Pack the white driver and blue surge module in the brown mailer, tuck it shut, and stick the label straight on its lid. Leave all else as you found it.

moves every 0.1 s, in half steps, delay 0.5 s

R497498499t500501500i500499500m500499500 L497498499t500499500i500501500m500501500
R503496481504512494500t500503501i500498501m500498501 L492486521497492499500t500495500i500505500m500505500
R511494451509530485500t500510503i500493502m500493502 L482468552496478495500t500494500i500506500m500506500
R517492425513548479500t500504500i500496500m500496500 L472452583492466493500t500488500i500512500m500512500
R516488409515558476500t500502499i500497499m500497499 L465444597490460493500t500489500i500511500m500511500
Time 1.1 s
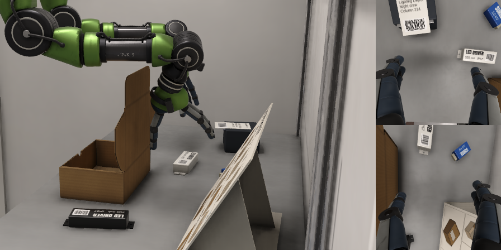C515 R499592570527592529596472497126t500425646i512574647m488574647e415528549 L503592660529596495478501403126t500575645i512426647m488426647e406530663

R515484401516562477500t500500498i500499498m500499498 L463442602490458493500t500489500i500511500m500511500
R513480398517562479500t500503499i500497499m500497499 L464442601490456493500t500489500i500511500m500511500
R512476394519562483500t500506500i500497500m500497500 L464442601490456493500t500489500i500511500m500511500
R507470389518564487500t500506501i500495501m500495501 L467442602490456492500t500489500i500511500m500511500
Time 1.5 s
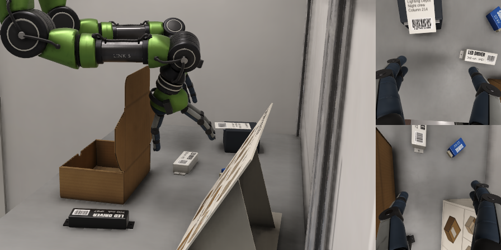C515 R502591562539588527591466479119t500432647i512568648m488568648e411529547 L501587668532595496490499401111t500565646i512437647m488437647e402531664

R498464384521564493500t500503500i500496500m500496500 L473454582493466494500t500489500i500511500m500511500
R492456381521564497500t500509500i500489500m500489500 L483472549497478497500t500498500i500502500m500502500
R483450380521564502500t500510499i500489499m500489499 Lt500491499i500507499m500507499
R478444378520564504500t500510500i500489500m500489500 Lt500499500i500501500m500501500
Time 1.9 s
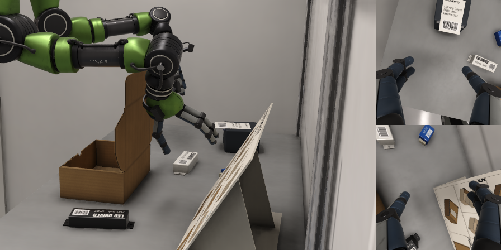C515 R504588547555581519576460449113t500435646i512565647m488565647e402531544 L496579684536593498512493401087t500553646i512449647m488449647e396532665

R474440378519564509500t500502500i500498500m500498500 Lt500491499i500507499m500507499
R473438381519564509500t500509500i500492500m500492500 Lt500499500i500501500m500501500
R472438383521564508500t500501500i500498500m500498500 Lt500501500
R472438390520564504500t500509500i500492500m500492500 Lt500503500
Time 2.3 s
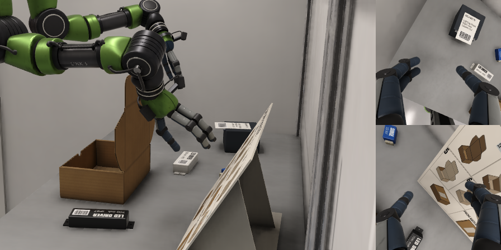C515 R504582528562578507551466421094t500444646i512555647m488555647e397532541 L493573694538593500527489404070t500544646i512457647m488457647e394532665

R477452414516552502500t500499500i500501500m500501500
R485470447i500501500m500501500
hold
hold
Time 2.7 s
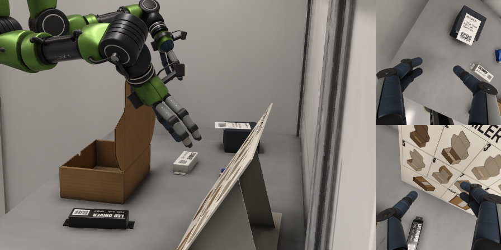C515 R499572507558581494519479404079t500452646i512548647m488548647e397532539 L493573694538593501527490404062t500540645i512461646m488461646e394532665

hold
R498500501500500500500
hold
L496498500
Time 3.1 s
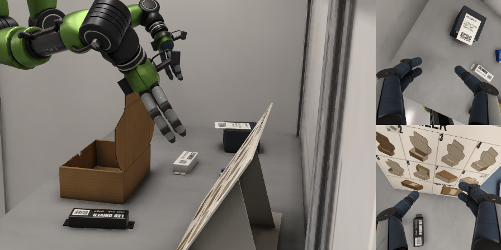C515 R496566496556582487498486401079t500451646i512547647m488547647e396532537 L493573694538593501527490404064t500541645i512460646m488460646e394532665

L496496500
hold
L496498502
hold
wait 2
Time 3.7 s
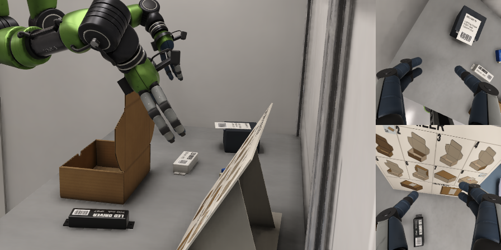C515 R497566496555582487497486401079t500451646i512548647m488548647e396532537 L493573694538593501527490404064t500541645i512460646m488460646e394532665

B500500499
B502501490
B505504474
B509506458
B512507445
B514508437
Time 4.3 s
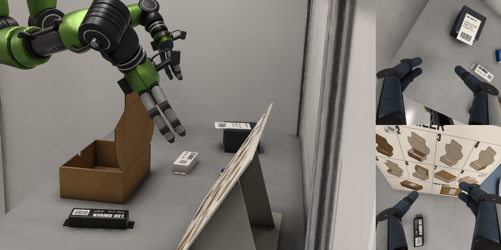C515 R497566496555582487497486401079t500451646i512548647m488548647e396532537 L492573694538593501527490404064t500541645i512460646m488460646e394532665

B514509433
B514509434
B512508440
L494496501499500498500 B510506452
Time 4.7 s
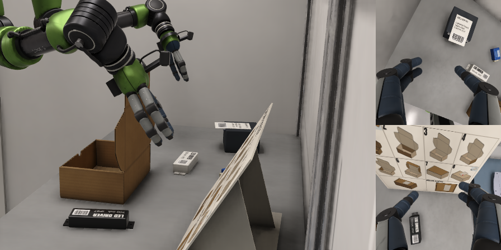C515 R488566486554582482488486402079t500451646i512548647m488548647e392532535 L503573684538593497518490402064t500541645i512460646m488460646e404532663

B507504466
B504502483
hold
hold
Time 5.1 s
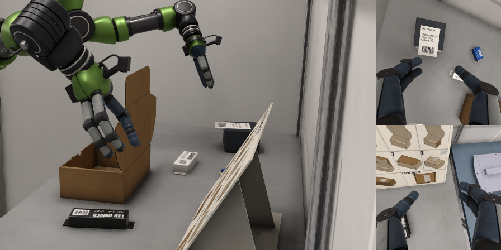C515 R470566467549582471469486406079t500451646i512548647m488548647e384532534 L523573658536593490498490401064t500541645i512460646m488460646e421532657

L505522467503484503500 B500500500
L513546431504470505500
L517566402508458507500
L518572393508454507500
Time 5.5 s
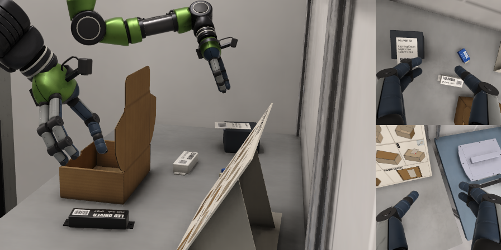C515 R460566459547582467461486409079t500451646i512548647m488548647e382532534 L529573645536592487490490401064t500541645i512460646m488460646e426533655

L518572389509452505500
L518572389509452505500
L519570391509452505500
L520572392507454506500
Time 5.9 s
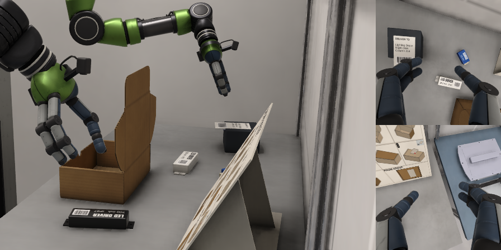C515 R460566459547582467461486409079t500451646i512548647m488548647e382532534 L531579637534594493503492400064t500541645i512460646m488460646e425533653

L520574399506458504500
L518578413503462503500
L515586441503474501500
L513588470
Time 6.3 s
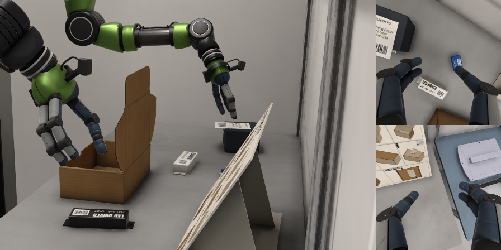C515 R460566459547582467461486409079t500451646i512548647m488548647e382532534 L534590621531595507527498404064t500541645i512460646m488460646e427532649

L507566490500494500500
hold
hold
hold
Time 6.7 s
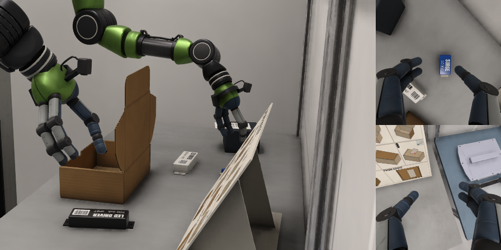C515 R460566459547582467461486409079t500451646i512548647m488548647e382532534 L537603606525595517550503413064t500541645i512460646m488460646e437530642

L499500503
hold
hold
L503522503
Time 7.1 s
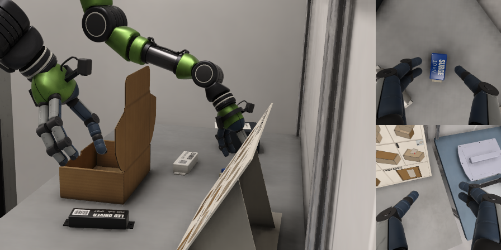C515 R460566459547582467461486409079t500451646i512548647m488548647e382532534 L538613603524595519553503415064t500541645i512460646m488460646e441528640

L506546504t500497500i500503500m500503500
L507558506t500495500i500504500m500504500
L505554506t500497500i500502500m500502500
L502536505t500493500i500505500m500505500
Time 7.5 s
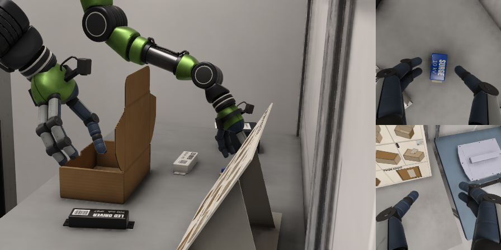C515 R460566459547582467461486409079t500451646i512548647m488548647e382532534 L538613603524595519553503415064t500541645i512460646m488460646e441528640

Lt500501500i500500501m500500501
Lt500502500i500499500m500499500
Lt500496500i500504500m500504500
Lt500488500i500512500m500512500
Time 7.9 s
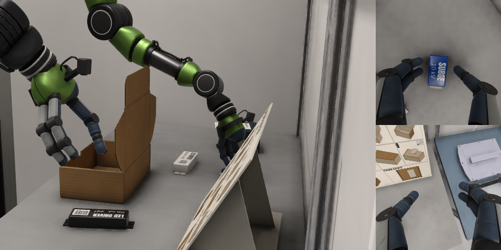C515 R460566459547582467461486409079t500451646i512548647m488548647e382532534 L540621604524595519553503415058t500538645i512463646m488463646e447526638

Lt500488500i500512500
Lt500489500i500512500m500512500
Lt500499500i500501500m500505500
Lt500496499i500504499m500502500
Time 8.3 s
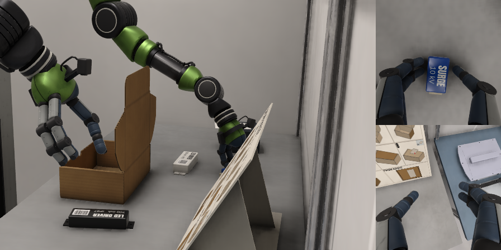C515 R460566459547582467461486409079t500451646i512548647m488548647e382532534 L540623604524595519553503415055t500536645i512464647m488465646e448525637

Lt500489496i500510497m500508498
Lt500481493i500516495m500514496
L498500501t500480493i500517495m500516496
L498484501
L498466501t500482494i500518495
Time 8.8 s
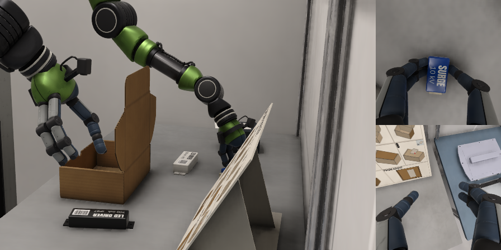C515 R460566459547582467461486409079t500451646i512548647m488548647e382532534 L540623604524595519553504415037t500527646i512473648m488473647e449525637

L495442498t500484495i500516495m500513496
L492424497t500488496i500513496m500511497
L489410494t500486496
L489408494t500484495i500515496m500513497
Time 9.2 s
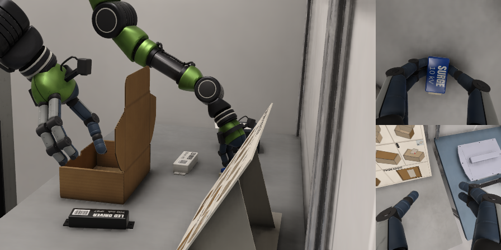C515 R460566459547582467461486409079t500451646i512548647m488548647e382532534 L540623604523595519553504415034t500525645i512473647m488473646e448525637

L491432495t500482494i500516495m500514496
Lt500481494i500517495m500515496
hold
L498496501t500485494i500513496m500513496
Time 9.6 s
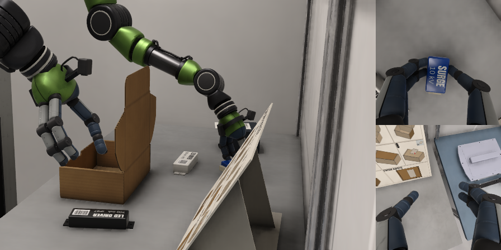C515 R460566459547582467461486409079t500451646i512548647m488548647e382532534 L539614604524595518553503415035t500525645i512474647m488473646e441528640

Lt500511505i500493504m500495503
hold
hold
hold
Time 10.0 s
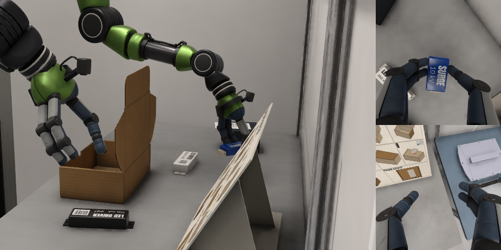C515 R460566459547582467461486409079t500451646i512548647m488548647e382532534 L538604603524595518553503415007t500510640i512487643m488485644e438529641

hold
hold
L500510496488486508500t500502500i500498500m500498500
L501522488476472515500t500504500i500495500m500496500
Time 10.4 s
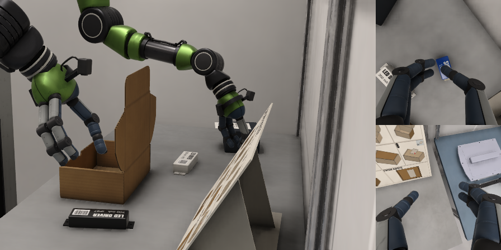C515 R460566459547582467461486409079t500451646i512548647m488548647e382532534 L538604603524595518553503415020t500519644i512482646m488481646e438529641

L503532481468460521500t500512500i500487500m500488500
L502534479465458525500t500504500i500496500m500496500
L500536480465458525500t500509500i500491500m500491500
L501536482467460524500t500512500i500489499m500488500
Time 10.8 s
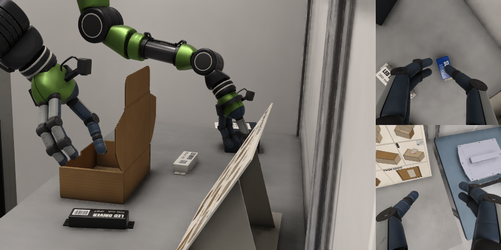C515 R460566459547582467461486409079t500451646i512548647m488548647e382532534 L538604602523596518555503416024t500521645i512480647m488480646e438529641

L500546485475470518500t500511500
L500556489483480510500t500502500i500498500m500498500
L498560495t500499500i500499500m500499500
L497556499t500496500i500504500m500504500
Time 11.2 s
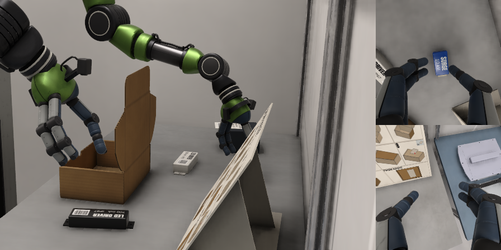C515 R460566459547582467461486409079t500451646i512548647m488548647e382532534 L538610599507600503572497431041t500530645i512471647m488472647e445527640

L498536501t500489500i500512500m500512500
Lt500488500m500512500
Lt500488500i500512500m500512500
Lt500498499i500502499m500502499
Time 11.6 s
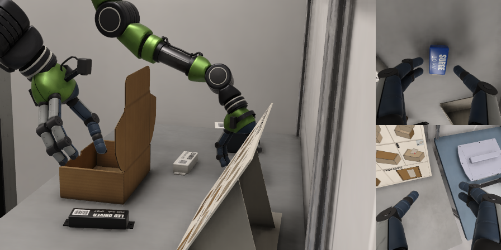C515 R460566459547582467461486409079t500451646i512548647m488548647e382532534 L538619596499600491582496442057t500538645i512464647m488463647e452524638

Lt500491497i500507498m500507498
Lt500483494i500512497m500512496
L498500501500500500500t500481494i500514497m500514496
L498496501t500481494i500515497m500515496
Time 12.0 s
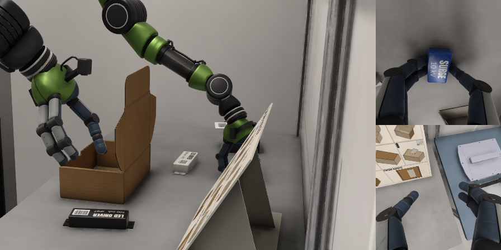C515 R460566459547582467461486409079t500451646i512548647m488548647e382532534 L538624596499600491582495443037t500527646i512473647m488473647e455522636

L498484501t500482494i500515496
L498466501
L499440503
L498422505
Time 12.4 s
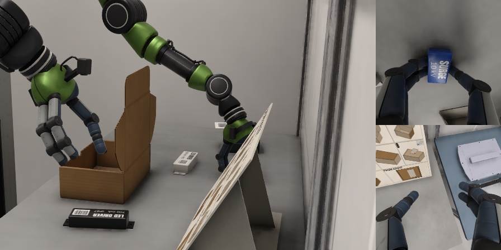C515 R460566459547582467461486409079t500451646i512548647m488548647e382532534 L538624596499600491582496443035t500526645i512474646m488474646e456522636

L498408505
L496408506
L498432505
hold
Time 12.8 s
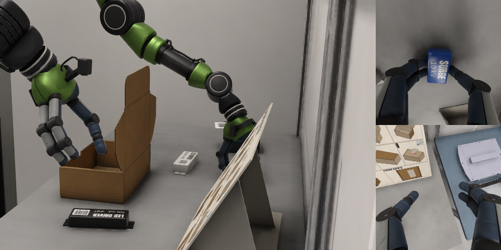C515 R460566459547582467461486409079t500451646i512548647m488548647e382532534 L538619596499600491582496443034t500525645i512474646m488474646e452524638

L499486503
hold
hold
hold
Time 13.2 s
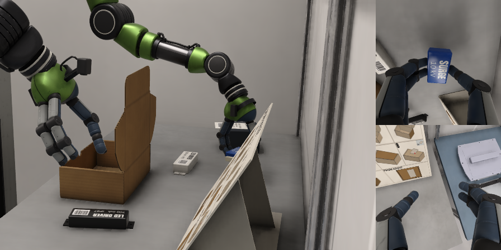C515 R460566459547582467461486409079t500451646i512548647m488548647e382532534 L538605596500600491582495443034t500525645i512474646m488474646e445527640

L474476540520522500500
L450456579540544502500
L433440609553562500500
L425436617558570502500
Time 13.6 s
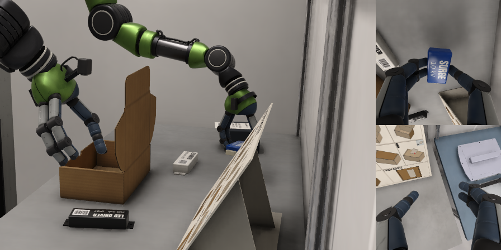C515 R460566459547582467461486409079t500451646i512548647m488548647e382532534 L538604597499600491582496443034t500525645i512474646m488474646e445527640

L422438614556574503500
L422442605554576504500
L422446594550578504500
L422450585548580505500
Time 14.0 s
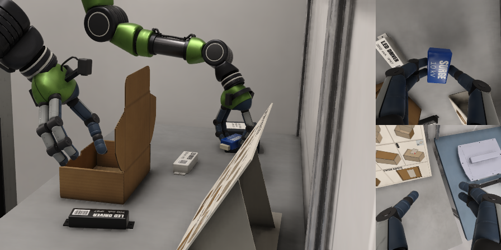C515 R460566459547582467461486409079t500451646i512548647m488548647e382532534 L531597609500599512566509425034t500525645i512474646m488474646e439529643

L422456575544582504500
L423460568542584505500
L423464559538586507500
L424466550536588508500
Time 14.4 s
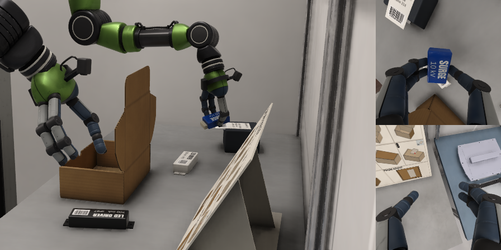C515 R460566459547582467461486409079t500451646i512548647m488548647e382532534 L520589625509593537535532412034t500525645i512474646m488474646e426532648

L424470541532588508500
L427474533530588508500
L428478526528588509500
L429480519526588510500
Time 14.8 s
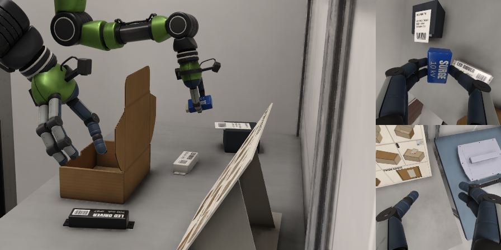C515 R460566459547582467461486409079t500451646i512548647m488548647e382532534 L508582637529582549491553416034t500525645i512474646m488474646e412533652

L431484511524590509500
L432486504522590510500i500516495m500516495
L434490499522590510500
L435492492522590510500
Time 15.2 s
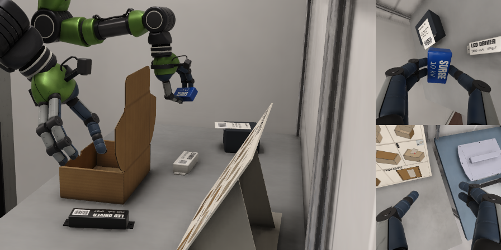C515 R460566459547582467461486409079t500451646i512548647m488548647e382532534 L495577643552575541447566446034t500525645i512474646m488474646e396532658

L439496486519590509500
L440498479519590509500
L442500473519590509500
L444502468520590511500
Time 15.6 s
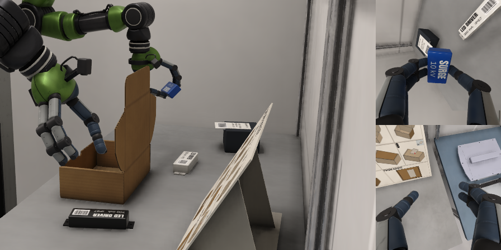C515 R460566459547582467461486409079t500451646i512548647m488548647e382532534 L486575644563574523428567483034t500526645i512474646m488474646e382527663

L448506462520590511500
L449508455519590509500
L451510450519592509500
L452512443521592508500
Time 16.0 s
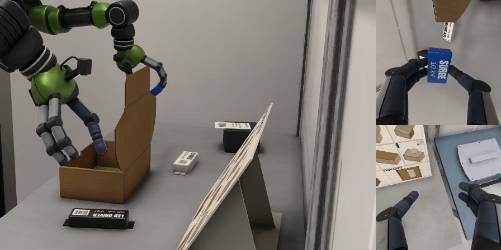C515 R460566459547582467461486409079t500451646i512548647m488548647e382532534 L475574639564577495429562534034t500526645i512474646m488474646e372523668

L456516436521590508500
L458520431522590505500
L461522423522590505500
L462524416524590505500
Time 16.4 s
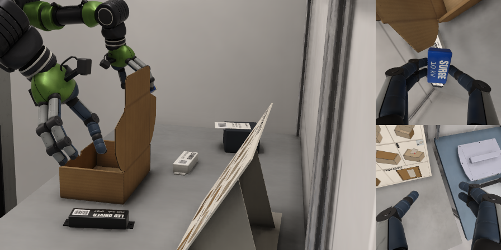C515 R460566459547582467461486409079t500451646i512548647m488548647e382532534 L467576632553581475450553568034t500526645i512474646m488474646e370520675

L464528411526588504500
L465530404527588501500
L468532396528588498500
L470534389530588498500t500483495
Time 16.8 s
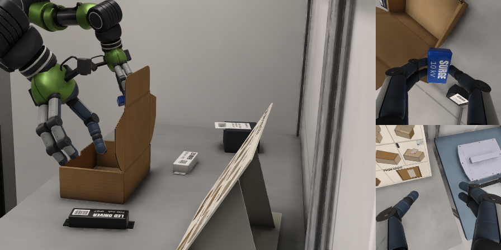C515 R460566459547582467461486409079t500451646i512548647m488548647e382532534 L460579621533587463491542591034t500526645i512474646m488474646e379521683

L472538383532586494500
L473542376533586492500
L475546371534584489500
L479550369535582486500
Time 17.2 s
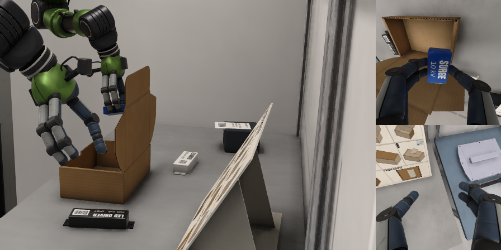C515 R460566459547582467461486409079t500451646i512548647m488548647e382532534 L454584605514593465538527588034t500526645i512474646m488474646e395526683

L483560389529568487500
L490572415522552490500
L498586451513532494500
L503596477
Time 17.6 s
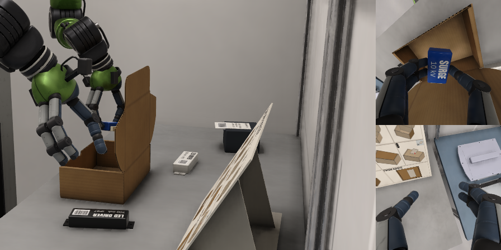C515 R460566459547582467461486409079t500451646i512548647m488548647e382532534 L449592585504598480577509563034t500526645i512474646m488474646e409532668

L506598495
L507592501
L503574503
L501554502
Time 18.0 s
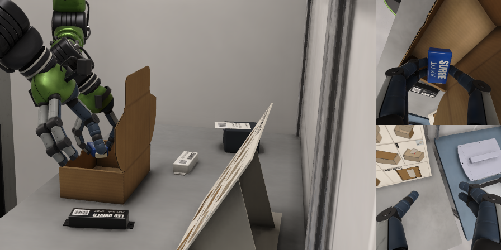C515 R460566459547582467461486409079t500451646i512548647m488548647e382532534 L447603569506600494594496534034t500526645i512474646m488474646e413533650

L499530503
hold
hold
hold
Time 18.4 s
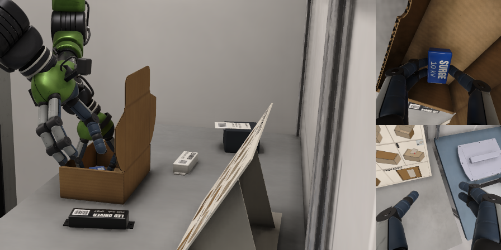C515 R460566459547582467461486409079t500451646i512548647m488548647e382532534 L448619568506600495595496531034t500526645i512474646m488474646e414533645

hold
hold
L501500502t500491498i500508498m500508498
L501496502t500501500i500501500m500501500
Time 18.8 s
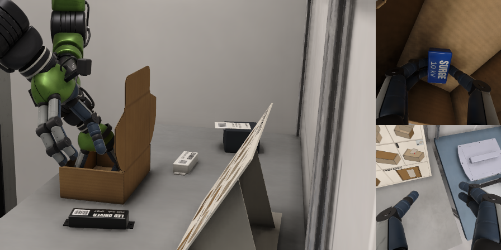C515 R460566459547582467461486409079t500451646i512548647m488548647e382532534 L448623568506600494595496532034t500526645i512474646m488474646e415533643

L501468502499500498500t500501500i500498500m500498500
L499436503t500502500i500497500m500497500
L499410503t500503500i500496500m500496500
L497400503t500505500i500495500m500495500
L494400505499498503500
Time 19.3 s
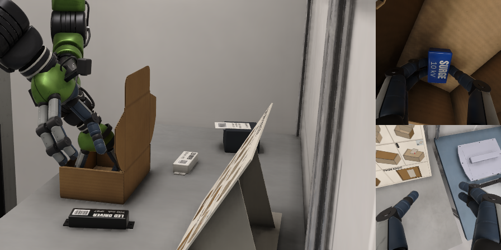C515 R460566459547582467461486409079t500451646i512548647m488548647e382532534 L448623568506600494595496532036t500527645i512474646m488474646e415533643

L486402508495496504500t500504500i500497500m500497500
L471408518492492510500t500505500i500496500m500496500
L453414528485488515500i500496500m500496500
L434422538479484522500t500506500i500494500m500494500
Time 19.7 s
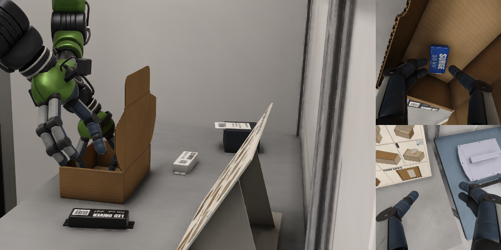C515 R460566459547582467461486409079t500451646i512548647m488548647e382532534 L448610568507600494595495532044t500531645i512470646m488470647e414533648

L421426544475480527500t500504500i500496500m500496500
L414428547472476530500t500507500i500493500m500493500
L418432546474478529500
L440452533481484522500
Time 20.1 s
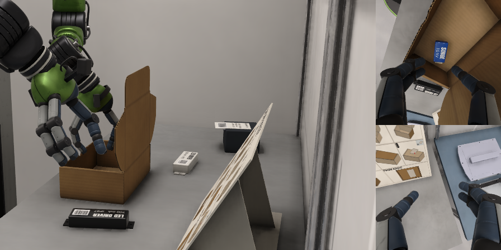C515 R460566459547582467461486409079t500451646i512548647m488548647e382532534 L444595570502599489594501535054t500536645i512465646m488465646e413533655

L466474517
hold
hold
L498498501
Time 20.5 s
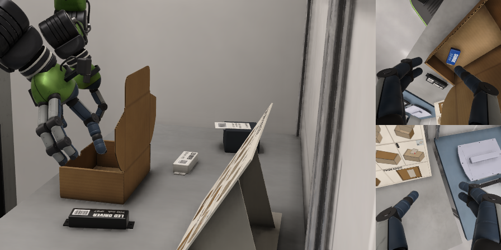C515 R460566459547582467461486409079t500451646i512548647m488548647e382532534 L431583577490596474587521545067t500543645i512459646m488459647e411532669

hold
B499504500
B498514501
B496528503
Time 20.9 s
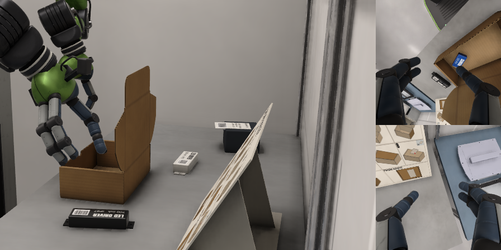C515 R460566459547582467461486409079t500451646i512548647m488548647e382532534 L427580578486594470584528547070t500544645i512457646m488457646e411531673

B494542504
B492552504
B492557505
B492557505
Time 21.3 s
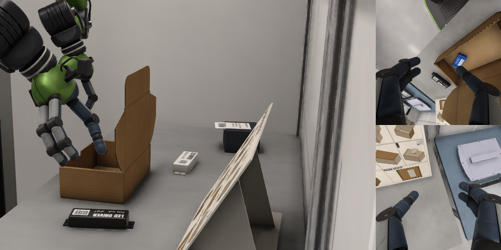C515 R460567461547582468461486409079t500451646i512548647m488548647e383532536 L427580580486594470584528547070t500544645i512457646m488457646e411531675

B492553505
B493544504
B496532503
B498517501
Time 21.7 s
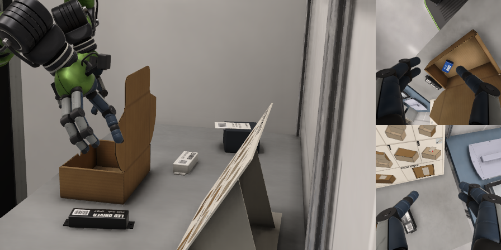C515 R468566484547582468463486408079t500451646i512548647m488548647e388532558 L433579603486594469583528548070t500544645i512457646m488457646e415531697

hold
hold
hold
hold
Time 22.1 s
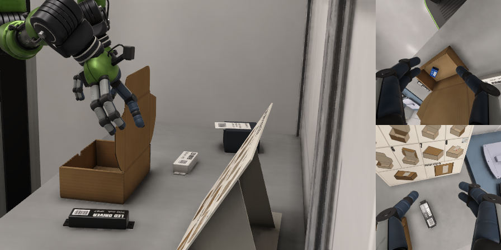C515 R474565505547582468464485408079t500451646i512548647m488548647e394532576 L438579623486594469583528549070t500544645i512457646m488457646e419531716

hold
hold
hold
hold
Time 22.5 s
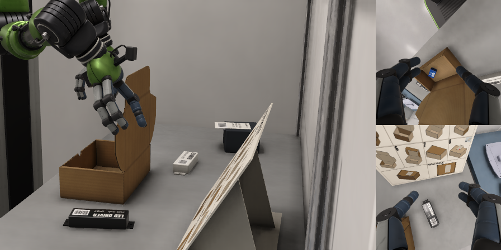C515 R474567504548582469464486408079t500451646i512548647m488548647e394532577 L437580622486594470583528549070t500544645i512457646m488457646e419531717

hold
L523514516498482510500
L549528535497464519500
L569538550494448527500
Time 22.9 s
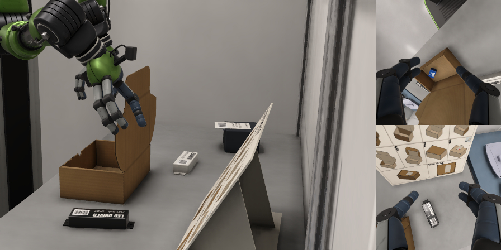C515 R474566506548582468464486408079t500451646i512548647m488548647e394532578 L438579624486594469583528549070t500544645i512457646m488457646e419531717

L577542553494444527500
L579544550494442525500
L580546547493440523500
L582546540492440521500
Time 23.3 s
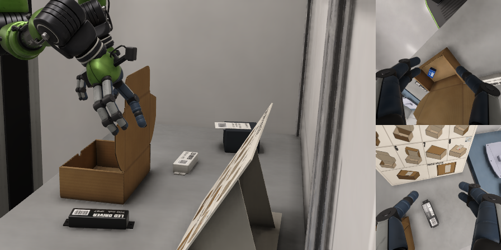C515 R474566505548582469464486408079t500451646i512548647m488548647e394532578 L441581625485593468577532555070t500544645i512457646m488457646e417531718

L583546537491440519500
L581544534490440518500
L581542529490438518500
L579540524490438518500
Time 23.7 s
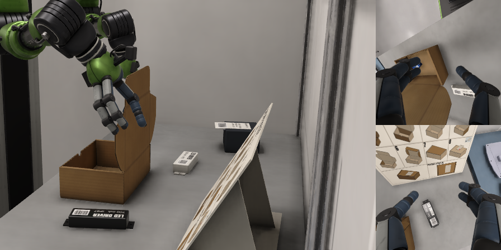C515 R474566505548582469464486408079t500451646i512548647m488548647e394532578 L456590634482589457545546577070t500544645i512457646m488457646e410531716

L577536520491438519500
L576534512491440519500
L571530507492440521500
L566526501493440523500
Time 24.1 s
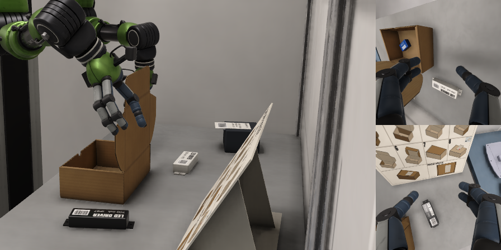C515 R474566505548582469464486408079t500451646i512548647m488548647e394532578 L468596638488585449516553583070t500544645i512457646m488457646e408532709

L564522495495442524500
L559516489496442526500
L554512484497444528500
L548506481501444530500
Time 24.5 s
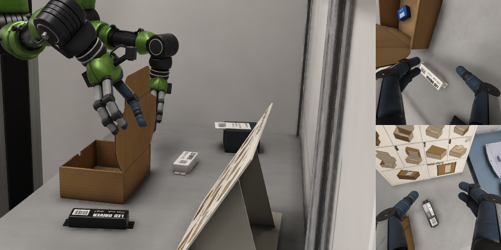C515 R474566505548582469464486408079t500451646i512548647m488548647e394532578 L481602640498581442480557580070t500544645i512457646m488457646e413533702

L542502477502446534500
L536498473506448537500
L532494468508450538500
L526490466511450539500
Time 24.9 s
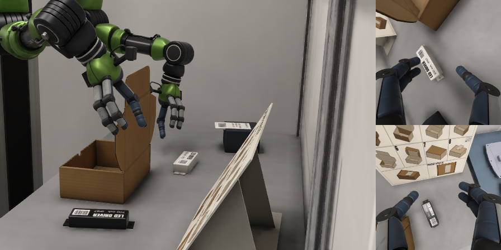C515 R474566505548582469464486408079t500451646i512548647m488548647e394532578 L492605638506580440447553566070t500544645i512457646m488457646e422533697

L523488463513452538500
L519496465514458535500
L515508465512464532500
L510536469511474524500
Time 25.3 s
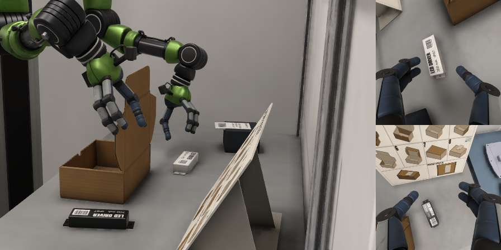C515 R474566505548582469464486408079t500451646i512548647m488548647e394532578 L499606633507584446417535544070t500544645i512457646m488457646e432533692

L506558473507484515500
L501552482
hold
hold
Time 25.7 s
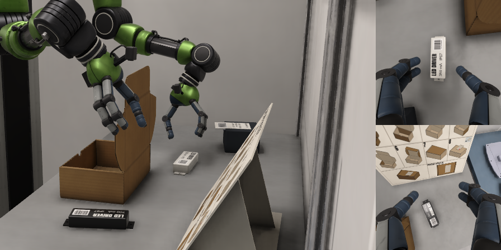C515 R474566505548582469464486408079t500451646i512548647m488548647e394532578 L502605627503588453405517526070t500544645i512457646m488457646e442531686

hold
hold
hold
hold
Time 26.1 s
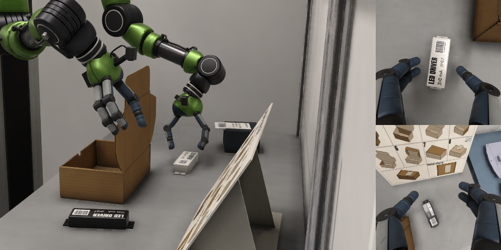C515 R474566505548582469464486408079t500451646i512548647m488548647e394532578 L503613624500590456402510519070t500544645i512457646m488457646e449528682

hold
L501500502
hold
hold
hold
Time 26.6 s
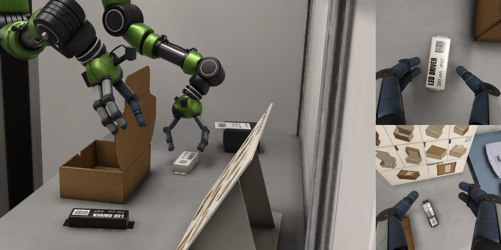C515 R474566505548582469464486408079t500451646i512548647m488548647e394532578 L503614624500590456402510519070t500544645i512457646m488457646e449528682

L499522498t500499500
L499544494498498501500i500501500
L499554492t500494500i500504500m500504500
L499550492t500497500i500503500m500503500
L498532495t500492500i500506500m500506500
Lt500501500i500501500m500501500
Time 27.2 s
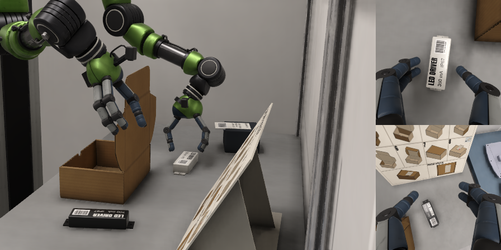C515 R474566505548582469464486408079t500451646i512548647m488548647e394532578 L503614624500590456402510519070t500544645i512457646m488457646e450528682

L496506502i500499500
Lt500496500i500504500m500504500
Lt500488500i500512500m500512500
Lt500488501m500512500
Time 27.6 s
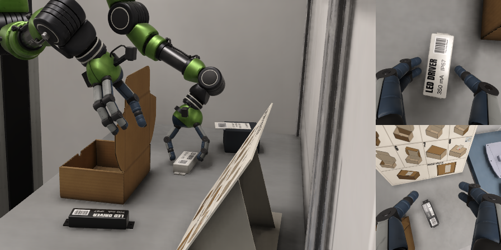C515 R474566505548582469464486408079t500451646i512548647m488548647e394532578 L503623622500589455402510518061t500539645i512461646m488460646e456525679

Lt500489500i500512500m500512500
Lt500499499i500501499m500501499
Lt500491497i500505498m500506498
Lt500484495i500511497m500511497
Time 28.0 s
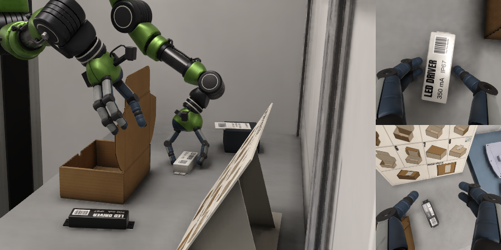C515 R474566505548582469464486408079t500451646i512548647m488548647e394532578 L503623622500589455402509518057t500537645i512463646m488463647e456525678

Lt500483495i500512497m500512497
L499498503t500481495i500515497m500515497
L499484503
L499466503
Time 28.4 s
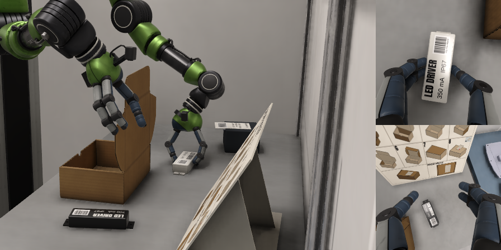C515 R474566505548582469464486408079t500451646i512548647m488548647e394532578 L503623622500589455402509518043t500530645i512471646m488471646e456525678

L499442507i500515496m500515496
L498424514
L498410521
L498408521
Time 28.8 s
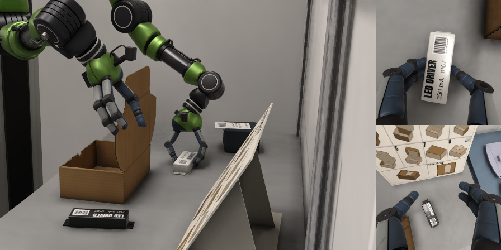C515 R474566505548582469464486408079t500451646i512548647m488548647e394532578 L503623622500589455402509518040t500529644i512471646m488471646e456525678

L498432516
L498462510
hold
hold
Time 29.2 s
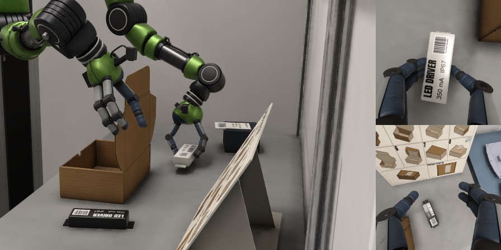C515 R474566505548582469464486408079t500451646i512548647m488548647e394532578 L503612623500589455402510518040t500529644i512471646m488471646e449528683

hold
hold
L474508540499484494500
L449518576498468486500
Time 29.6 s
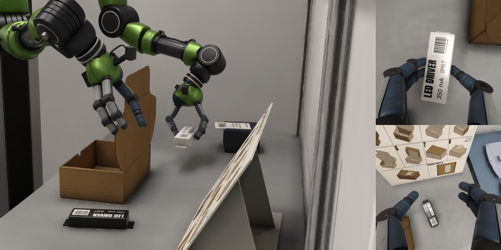C515 R474566505548582469464486408079t500451646i512548647m488548647e394532578 L503604625500589455402510518040t500529644i512471646m488471646e445530685

L421526603496456482500
L410520606494452481500
L397512597490454483500
L388502577485458485500
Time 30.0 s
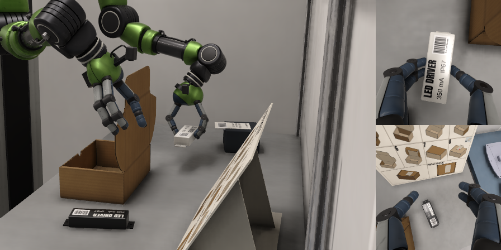C515 R474566505548582469464486408079t500451646i512548647m488548647e394532578 L503604625501589455402510518040t500529644i512471646m488471646e444530686

L378486542480468489500
L377474505477476493500
L387464463478486499500
L402460432480494505500
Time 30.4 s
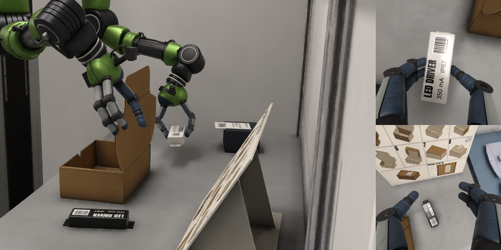C515 R474566505548582469464486408079t500451646i512548647m488548647e394532578 L491608641520587455402519494040t500529644i512471646m488471646e416533699

L419462407486498508500
L433466390490500511500
L449470376497500512500
L458476368501500513500
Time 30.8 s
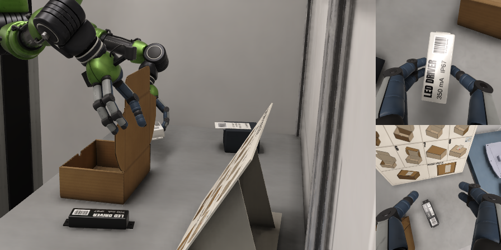C515 R474566505548582469464486408079t500451646i512548647m488548647e394532578 L472606647533581451406523474040t500529644i512471646m488471646e392528708

L468482361506498513500
L475488358510496513500
L484492356517492512500
L490500360520490511500
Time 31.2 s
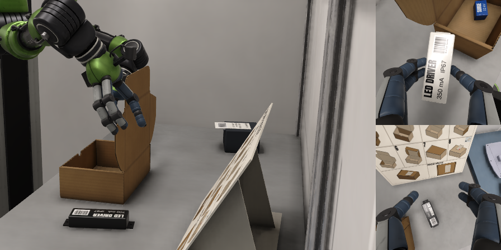C515 R474566505548582469464486408079t500451646i512548647m488548647e394532578 L459600632531578446406517470040t500529644i512471646m488471646e396527719

L494518380518492510500
L498540409514494507500
L502566446509496505500
L506586473
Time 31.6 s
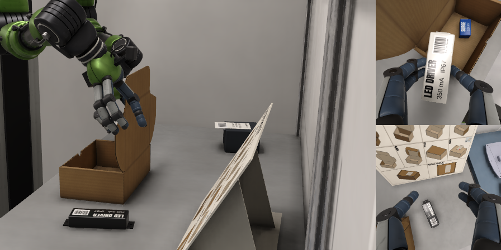C515 R474566505547582468464486408079t500451646i512548647m488548647e394532578 L454598610527583451406512469040t500529644i512471646m488471646e413532712

L507594492
L507590501
L505572502
L502552504
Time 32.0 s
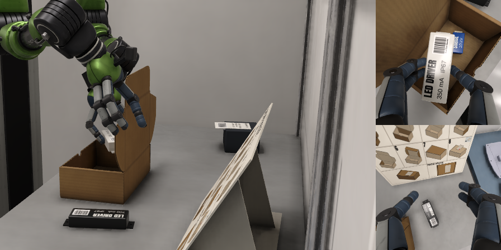C515 R474566505548582469464486408079t500451646i512548647m488548647e394532578 L453603591525589461407511465040t500529644i512471646m488471646e422533695

L501528502
hold
hold
hold
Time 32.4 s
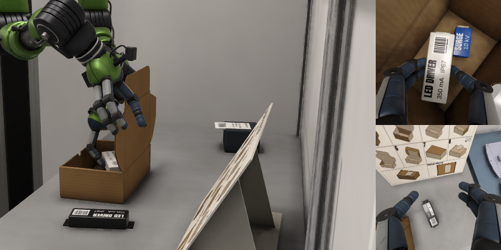C515 R474566505548582469464486408079t500451646i512548647m488548647e394532578 L454618588524589462407510465040t500529644i512471646m488471646e425533688

hold
R530490489503504501500 L497506503t500487497i500512497m500512497
R563482474504508500500 L497500503503500501500t500496499i500504499m500504499
R587476463505510502500 L497468503t500501500i500499500m500499500
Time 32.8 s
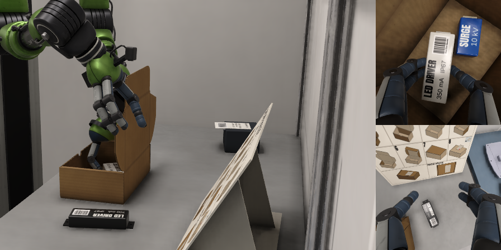C515 R474566505548582469464486408079t500451646i512548647m488548647e394532578 L455623588524589462407510465040t500529644i512471646m488471646e426533687

R595476457507512501500 L497430503t500502500i500498500m500498500
R595474457507512501500 L499396503t500503500i500497500m500497500
R588472462506512499500 L497386508t500500499i500499500m500499500
R562478477 L497388519499494498500t500505500i500495500m500495500
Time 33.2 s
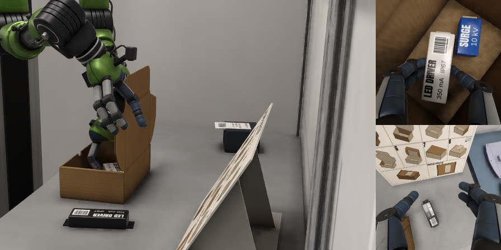C515 R476566504547582469463486408079t500451646i512548647m488548647e396531575 L455623588524589461407510465041t500529644i512471646m488471646e426533686

R532486488 L499398536497484499500t500505501m500496500
R510494498500502500500 L501412565497470497500t500507501i500494500m500494500
L505424594496458495500
L514434614493452494500t500505500i500495500m500495500
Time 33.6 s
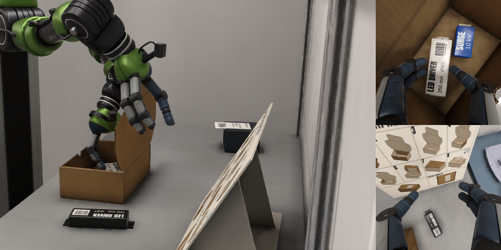C515 R493562496544584469456490411079t500451646i512548647m488548647e407526564 L455609588524590462407510465046t500532644i512468646m488468647e424533692

R499496503 L524438623493452494500t500504500
L537440621496456495500t500505500i500495500m500495500
L548440617496462495500
L563442610497470497500t500505500i500495500m500495500
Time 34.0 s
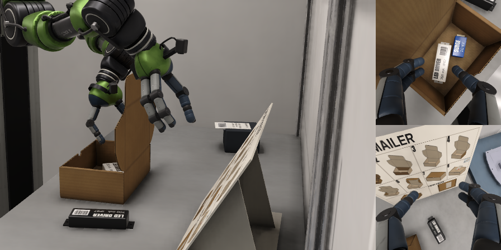C515 R498560494543585469454491412079t500451646i512548647m488548647e410524561 L455594597530589465413510453058t500538645i512463646m488463647e419533704

L573444603499474498500
L583446597499480498500t500504500i500496500m500496500
L593448590499482498500t500503500i500497500m500497500
L602450581500486500500
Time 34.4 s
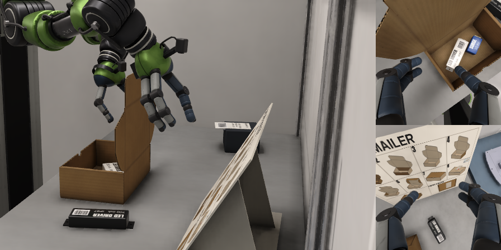C515 R498560494543585469454491412079t500451646i512548647m488548647e410524561 L460585614539587470426510434067t500543645i512458646m488458647e408530720

L611452575500488500500
L616454568500488500500i500499500
L622458561500488500500
L624460556501486502500
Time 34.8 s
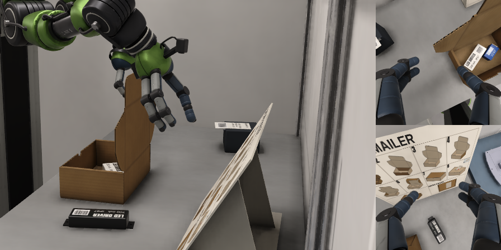C515 R498560494543585469454491412079t500451646i512548647m488548647e410524561 L472576631543586474436509424076t500547645i512454646m488454647e398528719

L621462549501486502500
L586472536
L547484521500494500500
hold
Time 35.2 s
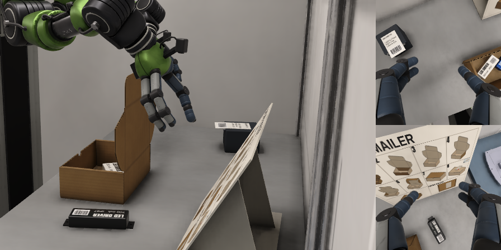C515 R498560494543585469454491412079t500451646i512548647m488548647e410524561 L491568642545586477442508419079t500549645i512453647m488453647e401531706

hold
hold
hold
hold
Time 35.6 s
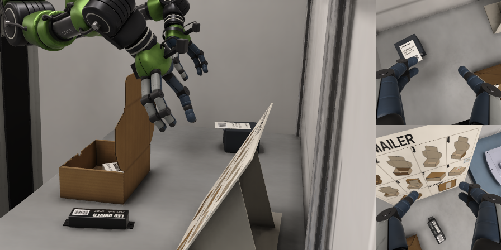C515 R498560494543585469454491412079t500451646i512548647m488548647e410524561 L509562649545587479447508416079t500549645i512452647m488453647e413533699

hold
hold
hold
R497496503
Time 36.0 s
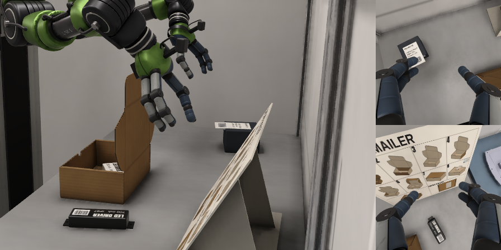C515 R498560494543585469454491412079t500451646i512548647m488548647e410524561 L510562650545587480448508415079t500549645i512452647m488453647e413533699

hold
hold
hold
hold
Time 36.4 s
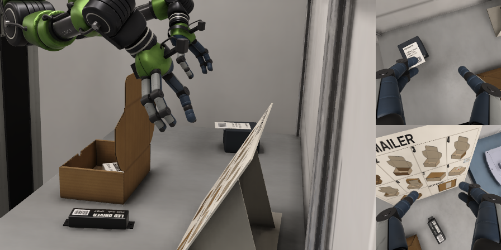C515 R498560494543585469454491412079t500451646i512548647m488548647e410524561 L510562650545587480448508415079t500549645i512452647m488453647e413533699

B496496502
R499498503 B489489504
B482481507
B475473510
B468466512
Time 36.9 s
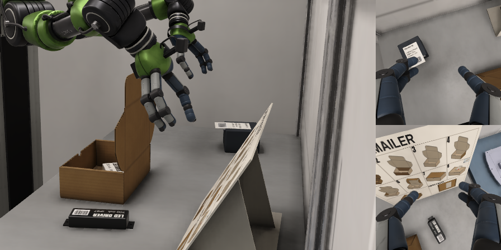C515 R498560494543585469454491412079t500451646i512548647m488548647e410524561 L510562650545587480448508415079t500549645i512452647m488453647e413533699

B463461514
B459457516
B457454517
B455452517
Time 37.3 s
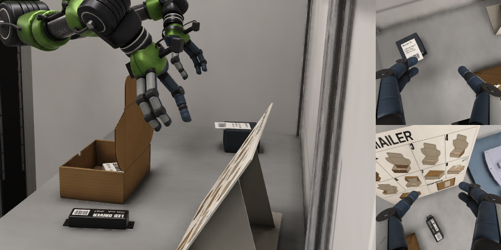C515 R493560493544585469456490411079t500451646i512548647m488548647e403524557 L501562649545587481449507414079t500549645i512452647m488453647e402533695

L500500500 B455451518
B455452518
B457454517
B461458515
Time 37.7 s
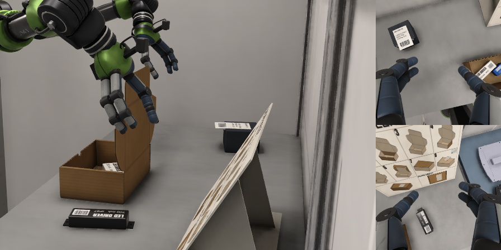C515 R476560485545585472460491409079t500451646i512548647m488548647e385524547 L478562642547587483453508412079t500549645i512452647m488453647e378533684

B466463513
B471469511
B477476509
B484483507
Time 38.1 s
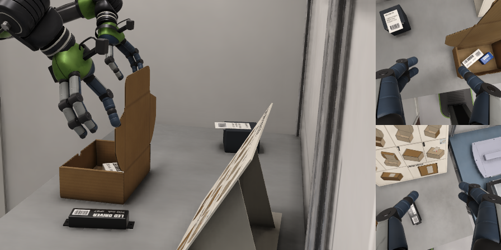C515 R460560477547585474465491407079t500451646i512548647m488548647e365524534 L453562633548587486458508410079t500549645i512452647m488453647e351533671

B491491504
hold
hold
hold
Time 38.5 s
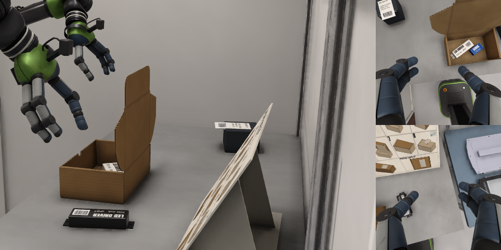C515 R449560471548585476468491406079t500451646i512548647m488548647e352524524 L436562627548587487461508408079t500549645i512452647m488453647e334533661

hold
hold
hold
hold
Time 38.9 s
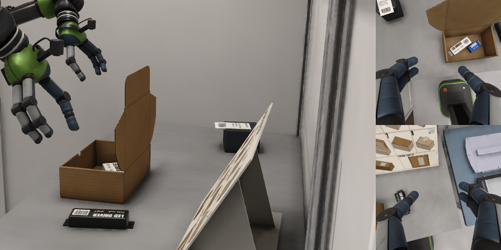C515 R447560471548585476469491405079t500451646i512548647m488548647e350524523 L434562626548587488462508408079t500549645i512452647m488453647e331533659

hold
hold
R507500545504490500500t500499500i500501500m500501500 L524502494498506501500t500501500i500499500m500499500
R514502586508480499500t500498500i500502500m500502500 L545502484496510500500t500502500m500498500
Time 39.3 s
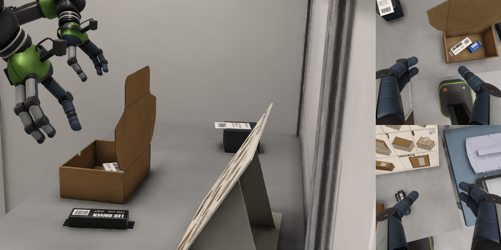C515 R447560470548585476469491405079t500451646i512548647m488548647e350524523 L434562626548587488462508408079t500549645i512452647m488453647e330533659

R518504619511470500500 L564502476494514501500
R521506631512466501500t500498500i500502500m500502500 L572502474494516501500i500498500
R522504633510464502500 L574502473492516501500m500499500
R522506633510462502500t500498500i500502500m500502500 L574502473492516501500t500501500m500499500
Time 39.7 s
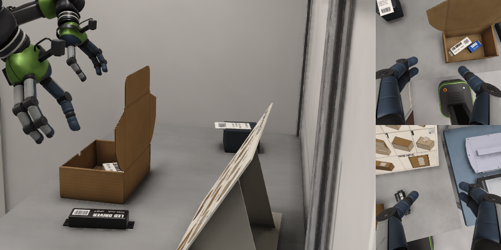C515 R448560472548585477470491405080t500451646i512548647m488548647e350524523 L435562626548587487461508408079t500549645i512452647m488453647e331533659

R524506632509462500500 L574504473492516501500m500499500
R524506632509462500500i500502500m500502500 L571502472494516501500t500502500i500499500m500498500
R526506631507464501500 L571502472494516501500
R526506631507464501500 L571502472494516501500i500498500
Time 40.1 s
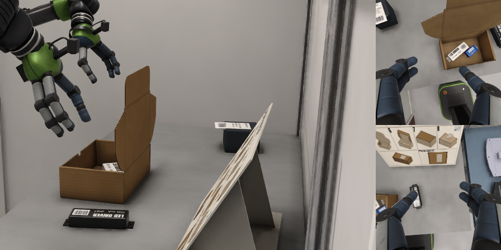C515 R452561492550586491487497401084t500449646i512550647m488550647e350525528 L446563621546587480454504412082t500550645i512451647m488451647e345533658

R530506631506466499500 L573502472494516501500
R532506630505468498500 L574502473494516501500t500501500m500499500
R534508629503470497500 L573502472494516501500
R533506623503474497500 L567502474494516501500
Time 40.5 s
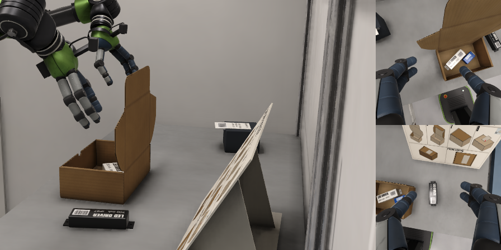C515 R456563514550586506509501400087t500448646i512551647m488551647e353525532 L458564616543586473446500416085t500552645i512450647m488450647e359531656

R524504588503482497500 L546500481
R512500547 L525498491
L505498498498502501500
hold
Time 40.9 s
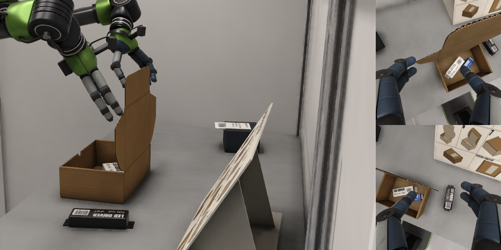C515 R462564536549586517527504404087t500448646i512552647m488552647e358524537 L471564611539585466438497422087t500553645i512449647m488449647e374527654

hold
hold
hold
hold
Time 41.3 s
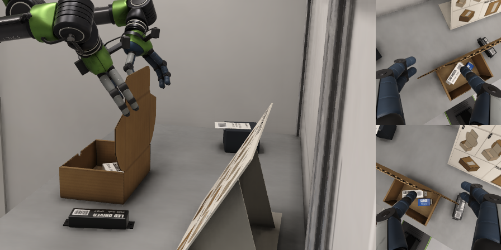C515 R466565547548585522535504406087t500448646i512552647m488552647e361523539 L477565609537585462434495425087t500553645i512449647m488449647e382523653

hold
R497498499 L497498499
hold
hold
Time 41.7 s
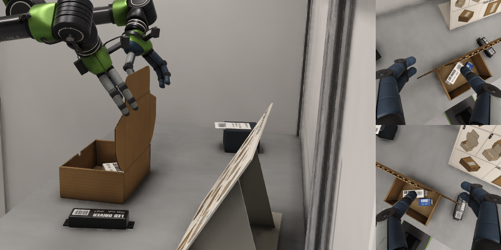C515 R466565547548585522535504406087t500448646i512552647m488552647e361523539 L477565608537585462434495425087t500553645i512449647m488449647e382523653

R499528498503510507500t500499500i500501500m500501500 L502528499501490506500t500501500i500499500m500499500
R503554497506520513500i500500499m500500499 L504554498499480512500t500499500i500501500m500501500
R503564497509530516500t500503500i500497500m500497500 L502564499498472516500t500499500i500501500m500501500
R499556498510534513500t500502499 L497556499496466515500t500496500i500504500m500504500
R489536500509540509500t500503499i500497500m500497500 L490536502496462511500t500492500i500505500m500505500
R482518504509544505500t500507500i500492500m500492500 L482518504494456507500t500498500i500502500m500502500
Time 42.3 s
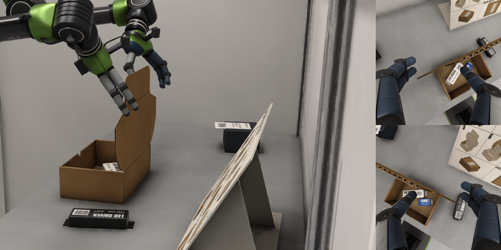C515 R466565547548585522535505406087t500447646i512552647m488552647e361523539 L477565608537585462434495425087t500553645i512449647m488449647e382523653

R476502506507546501500t500501500i500499500m500499500 L477502502493454503500
R475496509509546500500 L476496500490454502500
R478494510511546500500 L477494497488454503500
R482494513513546501500t500498500i500502500m500501500 L478494495486454504500t500502501i500499500
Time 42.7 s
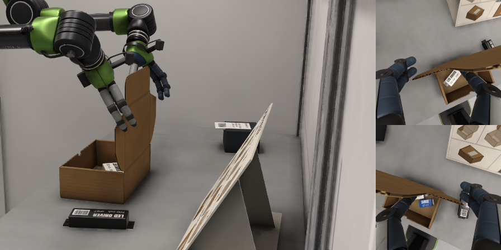C515 R466576546544588518515512402083t500450645i512549647m488549647e359524540 L478575608535588467451488414080t500549645i512452647m488452647e380524653

R483494516518546501500m500501500 L479494492485454507500
R485492520519544503500t500496500i500503500m500503500 L477492488483456510500t500504500i500497500m500497500
R485490526521542504500t500496500m500503500 L476492480481458511500t500504500
R484490533521538502500t500494500i500503500m500504500 L475492474480462509500t500505500i500497500m500496500
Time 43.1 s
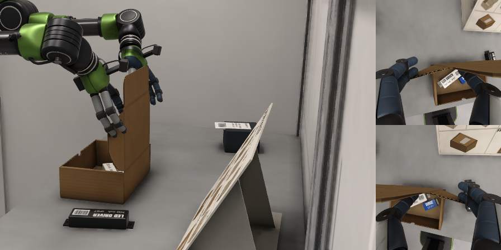C515 R463576547547588511492516402079t500451645i512547647m488548647e350528543 L475576609540587473471484406080t500549645i512452647m488452647e370528653

R481494537517528499500m500503500 L471496469485472505500t500505500m500497500
R479500540510516493500i500501500 L467498471489484496500t500503500i500499500
R472506539499502487500 L462506473497498488500i500501500
R467512534492494482500t500505500i500496500m500496500 L458512479502506479500t500492500i500507500m500508500
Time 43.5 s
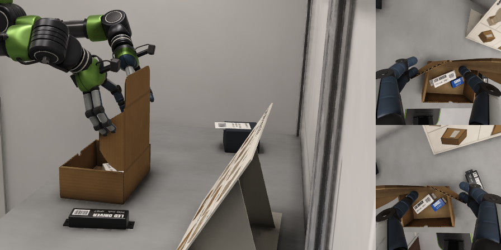C515 R461575550548588507465526410084t500450646i512550647m488551647e342530545 L471575607543587476500474404084t500551646i512450647m488449647e362531654

R467518524484486474500t500517500i500488500m500486501 L459518488507514471500t500480499i500515500m500517500
R468524512481482471500t500520500i500485500m500483501 L466524498509518465500t500478498i500516499m500520500
R472528502477480469500t500523497i500483499m500480500 L475526507510520463500t500478497i500516499m500520500
R478528495477480469500i500488499m500485499 L480528513510520463500t500488498i500509499m500513499
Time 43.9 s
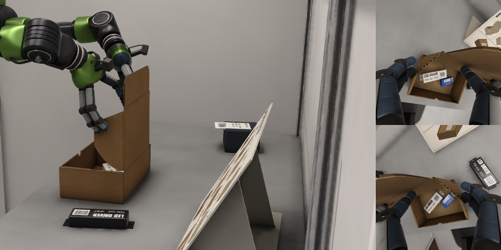C515 R458574555550586508455533417091t500445646i512551647m488555647e335532548 L467574603545586475511467406090t500554646i512449647m488445647e355532654

R481528487479480468500t500510498i500492499m500489499 L487528519510518465500i500506500m500509500
R484524483481482471500t500506499i500495499m500492499 L489526520509518467500t500496499i500504499m500507499
R488516488487488480500t500517495i500481496m500477495 L494516516506512475500t500483494i500518496m500521495
Rt500522492i500477494m500474494 Lt500477491i500524493m500526493
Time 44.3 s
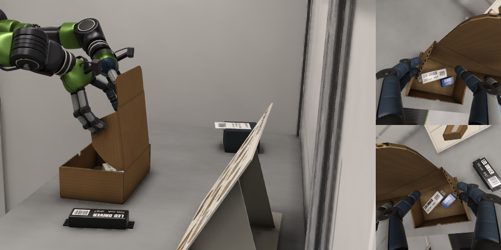C515 R453577559561579504467530411063t500462646i512539647m488545647e327533549 L461577601556579474499470405056t500534645i512463646m488458647e346533656

Rt500520492i500479494m500477494 Lt500480493i500521495m500523494
R498498501t500512496i500485496m500485496 Lt500490498i500514497m500515497
Rt500507499i500488497m500490498 Lt500494500i500511498
Rt500509497i500487496m500489497 Lt500491497i500513496m500510497
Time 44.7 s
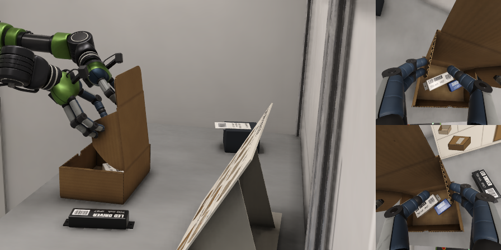C515 R451581557573568502482523405036t500477643i512528645m488532646e322533549 L460582604568568472483477404036t500524643i512472645m488469646e342533658

Rt500512495i500485495m500487496 Lt500487495i500516495m500513496
Rt500513494i500484494m500487495 Lt500487494i500516494m500514495
Rm500487495 Lt500487493i500517493
Rt500514493i500483493m500486494 Lt500485492i500517493m500515494
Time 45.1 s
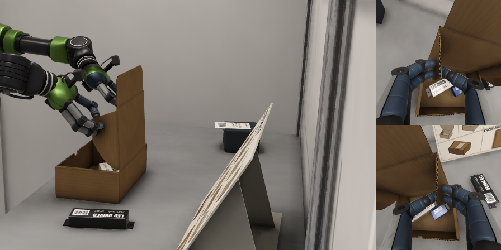C515 R450582556575566502483522404001t500494638i512512642m488512642e321533549 L460582605570565471481479404001t500506638i512488643m488488643e341533658

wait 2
R497502497498488496500 L497504503499512498500
R490506493499480492500 L493506510499522494500
R480512496496480482500 L483514512497522484500
R474520501495486474500 L474520510497514473500
R468526506493492466500 L467528508493506466500
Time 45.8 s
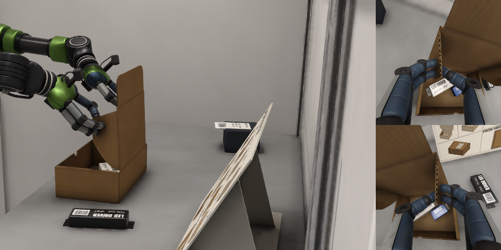C515 R450582556575566502483521404000t500495639i512511644m488511644e321533549 L459582605570565471481479404000t500506640i512489644m488490644e341533658

R464530507494496461500 L463530506494504461500
R464534507493498459500 L463534506494502461500
R466536507493500459500 L465536505493502459500
R469538505494498461500 L469538505491502460500
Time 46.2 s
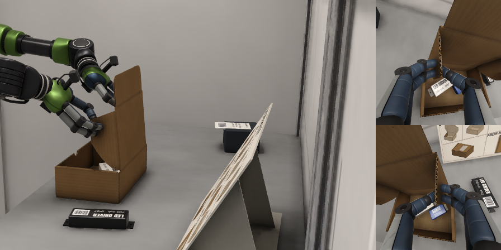C515 R448583556580560507494520402000t500495639i512511644m488511644e320533549 L458583606572559464470480407000t500506640i512489644m488490644e340533658

R472538506492498462500 L472538506494502461500
R477536502491494465500 L476536506495504465500
R480530500489492470500 L482532508499508470500
R487520495489486481500 L487520510503514477500
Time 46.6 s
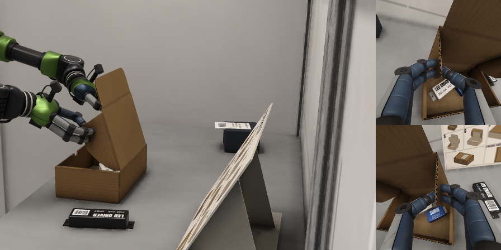C515 R443588556591541506499517401000t500495640i512511644m488511644e314533551 L452588607583540461465484408000t500506640i512489644m488490644e335533659

R492510493487482491500t500511494i500487495m500490496 L494512511509518485500
R495504494t500504498i500495499m500496499 L497506508508516494500
Rt500499500i500501500m500501500
Rt500498500i500502500m500502500 Lt500484491m500514495
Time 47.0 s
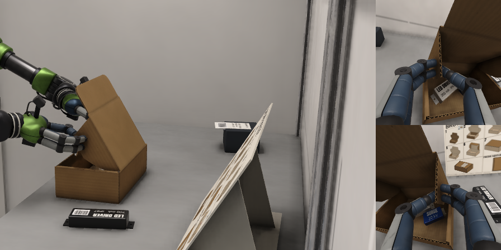C515 R439593557597522507504511401000t500495640i512511644m488511644e316533550 L449593609589521459460488409000t500506640i512490644m488490644e337533659

Rt500497500i500503500m500503500
Rt500497500i500503500m500503500
Rt500497500i500503500m500503500
hold
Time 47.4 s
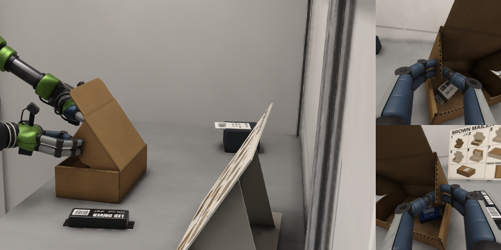C515 R437594556598518512512505401002t500494640i512512645m488512644e318533550 L448594610586517453453495412000t500506640i512490644m488490644e340533658

hold
Rt500495503i500503501m500502501
R492500501t500492504i500504501m500503501
R464504503t500491504i500504501m500504502
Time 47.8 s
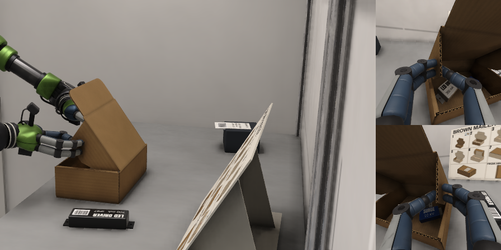C515 R438594556597518513512505401009t500490640i512516645m488516644e319533550 L448594610586517452452495412000t500506640i512490644m488490645e340533658

R433506502500498500500t500492502i500504501m500504501
R424492482495496504500t500494502i500503501m500503501
R436470454490492507500t500495501i500504501m500504501 Lt500483490i500517492m500515493
R463448427483486512500t500496501
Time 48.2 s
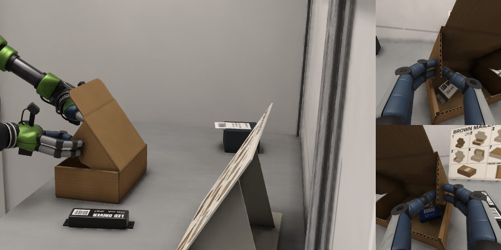C515 R437594556597518513512505401016t500485642i512518645m488518645e319533550 L448594610586517452452495412000t500506640i512490644m488489645e340533658

R489434413479482516500t500495500i500504500m500505500
R523422419473480523500t500494500i500506500m500506500
R555412436468478527500t500496500i500504500m500504500 L497500499
R584402458465474529500t500492500i500509500m500508500
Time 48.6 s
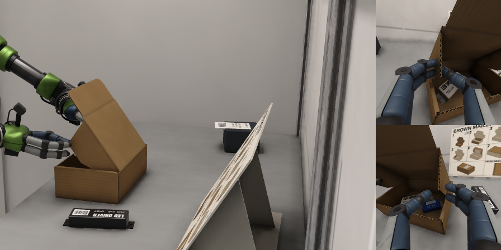C515 R426592552596521516515502401030t500476645i512523647m488523647e310533553 L448595610586517452452495412000t500506640i512490644m488489645e340533658

R601396476463472530500t500496500i500504500m500504500
R605398494463472530500t500489500i500511500m500511500
R599404515467474528500t500492500
R577424553469478525500
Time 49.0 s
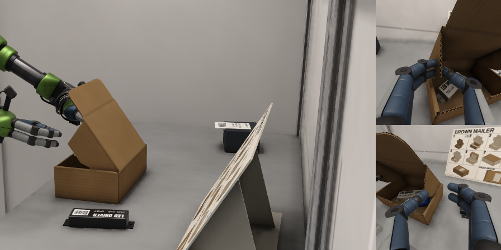C515 R429582541592534522526492404040t500471645i512528647m488528647e312533554 L448595610586518452452495412000t500506640i512490644m488490645e340533658

R551444593475480522500
R528462630480484518500i500501500
R513474652482484514500
R505480662483486512500
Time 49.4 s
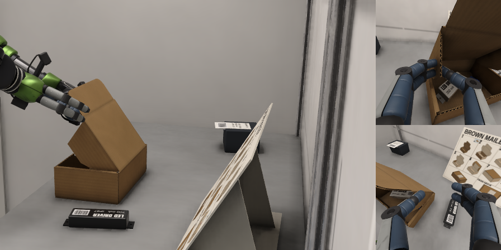C515 R447564540579556527545478414062t500460645i512539647m488539647e330533545 L448595610586518452452495412000t500506640i512490644m488490645e340533658

R502484666486486513500
R502484666486486513500
R503484659486488513500
R501488614491490509500
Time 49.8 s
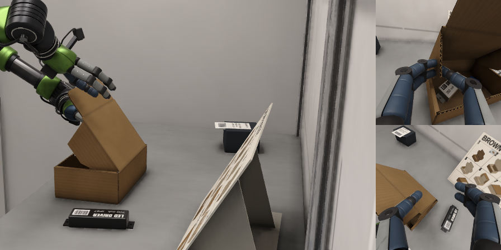C515 R452559557570566526555474421064t500459645i512540647m488540647e339531545 L448595610586518452452495412000t500506640i512490644m488490645e340533658

R499492562
Lt500482489i500516493m500515494
hold
R497498499500500500500
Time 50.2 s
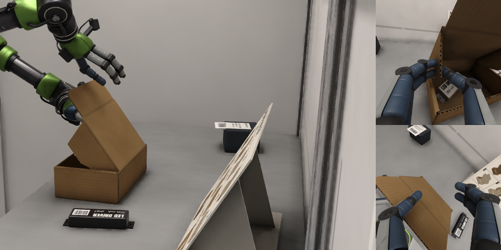C515 R453557584563574525563471428064t500459645i512540647m488540647e345530552 L448595610586518452452495412000t500506640i512490644m488490645e340533658

hold
hold
hold
R478510499
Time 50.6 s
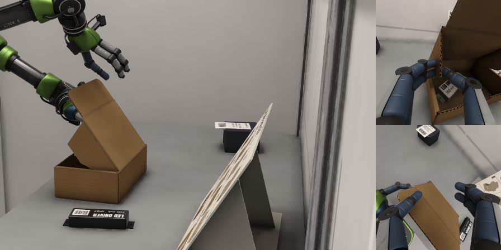C515 R454556592561575525565471430064t500459645i512540647m488540647e348529554 L448595610586518452452495412000t500506640i512490644m488490645e340533658

R459524501500502500500
R446536502
R445544505
R454550505
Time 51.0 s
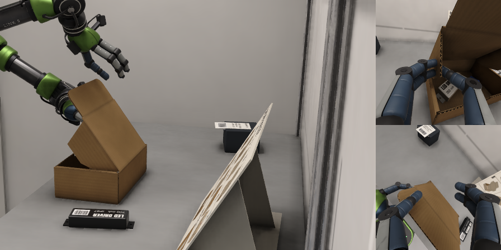C515 R454556592561576525565471430064t500459645i512540647m488540647e348529554 L448595610586518452452495412000t500506640i512490645m488490645e340533658

R461558500
R472562486t500498500
R479560472
R487554456t500497501
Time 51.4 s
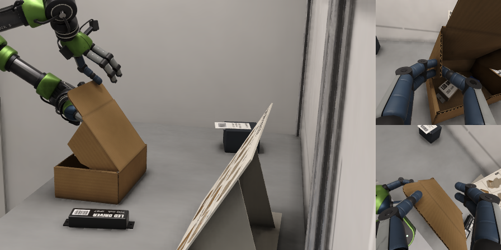C515 R447561593561575524564471429064t500459645i512540647m488540647e341531553 L448595610586518452452495412000t500506640i512490645m488490645e340533658

R491546445t500496501
R495542436
R499536435t500499500
R508532439
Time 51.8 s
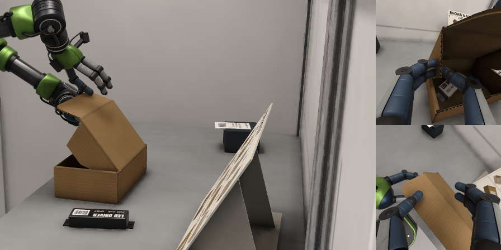C515 R442571591561575525564471429063t500460645i512540647m488540647e334532552 L448595610586518452452495412000t500506640i512491644m488490645e340533658

R512528449t500503500i500498500m500498500
R517522464t500505500
R516518477 Lt500486492i500512495m500511495
R512512488 Lt500495498i500504499m500504499
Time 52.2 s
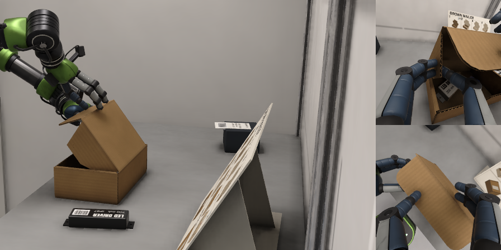C515 R441577583561575525564472429067t500456646i512540647m488540647e332532551 L448595610586518452452495412000t500506640i512491645m488490645e340533658

Lt500501500i500499500m500499500
Lt500502500i500498500m500498500
Rt500505500i500496500m500496500 Lt500502500i500497500m500497500
Rt500517498i500487498m500487498 Lt500503500i500496500m500496500
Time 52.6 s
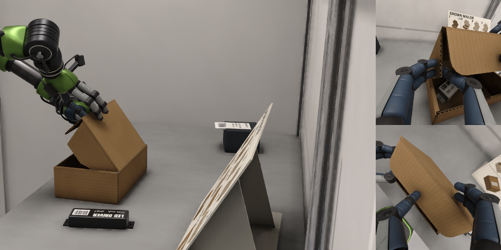C515 R443581576560576525565472429066t500456646i512539647m488539647e334532550 L448595610586518452452495412000t500506640i512490645m488490645e340533658

Rt500527494i500480496m500480496 Lt500510502i500492501m500492501
Ri500485497 Lt500514503i500492501m500493501
Rt500517497i500490499m500480497 Lt500516504i500494501m500494501
Rt500505500i500497501m500483498 Lt500514504i500496501
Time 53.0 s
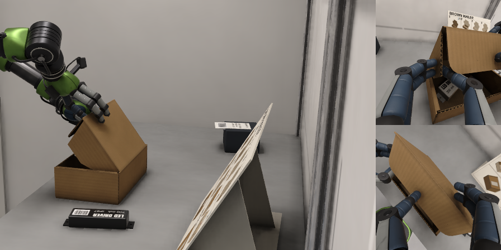C515 R444581576560576525565472429063t500457646i512536647m488538647e335532550 L448595610586518452452495412005t500510641i512488645m488487645e340533658

Rt500499502i500502502m500487499 L494498501t500511503
Rt500497502i500504501m500489499 L472500506t500508502
Rt500497502i500504501 L447504515
Rt500497501i500504501m500491499 L435506527502506505500
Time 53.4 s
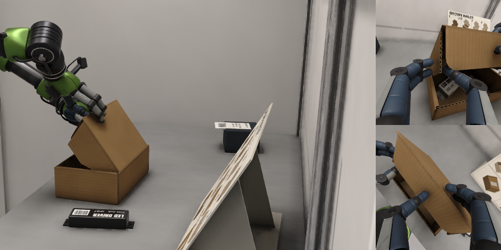C515 R444581575561576525565471429036t500474643i512520644m488535646e335532550 L448595610586518452452495413026t500523644i512480646m488480646e340533658

R499502503501502497500t500498501i500503501m500494499 L443506539508514512500t500499500
R495506504499502494500t500498500i500503500m500496499 L470508546512526521500t500494499
R491510504498500490500 L502514549518534529500t500492499
R488514503498500486500t500498500i500502500 L534528542522540534500
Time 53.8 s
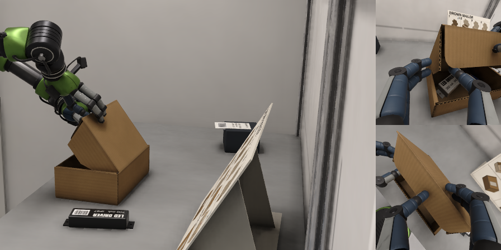C515 R444581575561576525565471429039t500471644i512523646m488533647e335532550 L445595611586518452452495413035t500531647i512478647m488479646e337533658

R486514504498500486500 L554536528523540536500
R486514504497502484500t500499501 L547530516517530528500
R486514504498502486500m500497500 L527516507
R488510503
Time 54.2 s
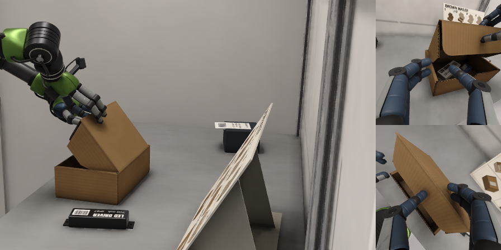C515 R443582575563574524564469430043t500468645i512526646m488531647e334532550 L438597618575531441440495420030t500525646i512478647m488479646e334533658

R492506501499500494500
hold
hold
Ri500501500
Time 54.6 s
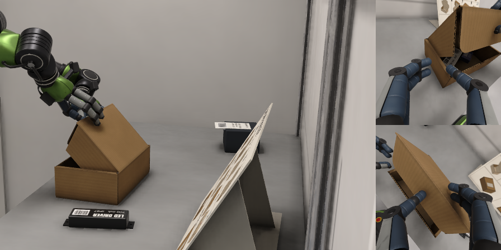C515 R442584576568569523561463430045t500467645i512527646m488531647e328533550 L445603621560545434429492430028t500524646i512478647m488479646e351533660

hold
hold
hold
L497498497
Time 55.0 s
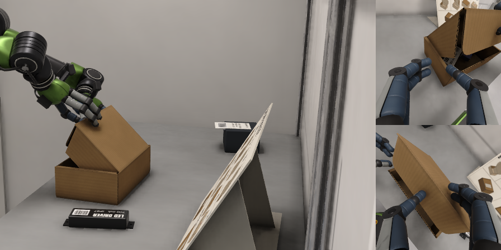C515 R441584576570568523560462430046t500467645i512527646m488532647e326533550 L445603621559546434429492430028t500524646i512478647m488479646e352533660

hold
hold
hold
L511506495500506500500
R500500500499502498500 L520514491501510502500
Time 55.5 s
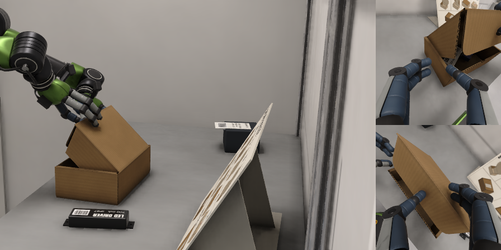C515 R441584576570568523560462430046t500467645i512528646m488532647e326533550 L445603621559546434429492430028t500524646i512478647m488479646e352533660

R500506500498504495500 L519522489
R503510501498508490500 L510524493
R498518501496510486500 L501518497
R493522503496508482500
R486530504494506476500
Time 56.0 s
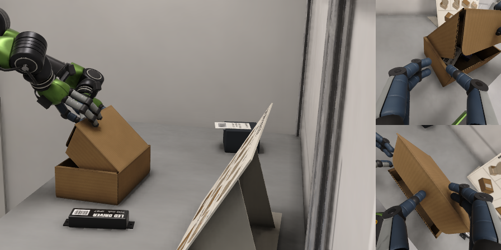C515 R441584576570568523560461430046t500467645i512528646m488532647e326533550 L446603620558546433428492431028t500524646i512478647m488479646e355532660

R485534505494504472500 Lt500499500
R485538505493502470500
R485538505492502468500
R485540505492500468500
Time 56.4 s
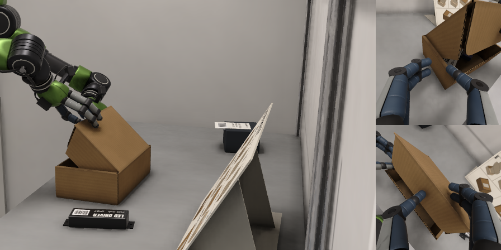C515 R440586576575563519555456429046t500467645i512528646m488531647e323533550 L448605619556546431426491434028t500524646i512478647m488479646e360531661

R486538502493500470500
R490528502495500478500
hold
R502506499499502494500
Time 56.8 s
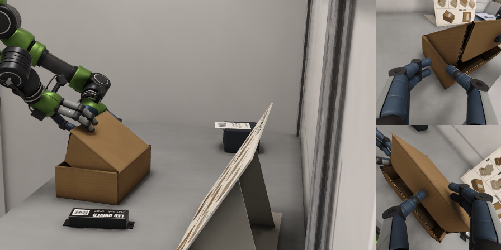C515 R438591577585551516546445430046t500467645i512528646m488531647e315533549 L448606619556546431426491434028t500523646i512478647m488479646e361531661

hold
Lt500499500
hold
R499504503502500505500m500499500
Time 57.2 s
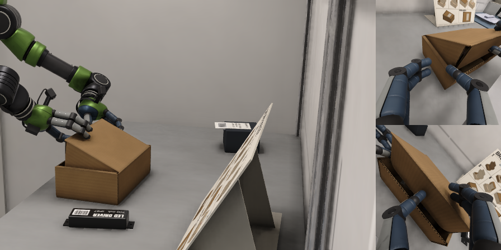C515 R435596577590541514539438432046t500467645i512528646m488531647e311533549 L448606619556546431426491434028t500523646i512478647m488479646e361531661

R493510508506500519500m500499500
R487516510509502529500t500498500i500502500m500501500
R487516510509502535500t500496500i500503500m500501500 Lt500498499
R487518510509502540500t500498500i500502500m500498499
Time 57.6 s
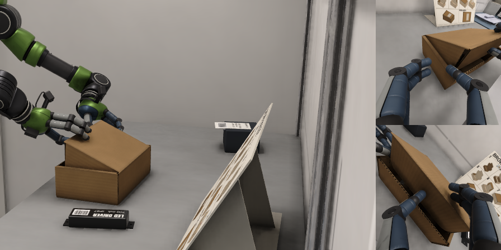C515 R435596577591539514538437432046t500466645i512528646m488531647e311533549 L448606619556546431426491434028t500523646i512478647m488479646e361531661

R486522508509500540500t500498500i500502500m500498499 Lt500498500
R489526505509500540500t500492500i500511500m500506499
R492530501510500537500t500486500i500518500m500513499
R496534500508502533500t500493500i500510500m500506499
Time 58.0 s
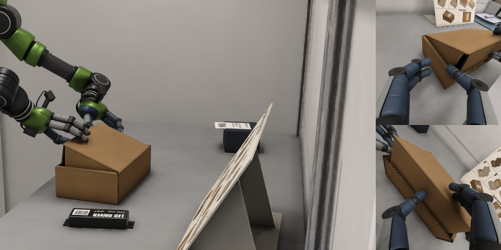C515 R433599579584552516546447429052t500464645i512530646m488537648e313533549 L448606619556546431426491434028t500523645i512478647m488479646e360531661

R502534499506506528500t500497500i500506500m500505499
R509528496500516524500t500505500i500495500
R517518494495528518500m500500501
R521508497492536512500t500505500i500495500m500499501
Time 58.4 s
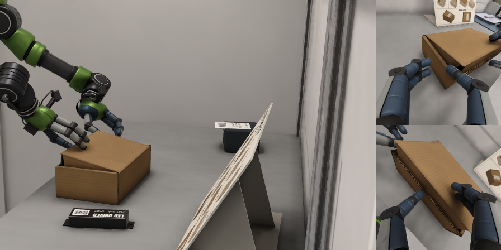C515 R431603580571568519556462427073t500454646i512542647m488547647e319533550 L448606619556546431426491434028t500524645i512478647m488479646e360531661

R518504501494538507500t500505500i500496500
R513504501497536503500t500505500i500496500m500495501 Lt500497500
R512504501498532501500t500506499i500496499m500494500
R512502501500524500500i500497500
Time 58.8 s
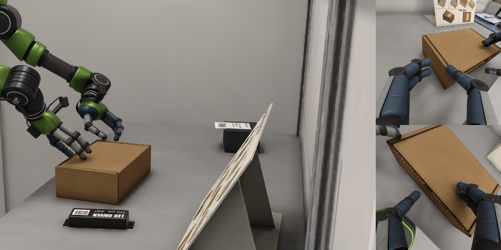C515 R433608579563577512553469421069t500458646i512540646m488548646e325533550 L448606619556546431426491434028t500524645i512478647m488479646e360531661

R511498500
R504490498502496499500t500504500i500500501
R491478500501480497500t500501500i500504500m500495500
R485474500501474497500t500497501i500508500m500497500 Lt500499500
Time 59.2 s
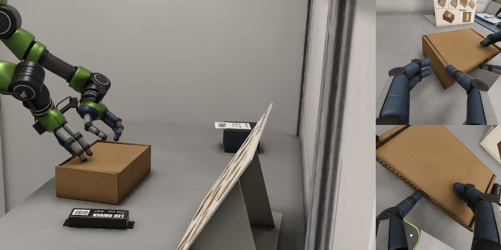C515 R434608579562579499540468414066t500459645i512536646m488549647e326533551 L448606619556546431426491434027t500523646i512478647m488479646e361531661

R486480498t500495501i500508500 Lt500499499
R491488500502490499500m500501500
hold
Lt500499500
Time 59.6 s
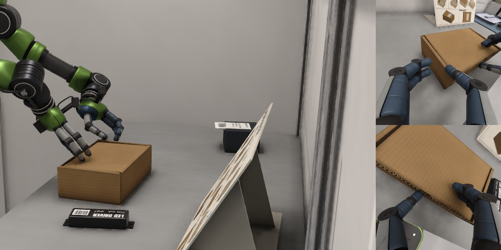C515 R434607579562579499540468414062t500460645i512536647m488544646e325533551 L448606619556546431426491434027t500522646i512478647m488479646e360531661

hold
R499494498 L495506504
R498470495 L497490519506500499500
R497440488501502502500t500504500i500496500m500496500 L499472536509500500500t500499500i500501500
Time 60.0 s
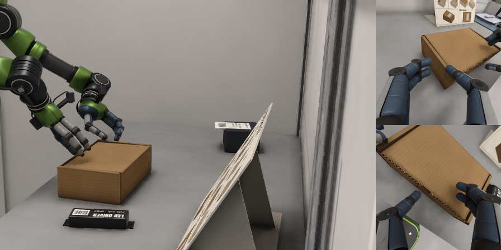C515 R432604579562578504547468418071t500456646i512543647m488544646e323533550 L448606619556546431426491434027t500523645i512478647m488479646e361531661

R500416485504506509500t500512500i500488500m500488500 L486450541522498505500i500501500
R506404484509510516500t500505500i500495500m500495500 L468434536535496510500
R517400484516516526500t500505500i500495500m500495500 L449428527549492515500t500496499i500503499m500503499
R524406480518520531500t500505500i500495500m500495500 L440424523557492518500t500499500i500501500m500501500
R521432484514516527500 L438424519559490519500t500496499i500503499m500503499
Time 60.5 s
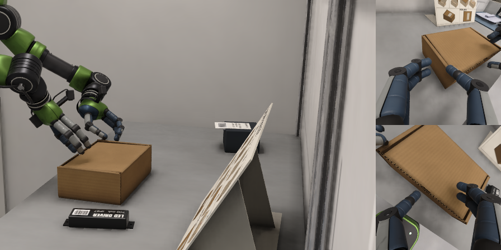C515 R432600578562579505547468417070t500456646i512543647m488543646e322533550 L448605621556548432426492433027t500523645i512478647m488479646e358532661

Rt500506500i500495500m500495500 L443428519557490518500t500501500i500499500m500499500
Rt500506500i500495500m500495500 L458448514541492512500t500501501m500500501
Rt500506500i500495500m500495500 Li500499501
Rt500506500i500494500m500495500
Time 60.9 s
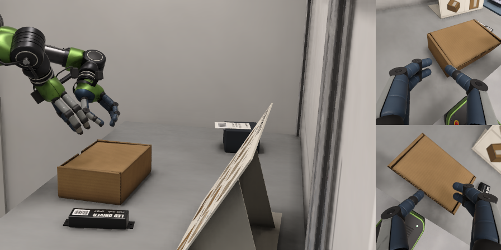C515 R434584576552585506543480412053t500465646i512535647m488535646e327533550 L441594627553567448428503431023t500520645i512480646m488480646e342533658

R498498501t500506500i500494500m500495500
Rt500506500i500495500m500495500
Rt500506500i500494500m500495500
Rt500506500i500494500m500495500 B501500500
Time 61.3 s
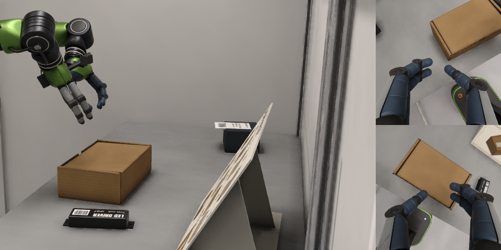C515 R436580575547588507541486410040t500472646i512528647m488529647e331533550 L434585630549582469430515430024t500521645i512480646m488480647e332533658

Rt500506500i500494500m500495500 B508498499
Rt500506500i500494500m500495500 B519496498
Rt500506500i500494500m500495500 B530494496
Rt500506500i500494500m500495500 B539492495
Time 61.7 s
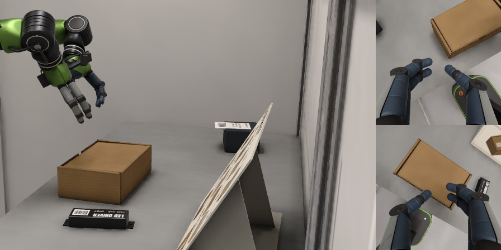C515 R436580575547588507541486410026t500479646i512522647m488523646e331533550 L434585630549582470430516430024t500521646i512480647m488480647e332533658

Rt500506499i500494499m500495500 L509504496 B546490494
Rt500506499i500494499m500495500 B551490494
R499500498i500495500m500495500 B553489494
Ri500496500m500495500 B551489494
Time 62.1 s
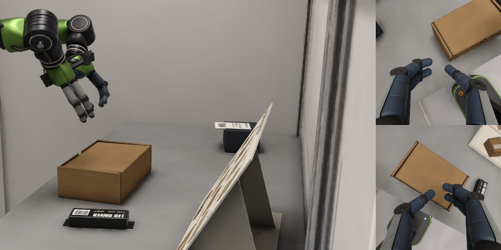C515 R441579572547588507540485410012t500487646i512515647m488517647e338533547 L439584627549582469430516430024t500521646i512480647m488480647e340533655

Ri500496500m500495500 B547490494
Rm500495500 B540492494
Ri500499500m500499500 B531494496
Rt500506498i500496498m500496498 B521496497
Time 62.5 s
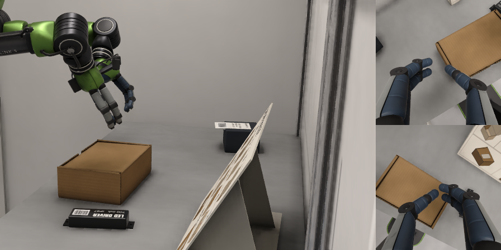C515 R465580559547588506538486409000t500494645i512507647m488511647e357533538 L465585614548582469429515432024t500521646i512480647m488480647e361533646

Rt500513494i500490496m500492496 B510498499
Rt500518490i500486493m500487493
Ri500486493
hold
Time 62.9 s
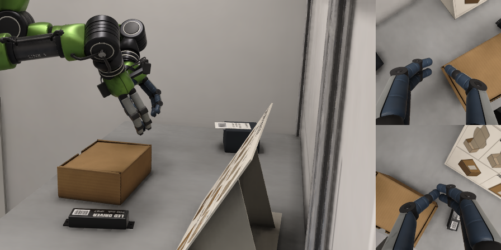C515 R479580550547588506537486408000t500494645i512505647m488507647e372533531 L479585606547582468428516433024t500521646i512480647m488480647e378533638

Rm500489495
hold
hold
hold
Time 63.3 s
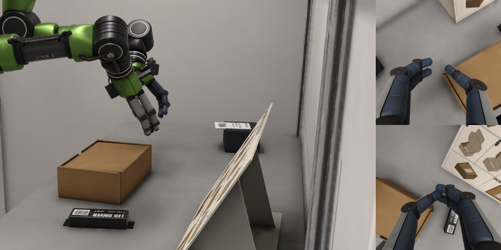C515 R480580550547588505537486408000t500499643i512503646m488504645e374533530 L480585606548582468428516433024t500521646i512480647m488480647e380533637

hold
hold
hold
hold
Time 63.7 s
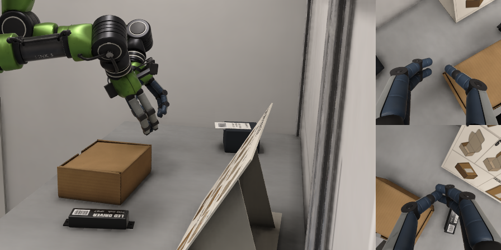C515 R481580549547588505537486408000t500499643i512503646m488504645e375533530 L481585605547582468428516433024t500521646i512480647m488480647e381533637

hold
L515504539514506487500
L532508580531512475500
L544510612542516466500
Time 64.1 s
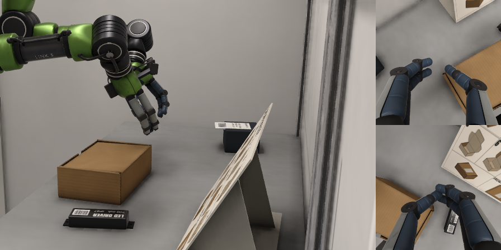C515 R480580550547588505537486408000t500499643i512503646m488504645e374533530 L480585605547582468428516433024t500521646i512480647m488480647e380533637

L548510621545518464500
L549512625546518462500
L549514625548518461500
L549514625548518461500
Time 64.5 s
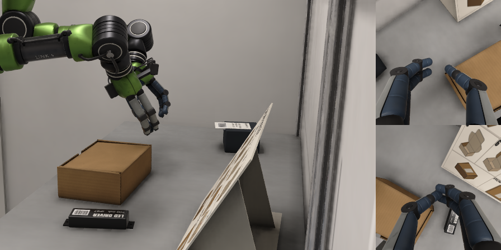C515 R481580549547588505537486408000t500499643i512503646m488504645e374533530 L483586611551581472427524436024t500521646i512480647m488480647e381533637

L549512625548518461500
L548514627549518463500
L548514627551518462500
L548514627550516460500
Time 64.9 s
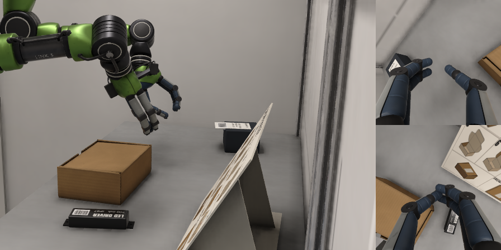C515 R480580550547588505537486408000t500499643i512503646m488504645e374533530 L493588634568572486431557456024t500521646i512480647m488480647e382533636

L547512619546516462500
L532508586534512474500
L515504548
hold
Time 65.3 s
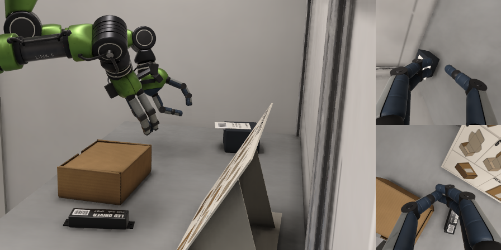C515 R480580550547588505537486408000t500499643i512503646m488504645e374533530 L501590652580560495441577478024t500521646i512480647m488480647e384533636

hold
hold
hold
L514522502501498487500
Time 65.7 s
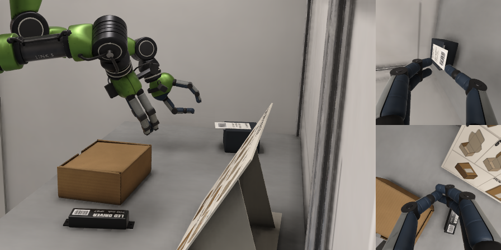C515 R481580550547588505537486408000t500499643i512503646m488504645e374533530 L508592668589546499454589499024t500521646i512480647m488480647e388533637

L527546507499500474500
L538566511500500465500
L539570513501498462500t500499500i500501500m500501500
L541564512502498466500
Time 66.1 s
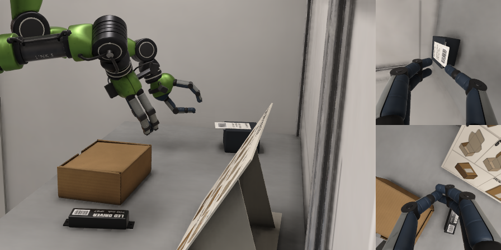C515 R480580550547588505537486408000t500499643i512503646m488504645e374533530 L508592668589546499454589500024t500521646i512480647m488480647e388533637

L538554511501498473500
L539538509501498482500
L538524507501498488500
L541514503
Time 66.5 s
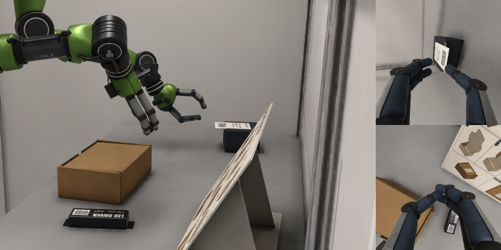C515 R480580550547588505537486408000t500499643i512503646m488504645e374533530 L514600669595530499470595500024t500521646i512480647m488480647e393533639

L538508502
L529504500
hold
hold
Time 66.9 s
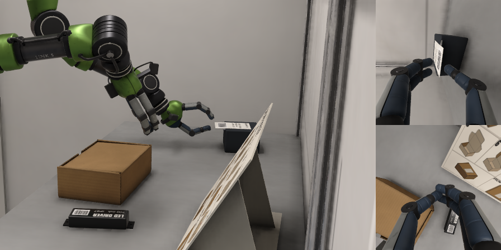C515 R481580550547588505537486408000t500499643i512503646m488504645e374533530 L522608671599517500483599500022t500520646i512481647m488481647e403532643

Lt500495500i500505500m500505500
Lt500494500m500506500
Lt500494500i500506500m500506500
Lt500494500i500506500m500506500
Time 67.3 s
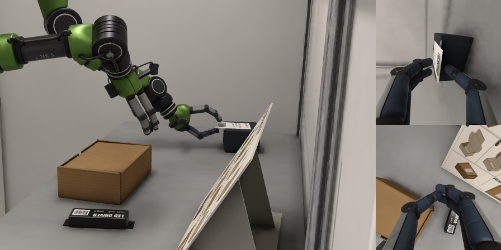C515 R481580550547588505537486408000t500499643i512503646m488504645e374533530 L527609671599517500483599500022t500520646i512481647m488481647e410530646

Lt500494500i500506500m500506500
Lt500494500i500506500m500506500
Lt500494500i500506500m500506500
Lt500498499i500502499m500503499
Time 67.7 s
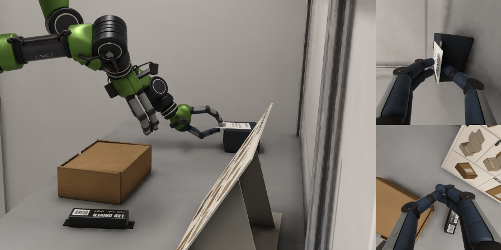C515 R480580550547588505537486408000t500499643i512503646m488504645e374533530 L527609671599517500483599500012t500515646i512486647m488486647e410530646

Lt500491496i500507497m500508497
Lt500484492i500512494m500512494
L497496499t500481490i500515493m500515493
L493486499500500504500m500515492
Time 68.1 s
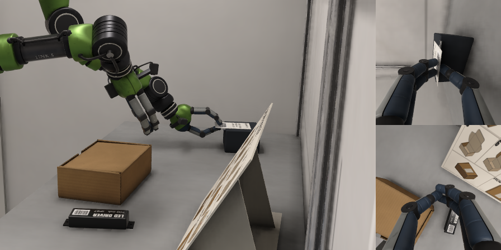C515 R481580550547588505537486408000t500499643i512503646m488504645e374533530 L527609671599517500483599500000t500508646i512492647m488492647e410530646

L488474499500500509500i500515493m500516492
L481458497499500512500
L474446496499500512500m500515493
L471432493500500511500
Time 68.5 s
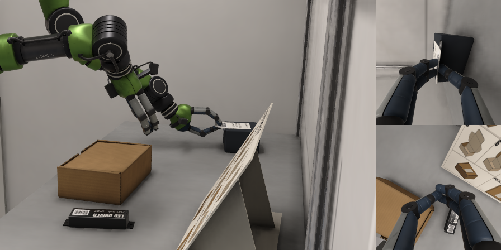C515 R481580550547588505537486408000t500499643i512503646m488504645e374533530 L527609671599517500483599500000t500506645i512493647m488493647e410530646

L470426492500500511500
L469422490500500511500
L472424491500500511500
L479444492
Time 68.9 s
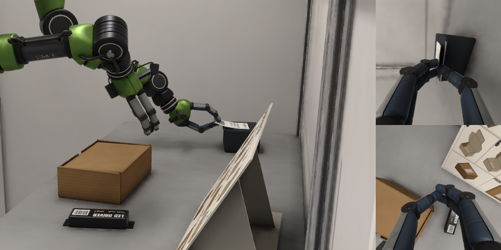C515 R481580550547588505537486408000t500499643i512503646m488504645e374533530 L525604671597522500478597500000t500506645i512494646m488494646e404532643

hold
hold
hold
hold
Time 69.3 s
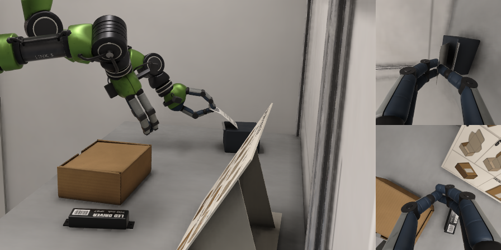C515 R480580550547588505537486408000t500499643i512503646m488504645e374533530 L520590669595530500470595500000t500506645i512494646m488494646e395533640

L481496458503498503500
L463494418504496505500
L445494387505494506500
L434492378507494506500
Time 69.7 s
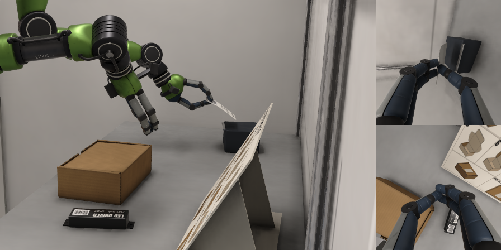C515 R480580550547588505537486408000t500499643i512503646m488504645e374533530 L519588669595531500469595500000t500506645i512494646m488494646e393533639

L426492380
L423492383504498505500
L418494390
L415494394502504504500
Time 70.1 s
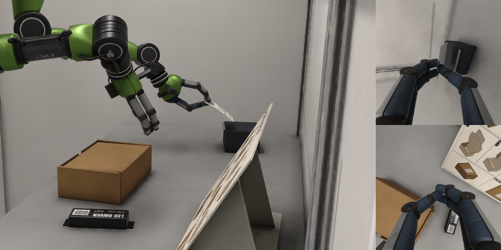C515 R481580550547588505537486408000t500499643i512503646m488504645e374533530 L514588659594533503467594501000t500506645i512494646m488494646e385533636

L409496396501506502500
L407494399500508500500
L401494402498508501500
L400496405497510499500
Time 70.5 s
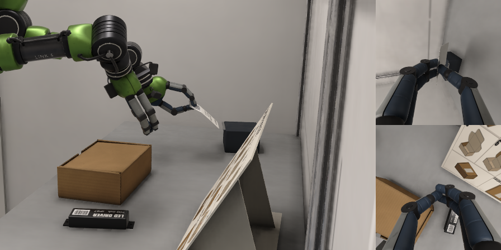C515 R480580549547588505537486408000t500499643i512503646m488504645e374533530 L500587637593536506464593503000t500506645i512494646m488494646e372532637

L399496407497514499500
L398496410495516498500
L396496411495518498500
R491500500502502499500 L394498412495520498500
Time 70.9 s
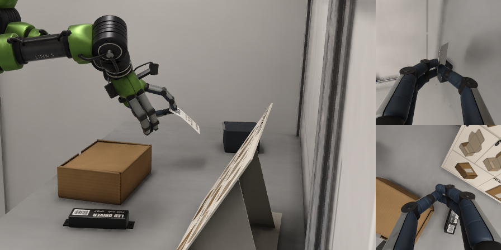C515 R480580549547588505537486408000t500499643i512503646m488504645e374533530 L486586622593537503463593505000t500506645i512494646m488494646e361529646

R458504490514516502500 L393498412495522498500
R419508481528530503500 L395498413495522498500
R390512475539542504500 L407504415495520498500
R379514475544546504500 L422512414495518498500
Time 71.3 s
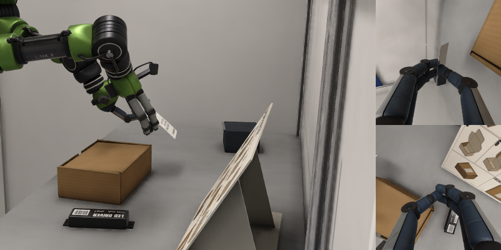C515 R480580549547588505537486408000t500499643i512503646m488504645e375533530 L470585607593536496464593506000t500506645i512494646m488494646e359526660

R386514481542546505500 L444522415
R401518490541542508500 L465530422
R433522506535534510500 L479534439499504503500
R463528525532524512500 L488538459501502506500
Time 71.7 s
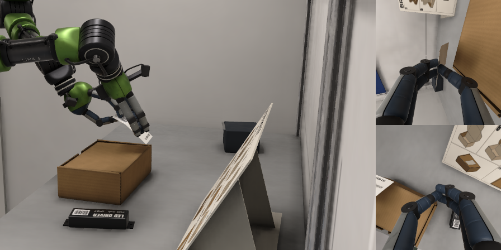C515 R471581547546588510524498403000t500499643i512503646m488504645e362533529 L453585593592535484466594507000t500506645i512494646m488494646e369524673

R500532548525514513500 L490536478502502514500
R528536566522504514500 L490532492505502522500
R546536578520498515500 L489528500507500530500
R553538579518496516500 L490526502507500536500
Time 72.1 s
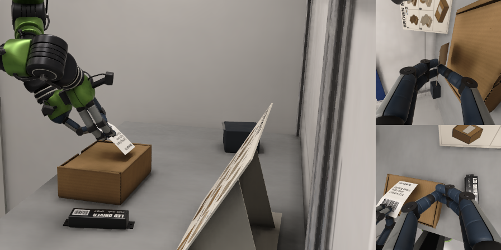C515 R453585546546586520498524403000t500499643i512503646m488504645e343531533 L445590579592534479467594507000t500506645i512494646m488494646e379527669

R546542574513496514500 L492522501509500540500
R534546566509498509500 L494520501509500544500
R521548556 L496518500509500544500
R512548545 L496516500509500544500
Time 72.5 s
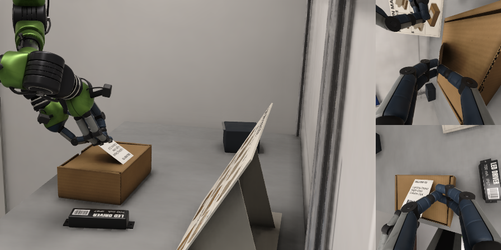C515 R456590555541587529492535407000t500499643i512503646m488504645e348532531 L443595577588543479458590510000t500506645i512494646m488494646e379529666

R506544532 L497510499505500531500
R498536521
R486524513 Lt500485492i500515492
R475512509 L496500500501500502500
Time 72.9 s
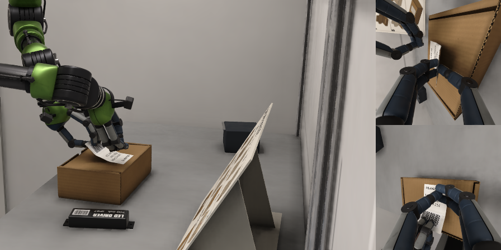C515 R463599568534587535491540409000t500499643i512503646m488504645e359533529 L442600578573567483435575515000t500506645i512494646m488494646e377530661

R464508507
R461508506
R461510506 L498498501
R468510506
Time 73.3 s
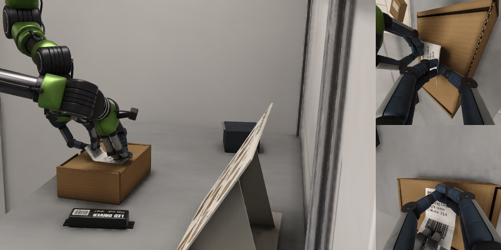C515 R464604571535587535491540409000t500499643i512503646m488503644e362533529 L442602578565574484428567516000t500506645i512494646m488494646e376531657

R474516505
R482522504
R487524501
R488522503
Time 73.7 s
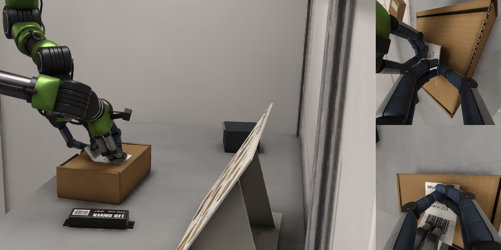C515 R458604573535587535491540409000t500499643i512503646m488502644e357533529 L442602578565574484428567516000t500506645i512494646m488494646e376531657

Rm500495499 L500500500
hold
hold
Lt500492497i500508497m500508497
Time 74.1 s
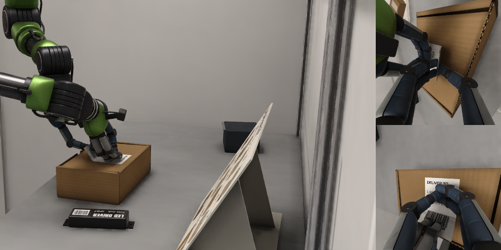C515 R457605573536587535491540409000t500499643i512503646m488499642e356533529 L442601578565574484428567516000t500506645i512494646m488494646e376531657

Lt500501500i500501500m500501500
Lt500502500i500499500m500499500
Lt500503500i500497500m500497500
Lt500503500i500496500m500496500
Lt500508500i500493500m500493500
Lt500509501
Lt500509501
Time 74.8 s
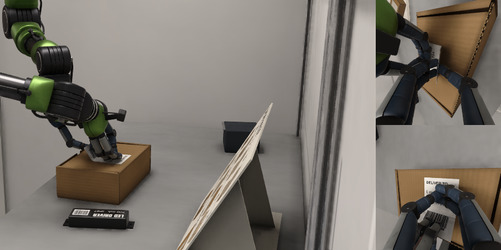C515 R457605573535587535491540409000t500499643i512503646m488499642e356533529 L441601578565574484428567516000t500507645i512493647m488493647e376531657

Lt500506501
Lt500504501i500499500
L498498501
L493496503
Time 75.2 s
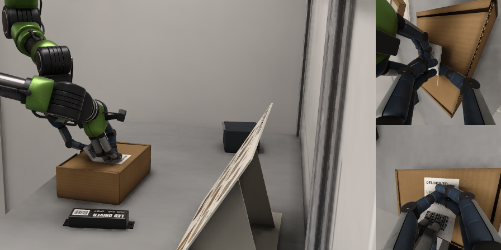C515 R457605573535587535491540409000t500499643i512503646m488499642e356533529 L441602578565574484428567516007t500512644i512488646m488488647e376531657

L488494503t500499500
L488494503
L488494503t500498500
L488494503t500498499
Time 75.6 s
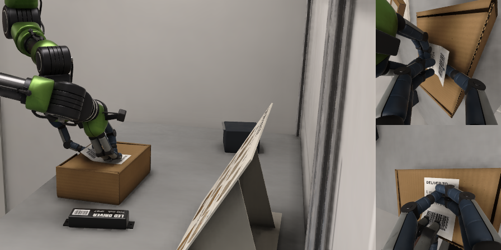C515 R457605573535587535491540409000t500499643i512503646m488499642e356533529 L441601578565574484428567516017t500519646i512485647m488485647e376531657

L486494504t500497499
L486494504
L486494504t500497499
L486492504
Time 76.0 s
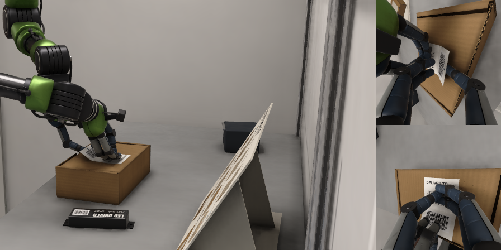C515 R457605573535587535491540409000t500499643i512503646m488498642e355533529 L441601578565574484428567516017t500519646i512485647m488485647e376530658

L486492504t500497498
L486492504
L486494504
L485492505t500497498
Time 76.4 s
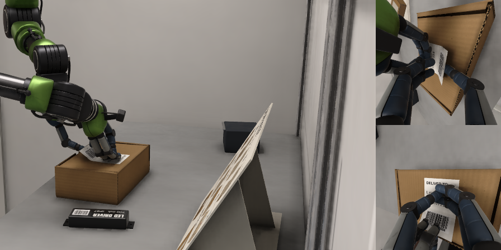C515 R456605573535587535491541409000t500499643i512503645m488498642e355533529 L440601578566574484428568516015t500518646i512485647m488485647e376530659

L483492506
L480490505t500497498
L478488505t500497498
L474486505
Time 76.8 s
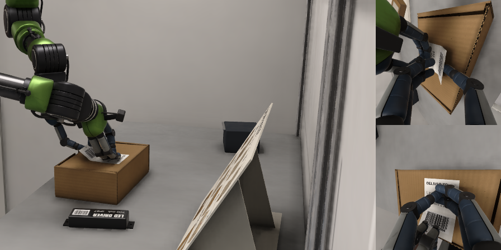C515 R456605573535587536491541409000t500499643i512503645m488498642e355533529 L439600578566574484428568516015t500517646i512485647m488485647e376530660

Rm500495498 L476488506
L486494504t500501500
Lt500502501
hold
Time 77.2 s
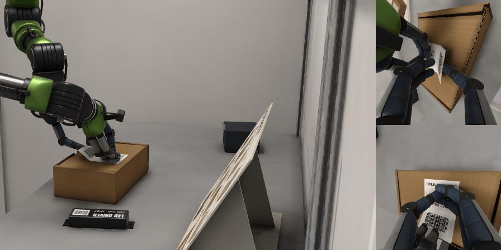C515 R456605573534587536491541409000t500499643i512503645m488498642e355533529 L437600579566574484428568516014t500517646i512485647m488485647e376530661

Lt500501501
hold
L500500500
hold
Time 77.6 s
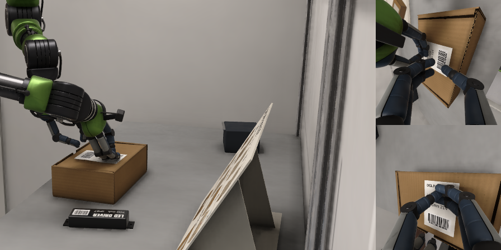C515 R456605573535587536491541409000t500499643i512503645m488498642e355533529 L433598579565574484428567516013t500515644i512485647m488485647e376529663

R496514500 L497488512
R492508501500502500500 L491468535498498501500
R482504504500504500500 L499452557495494504500t500506500i500494500m500494500
R466502507 L521446572488486508500
R451504509 L547450580481478511500t500507500i500493500m500492500
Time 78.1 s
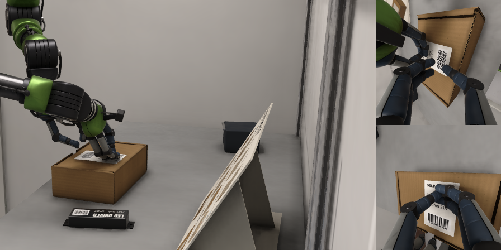C515 R456605573535587536491541409000t500499643i512503645m488498642e355533529 L433598579565574484428567516014t500516645i512485647m488485647e376529663

R443504510 L567454582475470513500t500508500i500492500m500492500
R441506511 L579458583472468515500i500493500m500493500
R443506510 L586458584472466515500t500510500i500490500m500490500
R447504509 L573466570477472512500i500492500
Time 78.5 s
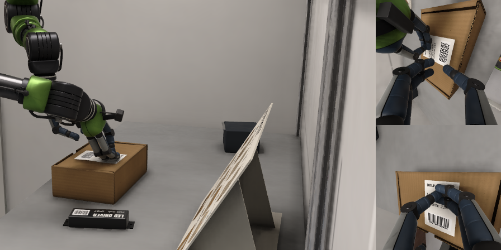C515 R454605574535587535490541409000t500499643i512503645m488499642e353533528 L434592587564575484426566512022t500520645i512481647m488482647e371526669

R448502510 L546478545485482507500
R456488504496500495500t500512494i500490495m500495498
R469462494490502492500t500502498i500498498m500502500 L506498508
R490442472486504489500t500490502i500508501m500510503 L500500504500498500500
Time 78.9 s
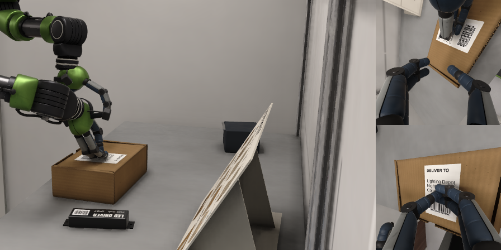C515 R445605576536587535490541409000t500499643i512503645m488500643e345532527 L448583602559579483419557487043t500531646i512471647m488471647e355525658

R507434442488504488500t500482503i500515501m500517503
R521440414491504491500t500488503i500509501m500512503 L498500501
R530446392492504493500t500486501i500513501m500514501
R537450382493502494500t500494500i500506500m500506500
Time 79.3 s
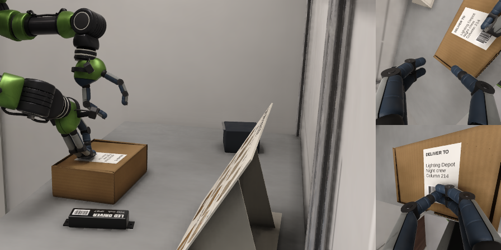C515 R438602576538587532490538408000t500498643i512504646m488502644e338530524 L452582606558579482419555480050t500534645i512467647m488467647e353526650

R539450377493502494500t500488500i500512500m500512500
R539452377493502494500t500495500i500505500m500505500
R538452375491502495500t500489500i500512500m500511500
R530460397494502496500t500486500i500514500m500514500
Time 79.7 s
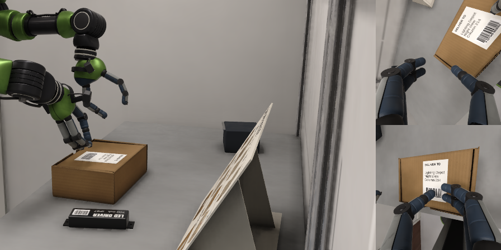C515 R441593564543586527490534406016t500483646i512516647m488516647e332529528 L452582606558579483419555479050t500534645i512467647m488467647e353526650

R518474433495502498500t500488500m500512500
hold
hold
hold
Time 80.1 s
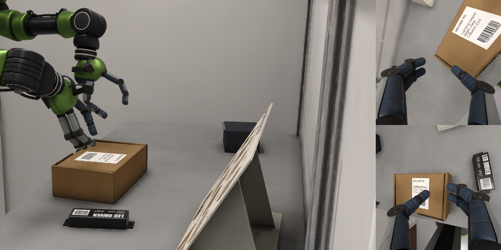C515 R447585544546586524490531405036t500473646i512526647m488526647e337530536 L452582606558579483419555479050t500534645i512467647m488467647e353526650

hold
hold
hold
hold
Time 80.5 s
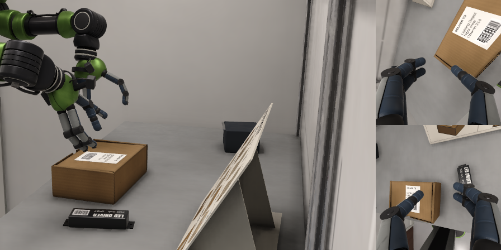C515 R450582535547586521490529405059t500461646i512537647m488537647e341531538 L452582606558579483419555480050t500534645i512467647m488467647e353526650

hold
hold
hold
hold
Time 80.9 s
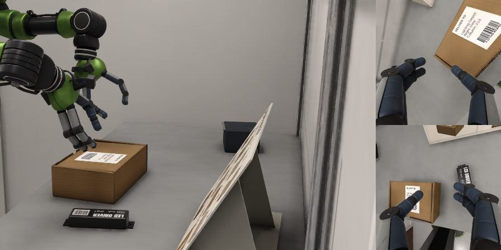C515 R450582535547586521490529405060t500461646i512538647m488538647e341531537 L452582606558579483419555480050t500534645i512467647m488467647e353526650

hold
hold
hold
hold
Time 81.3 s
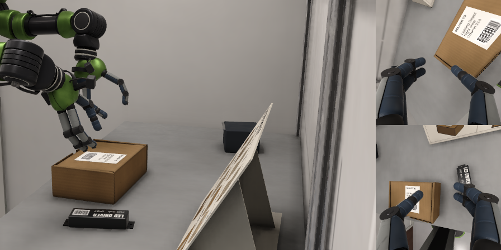C515 R450582535547586521490529405060t500461646i512538647m488538647e341531537 L452582606558579483419555480050t500534645i512467647m488467647e353526650

done
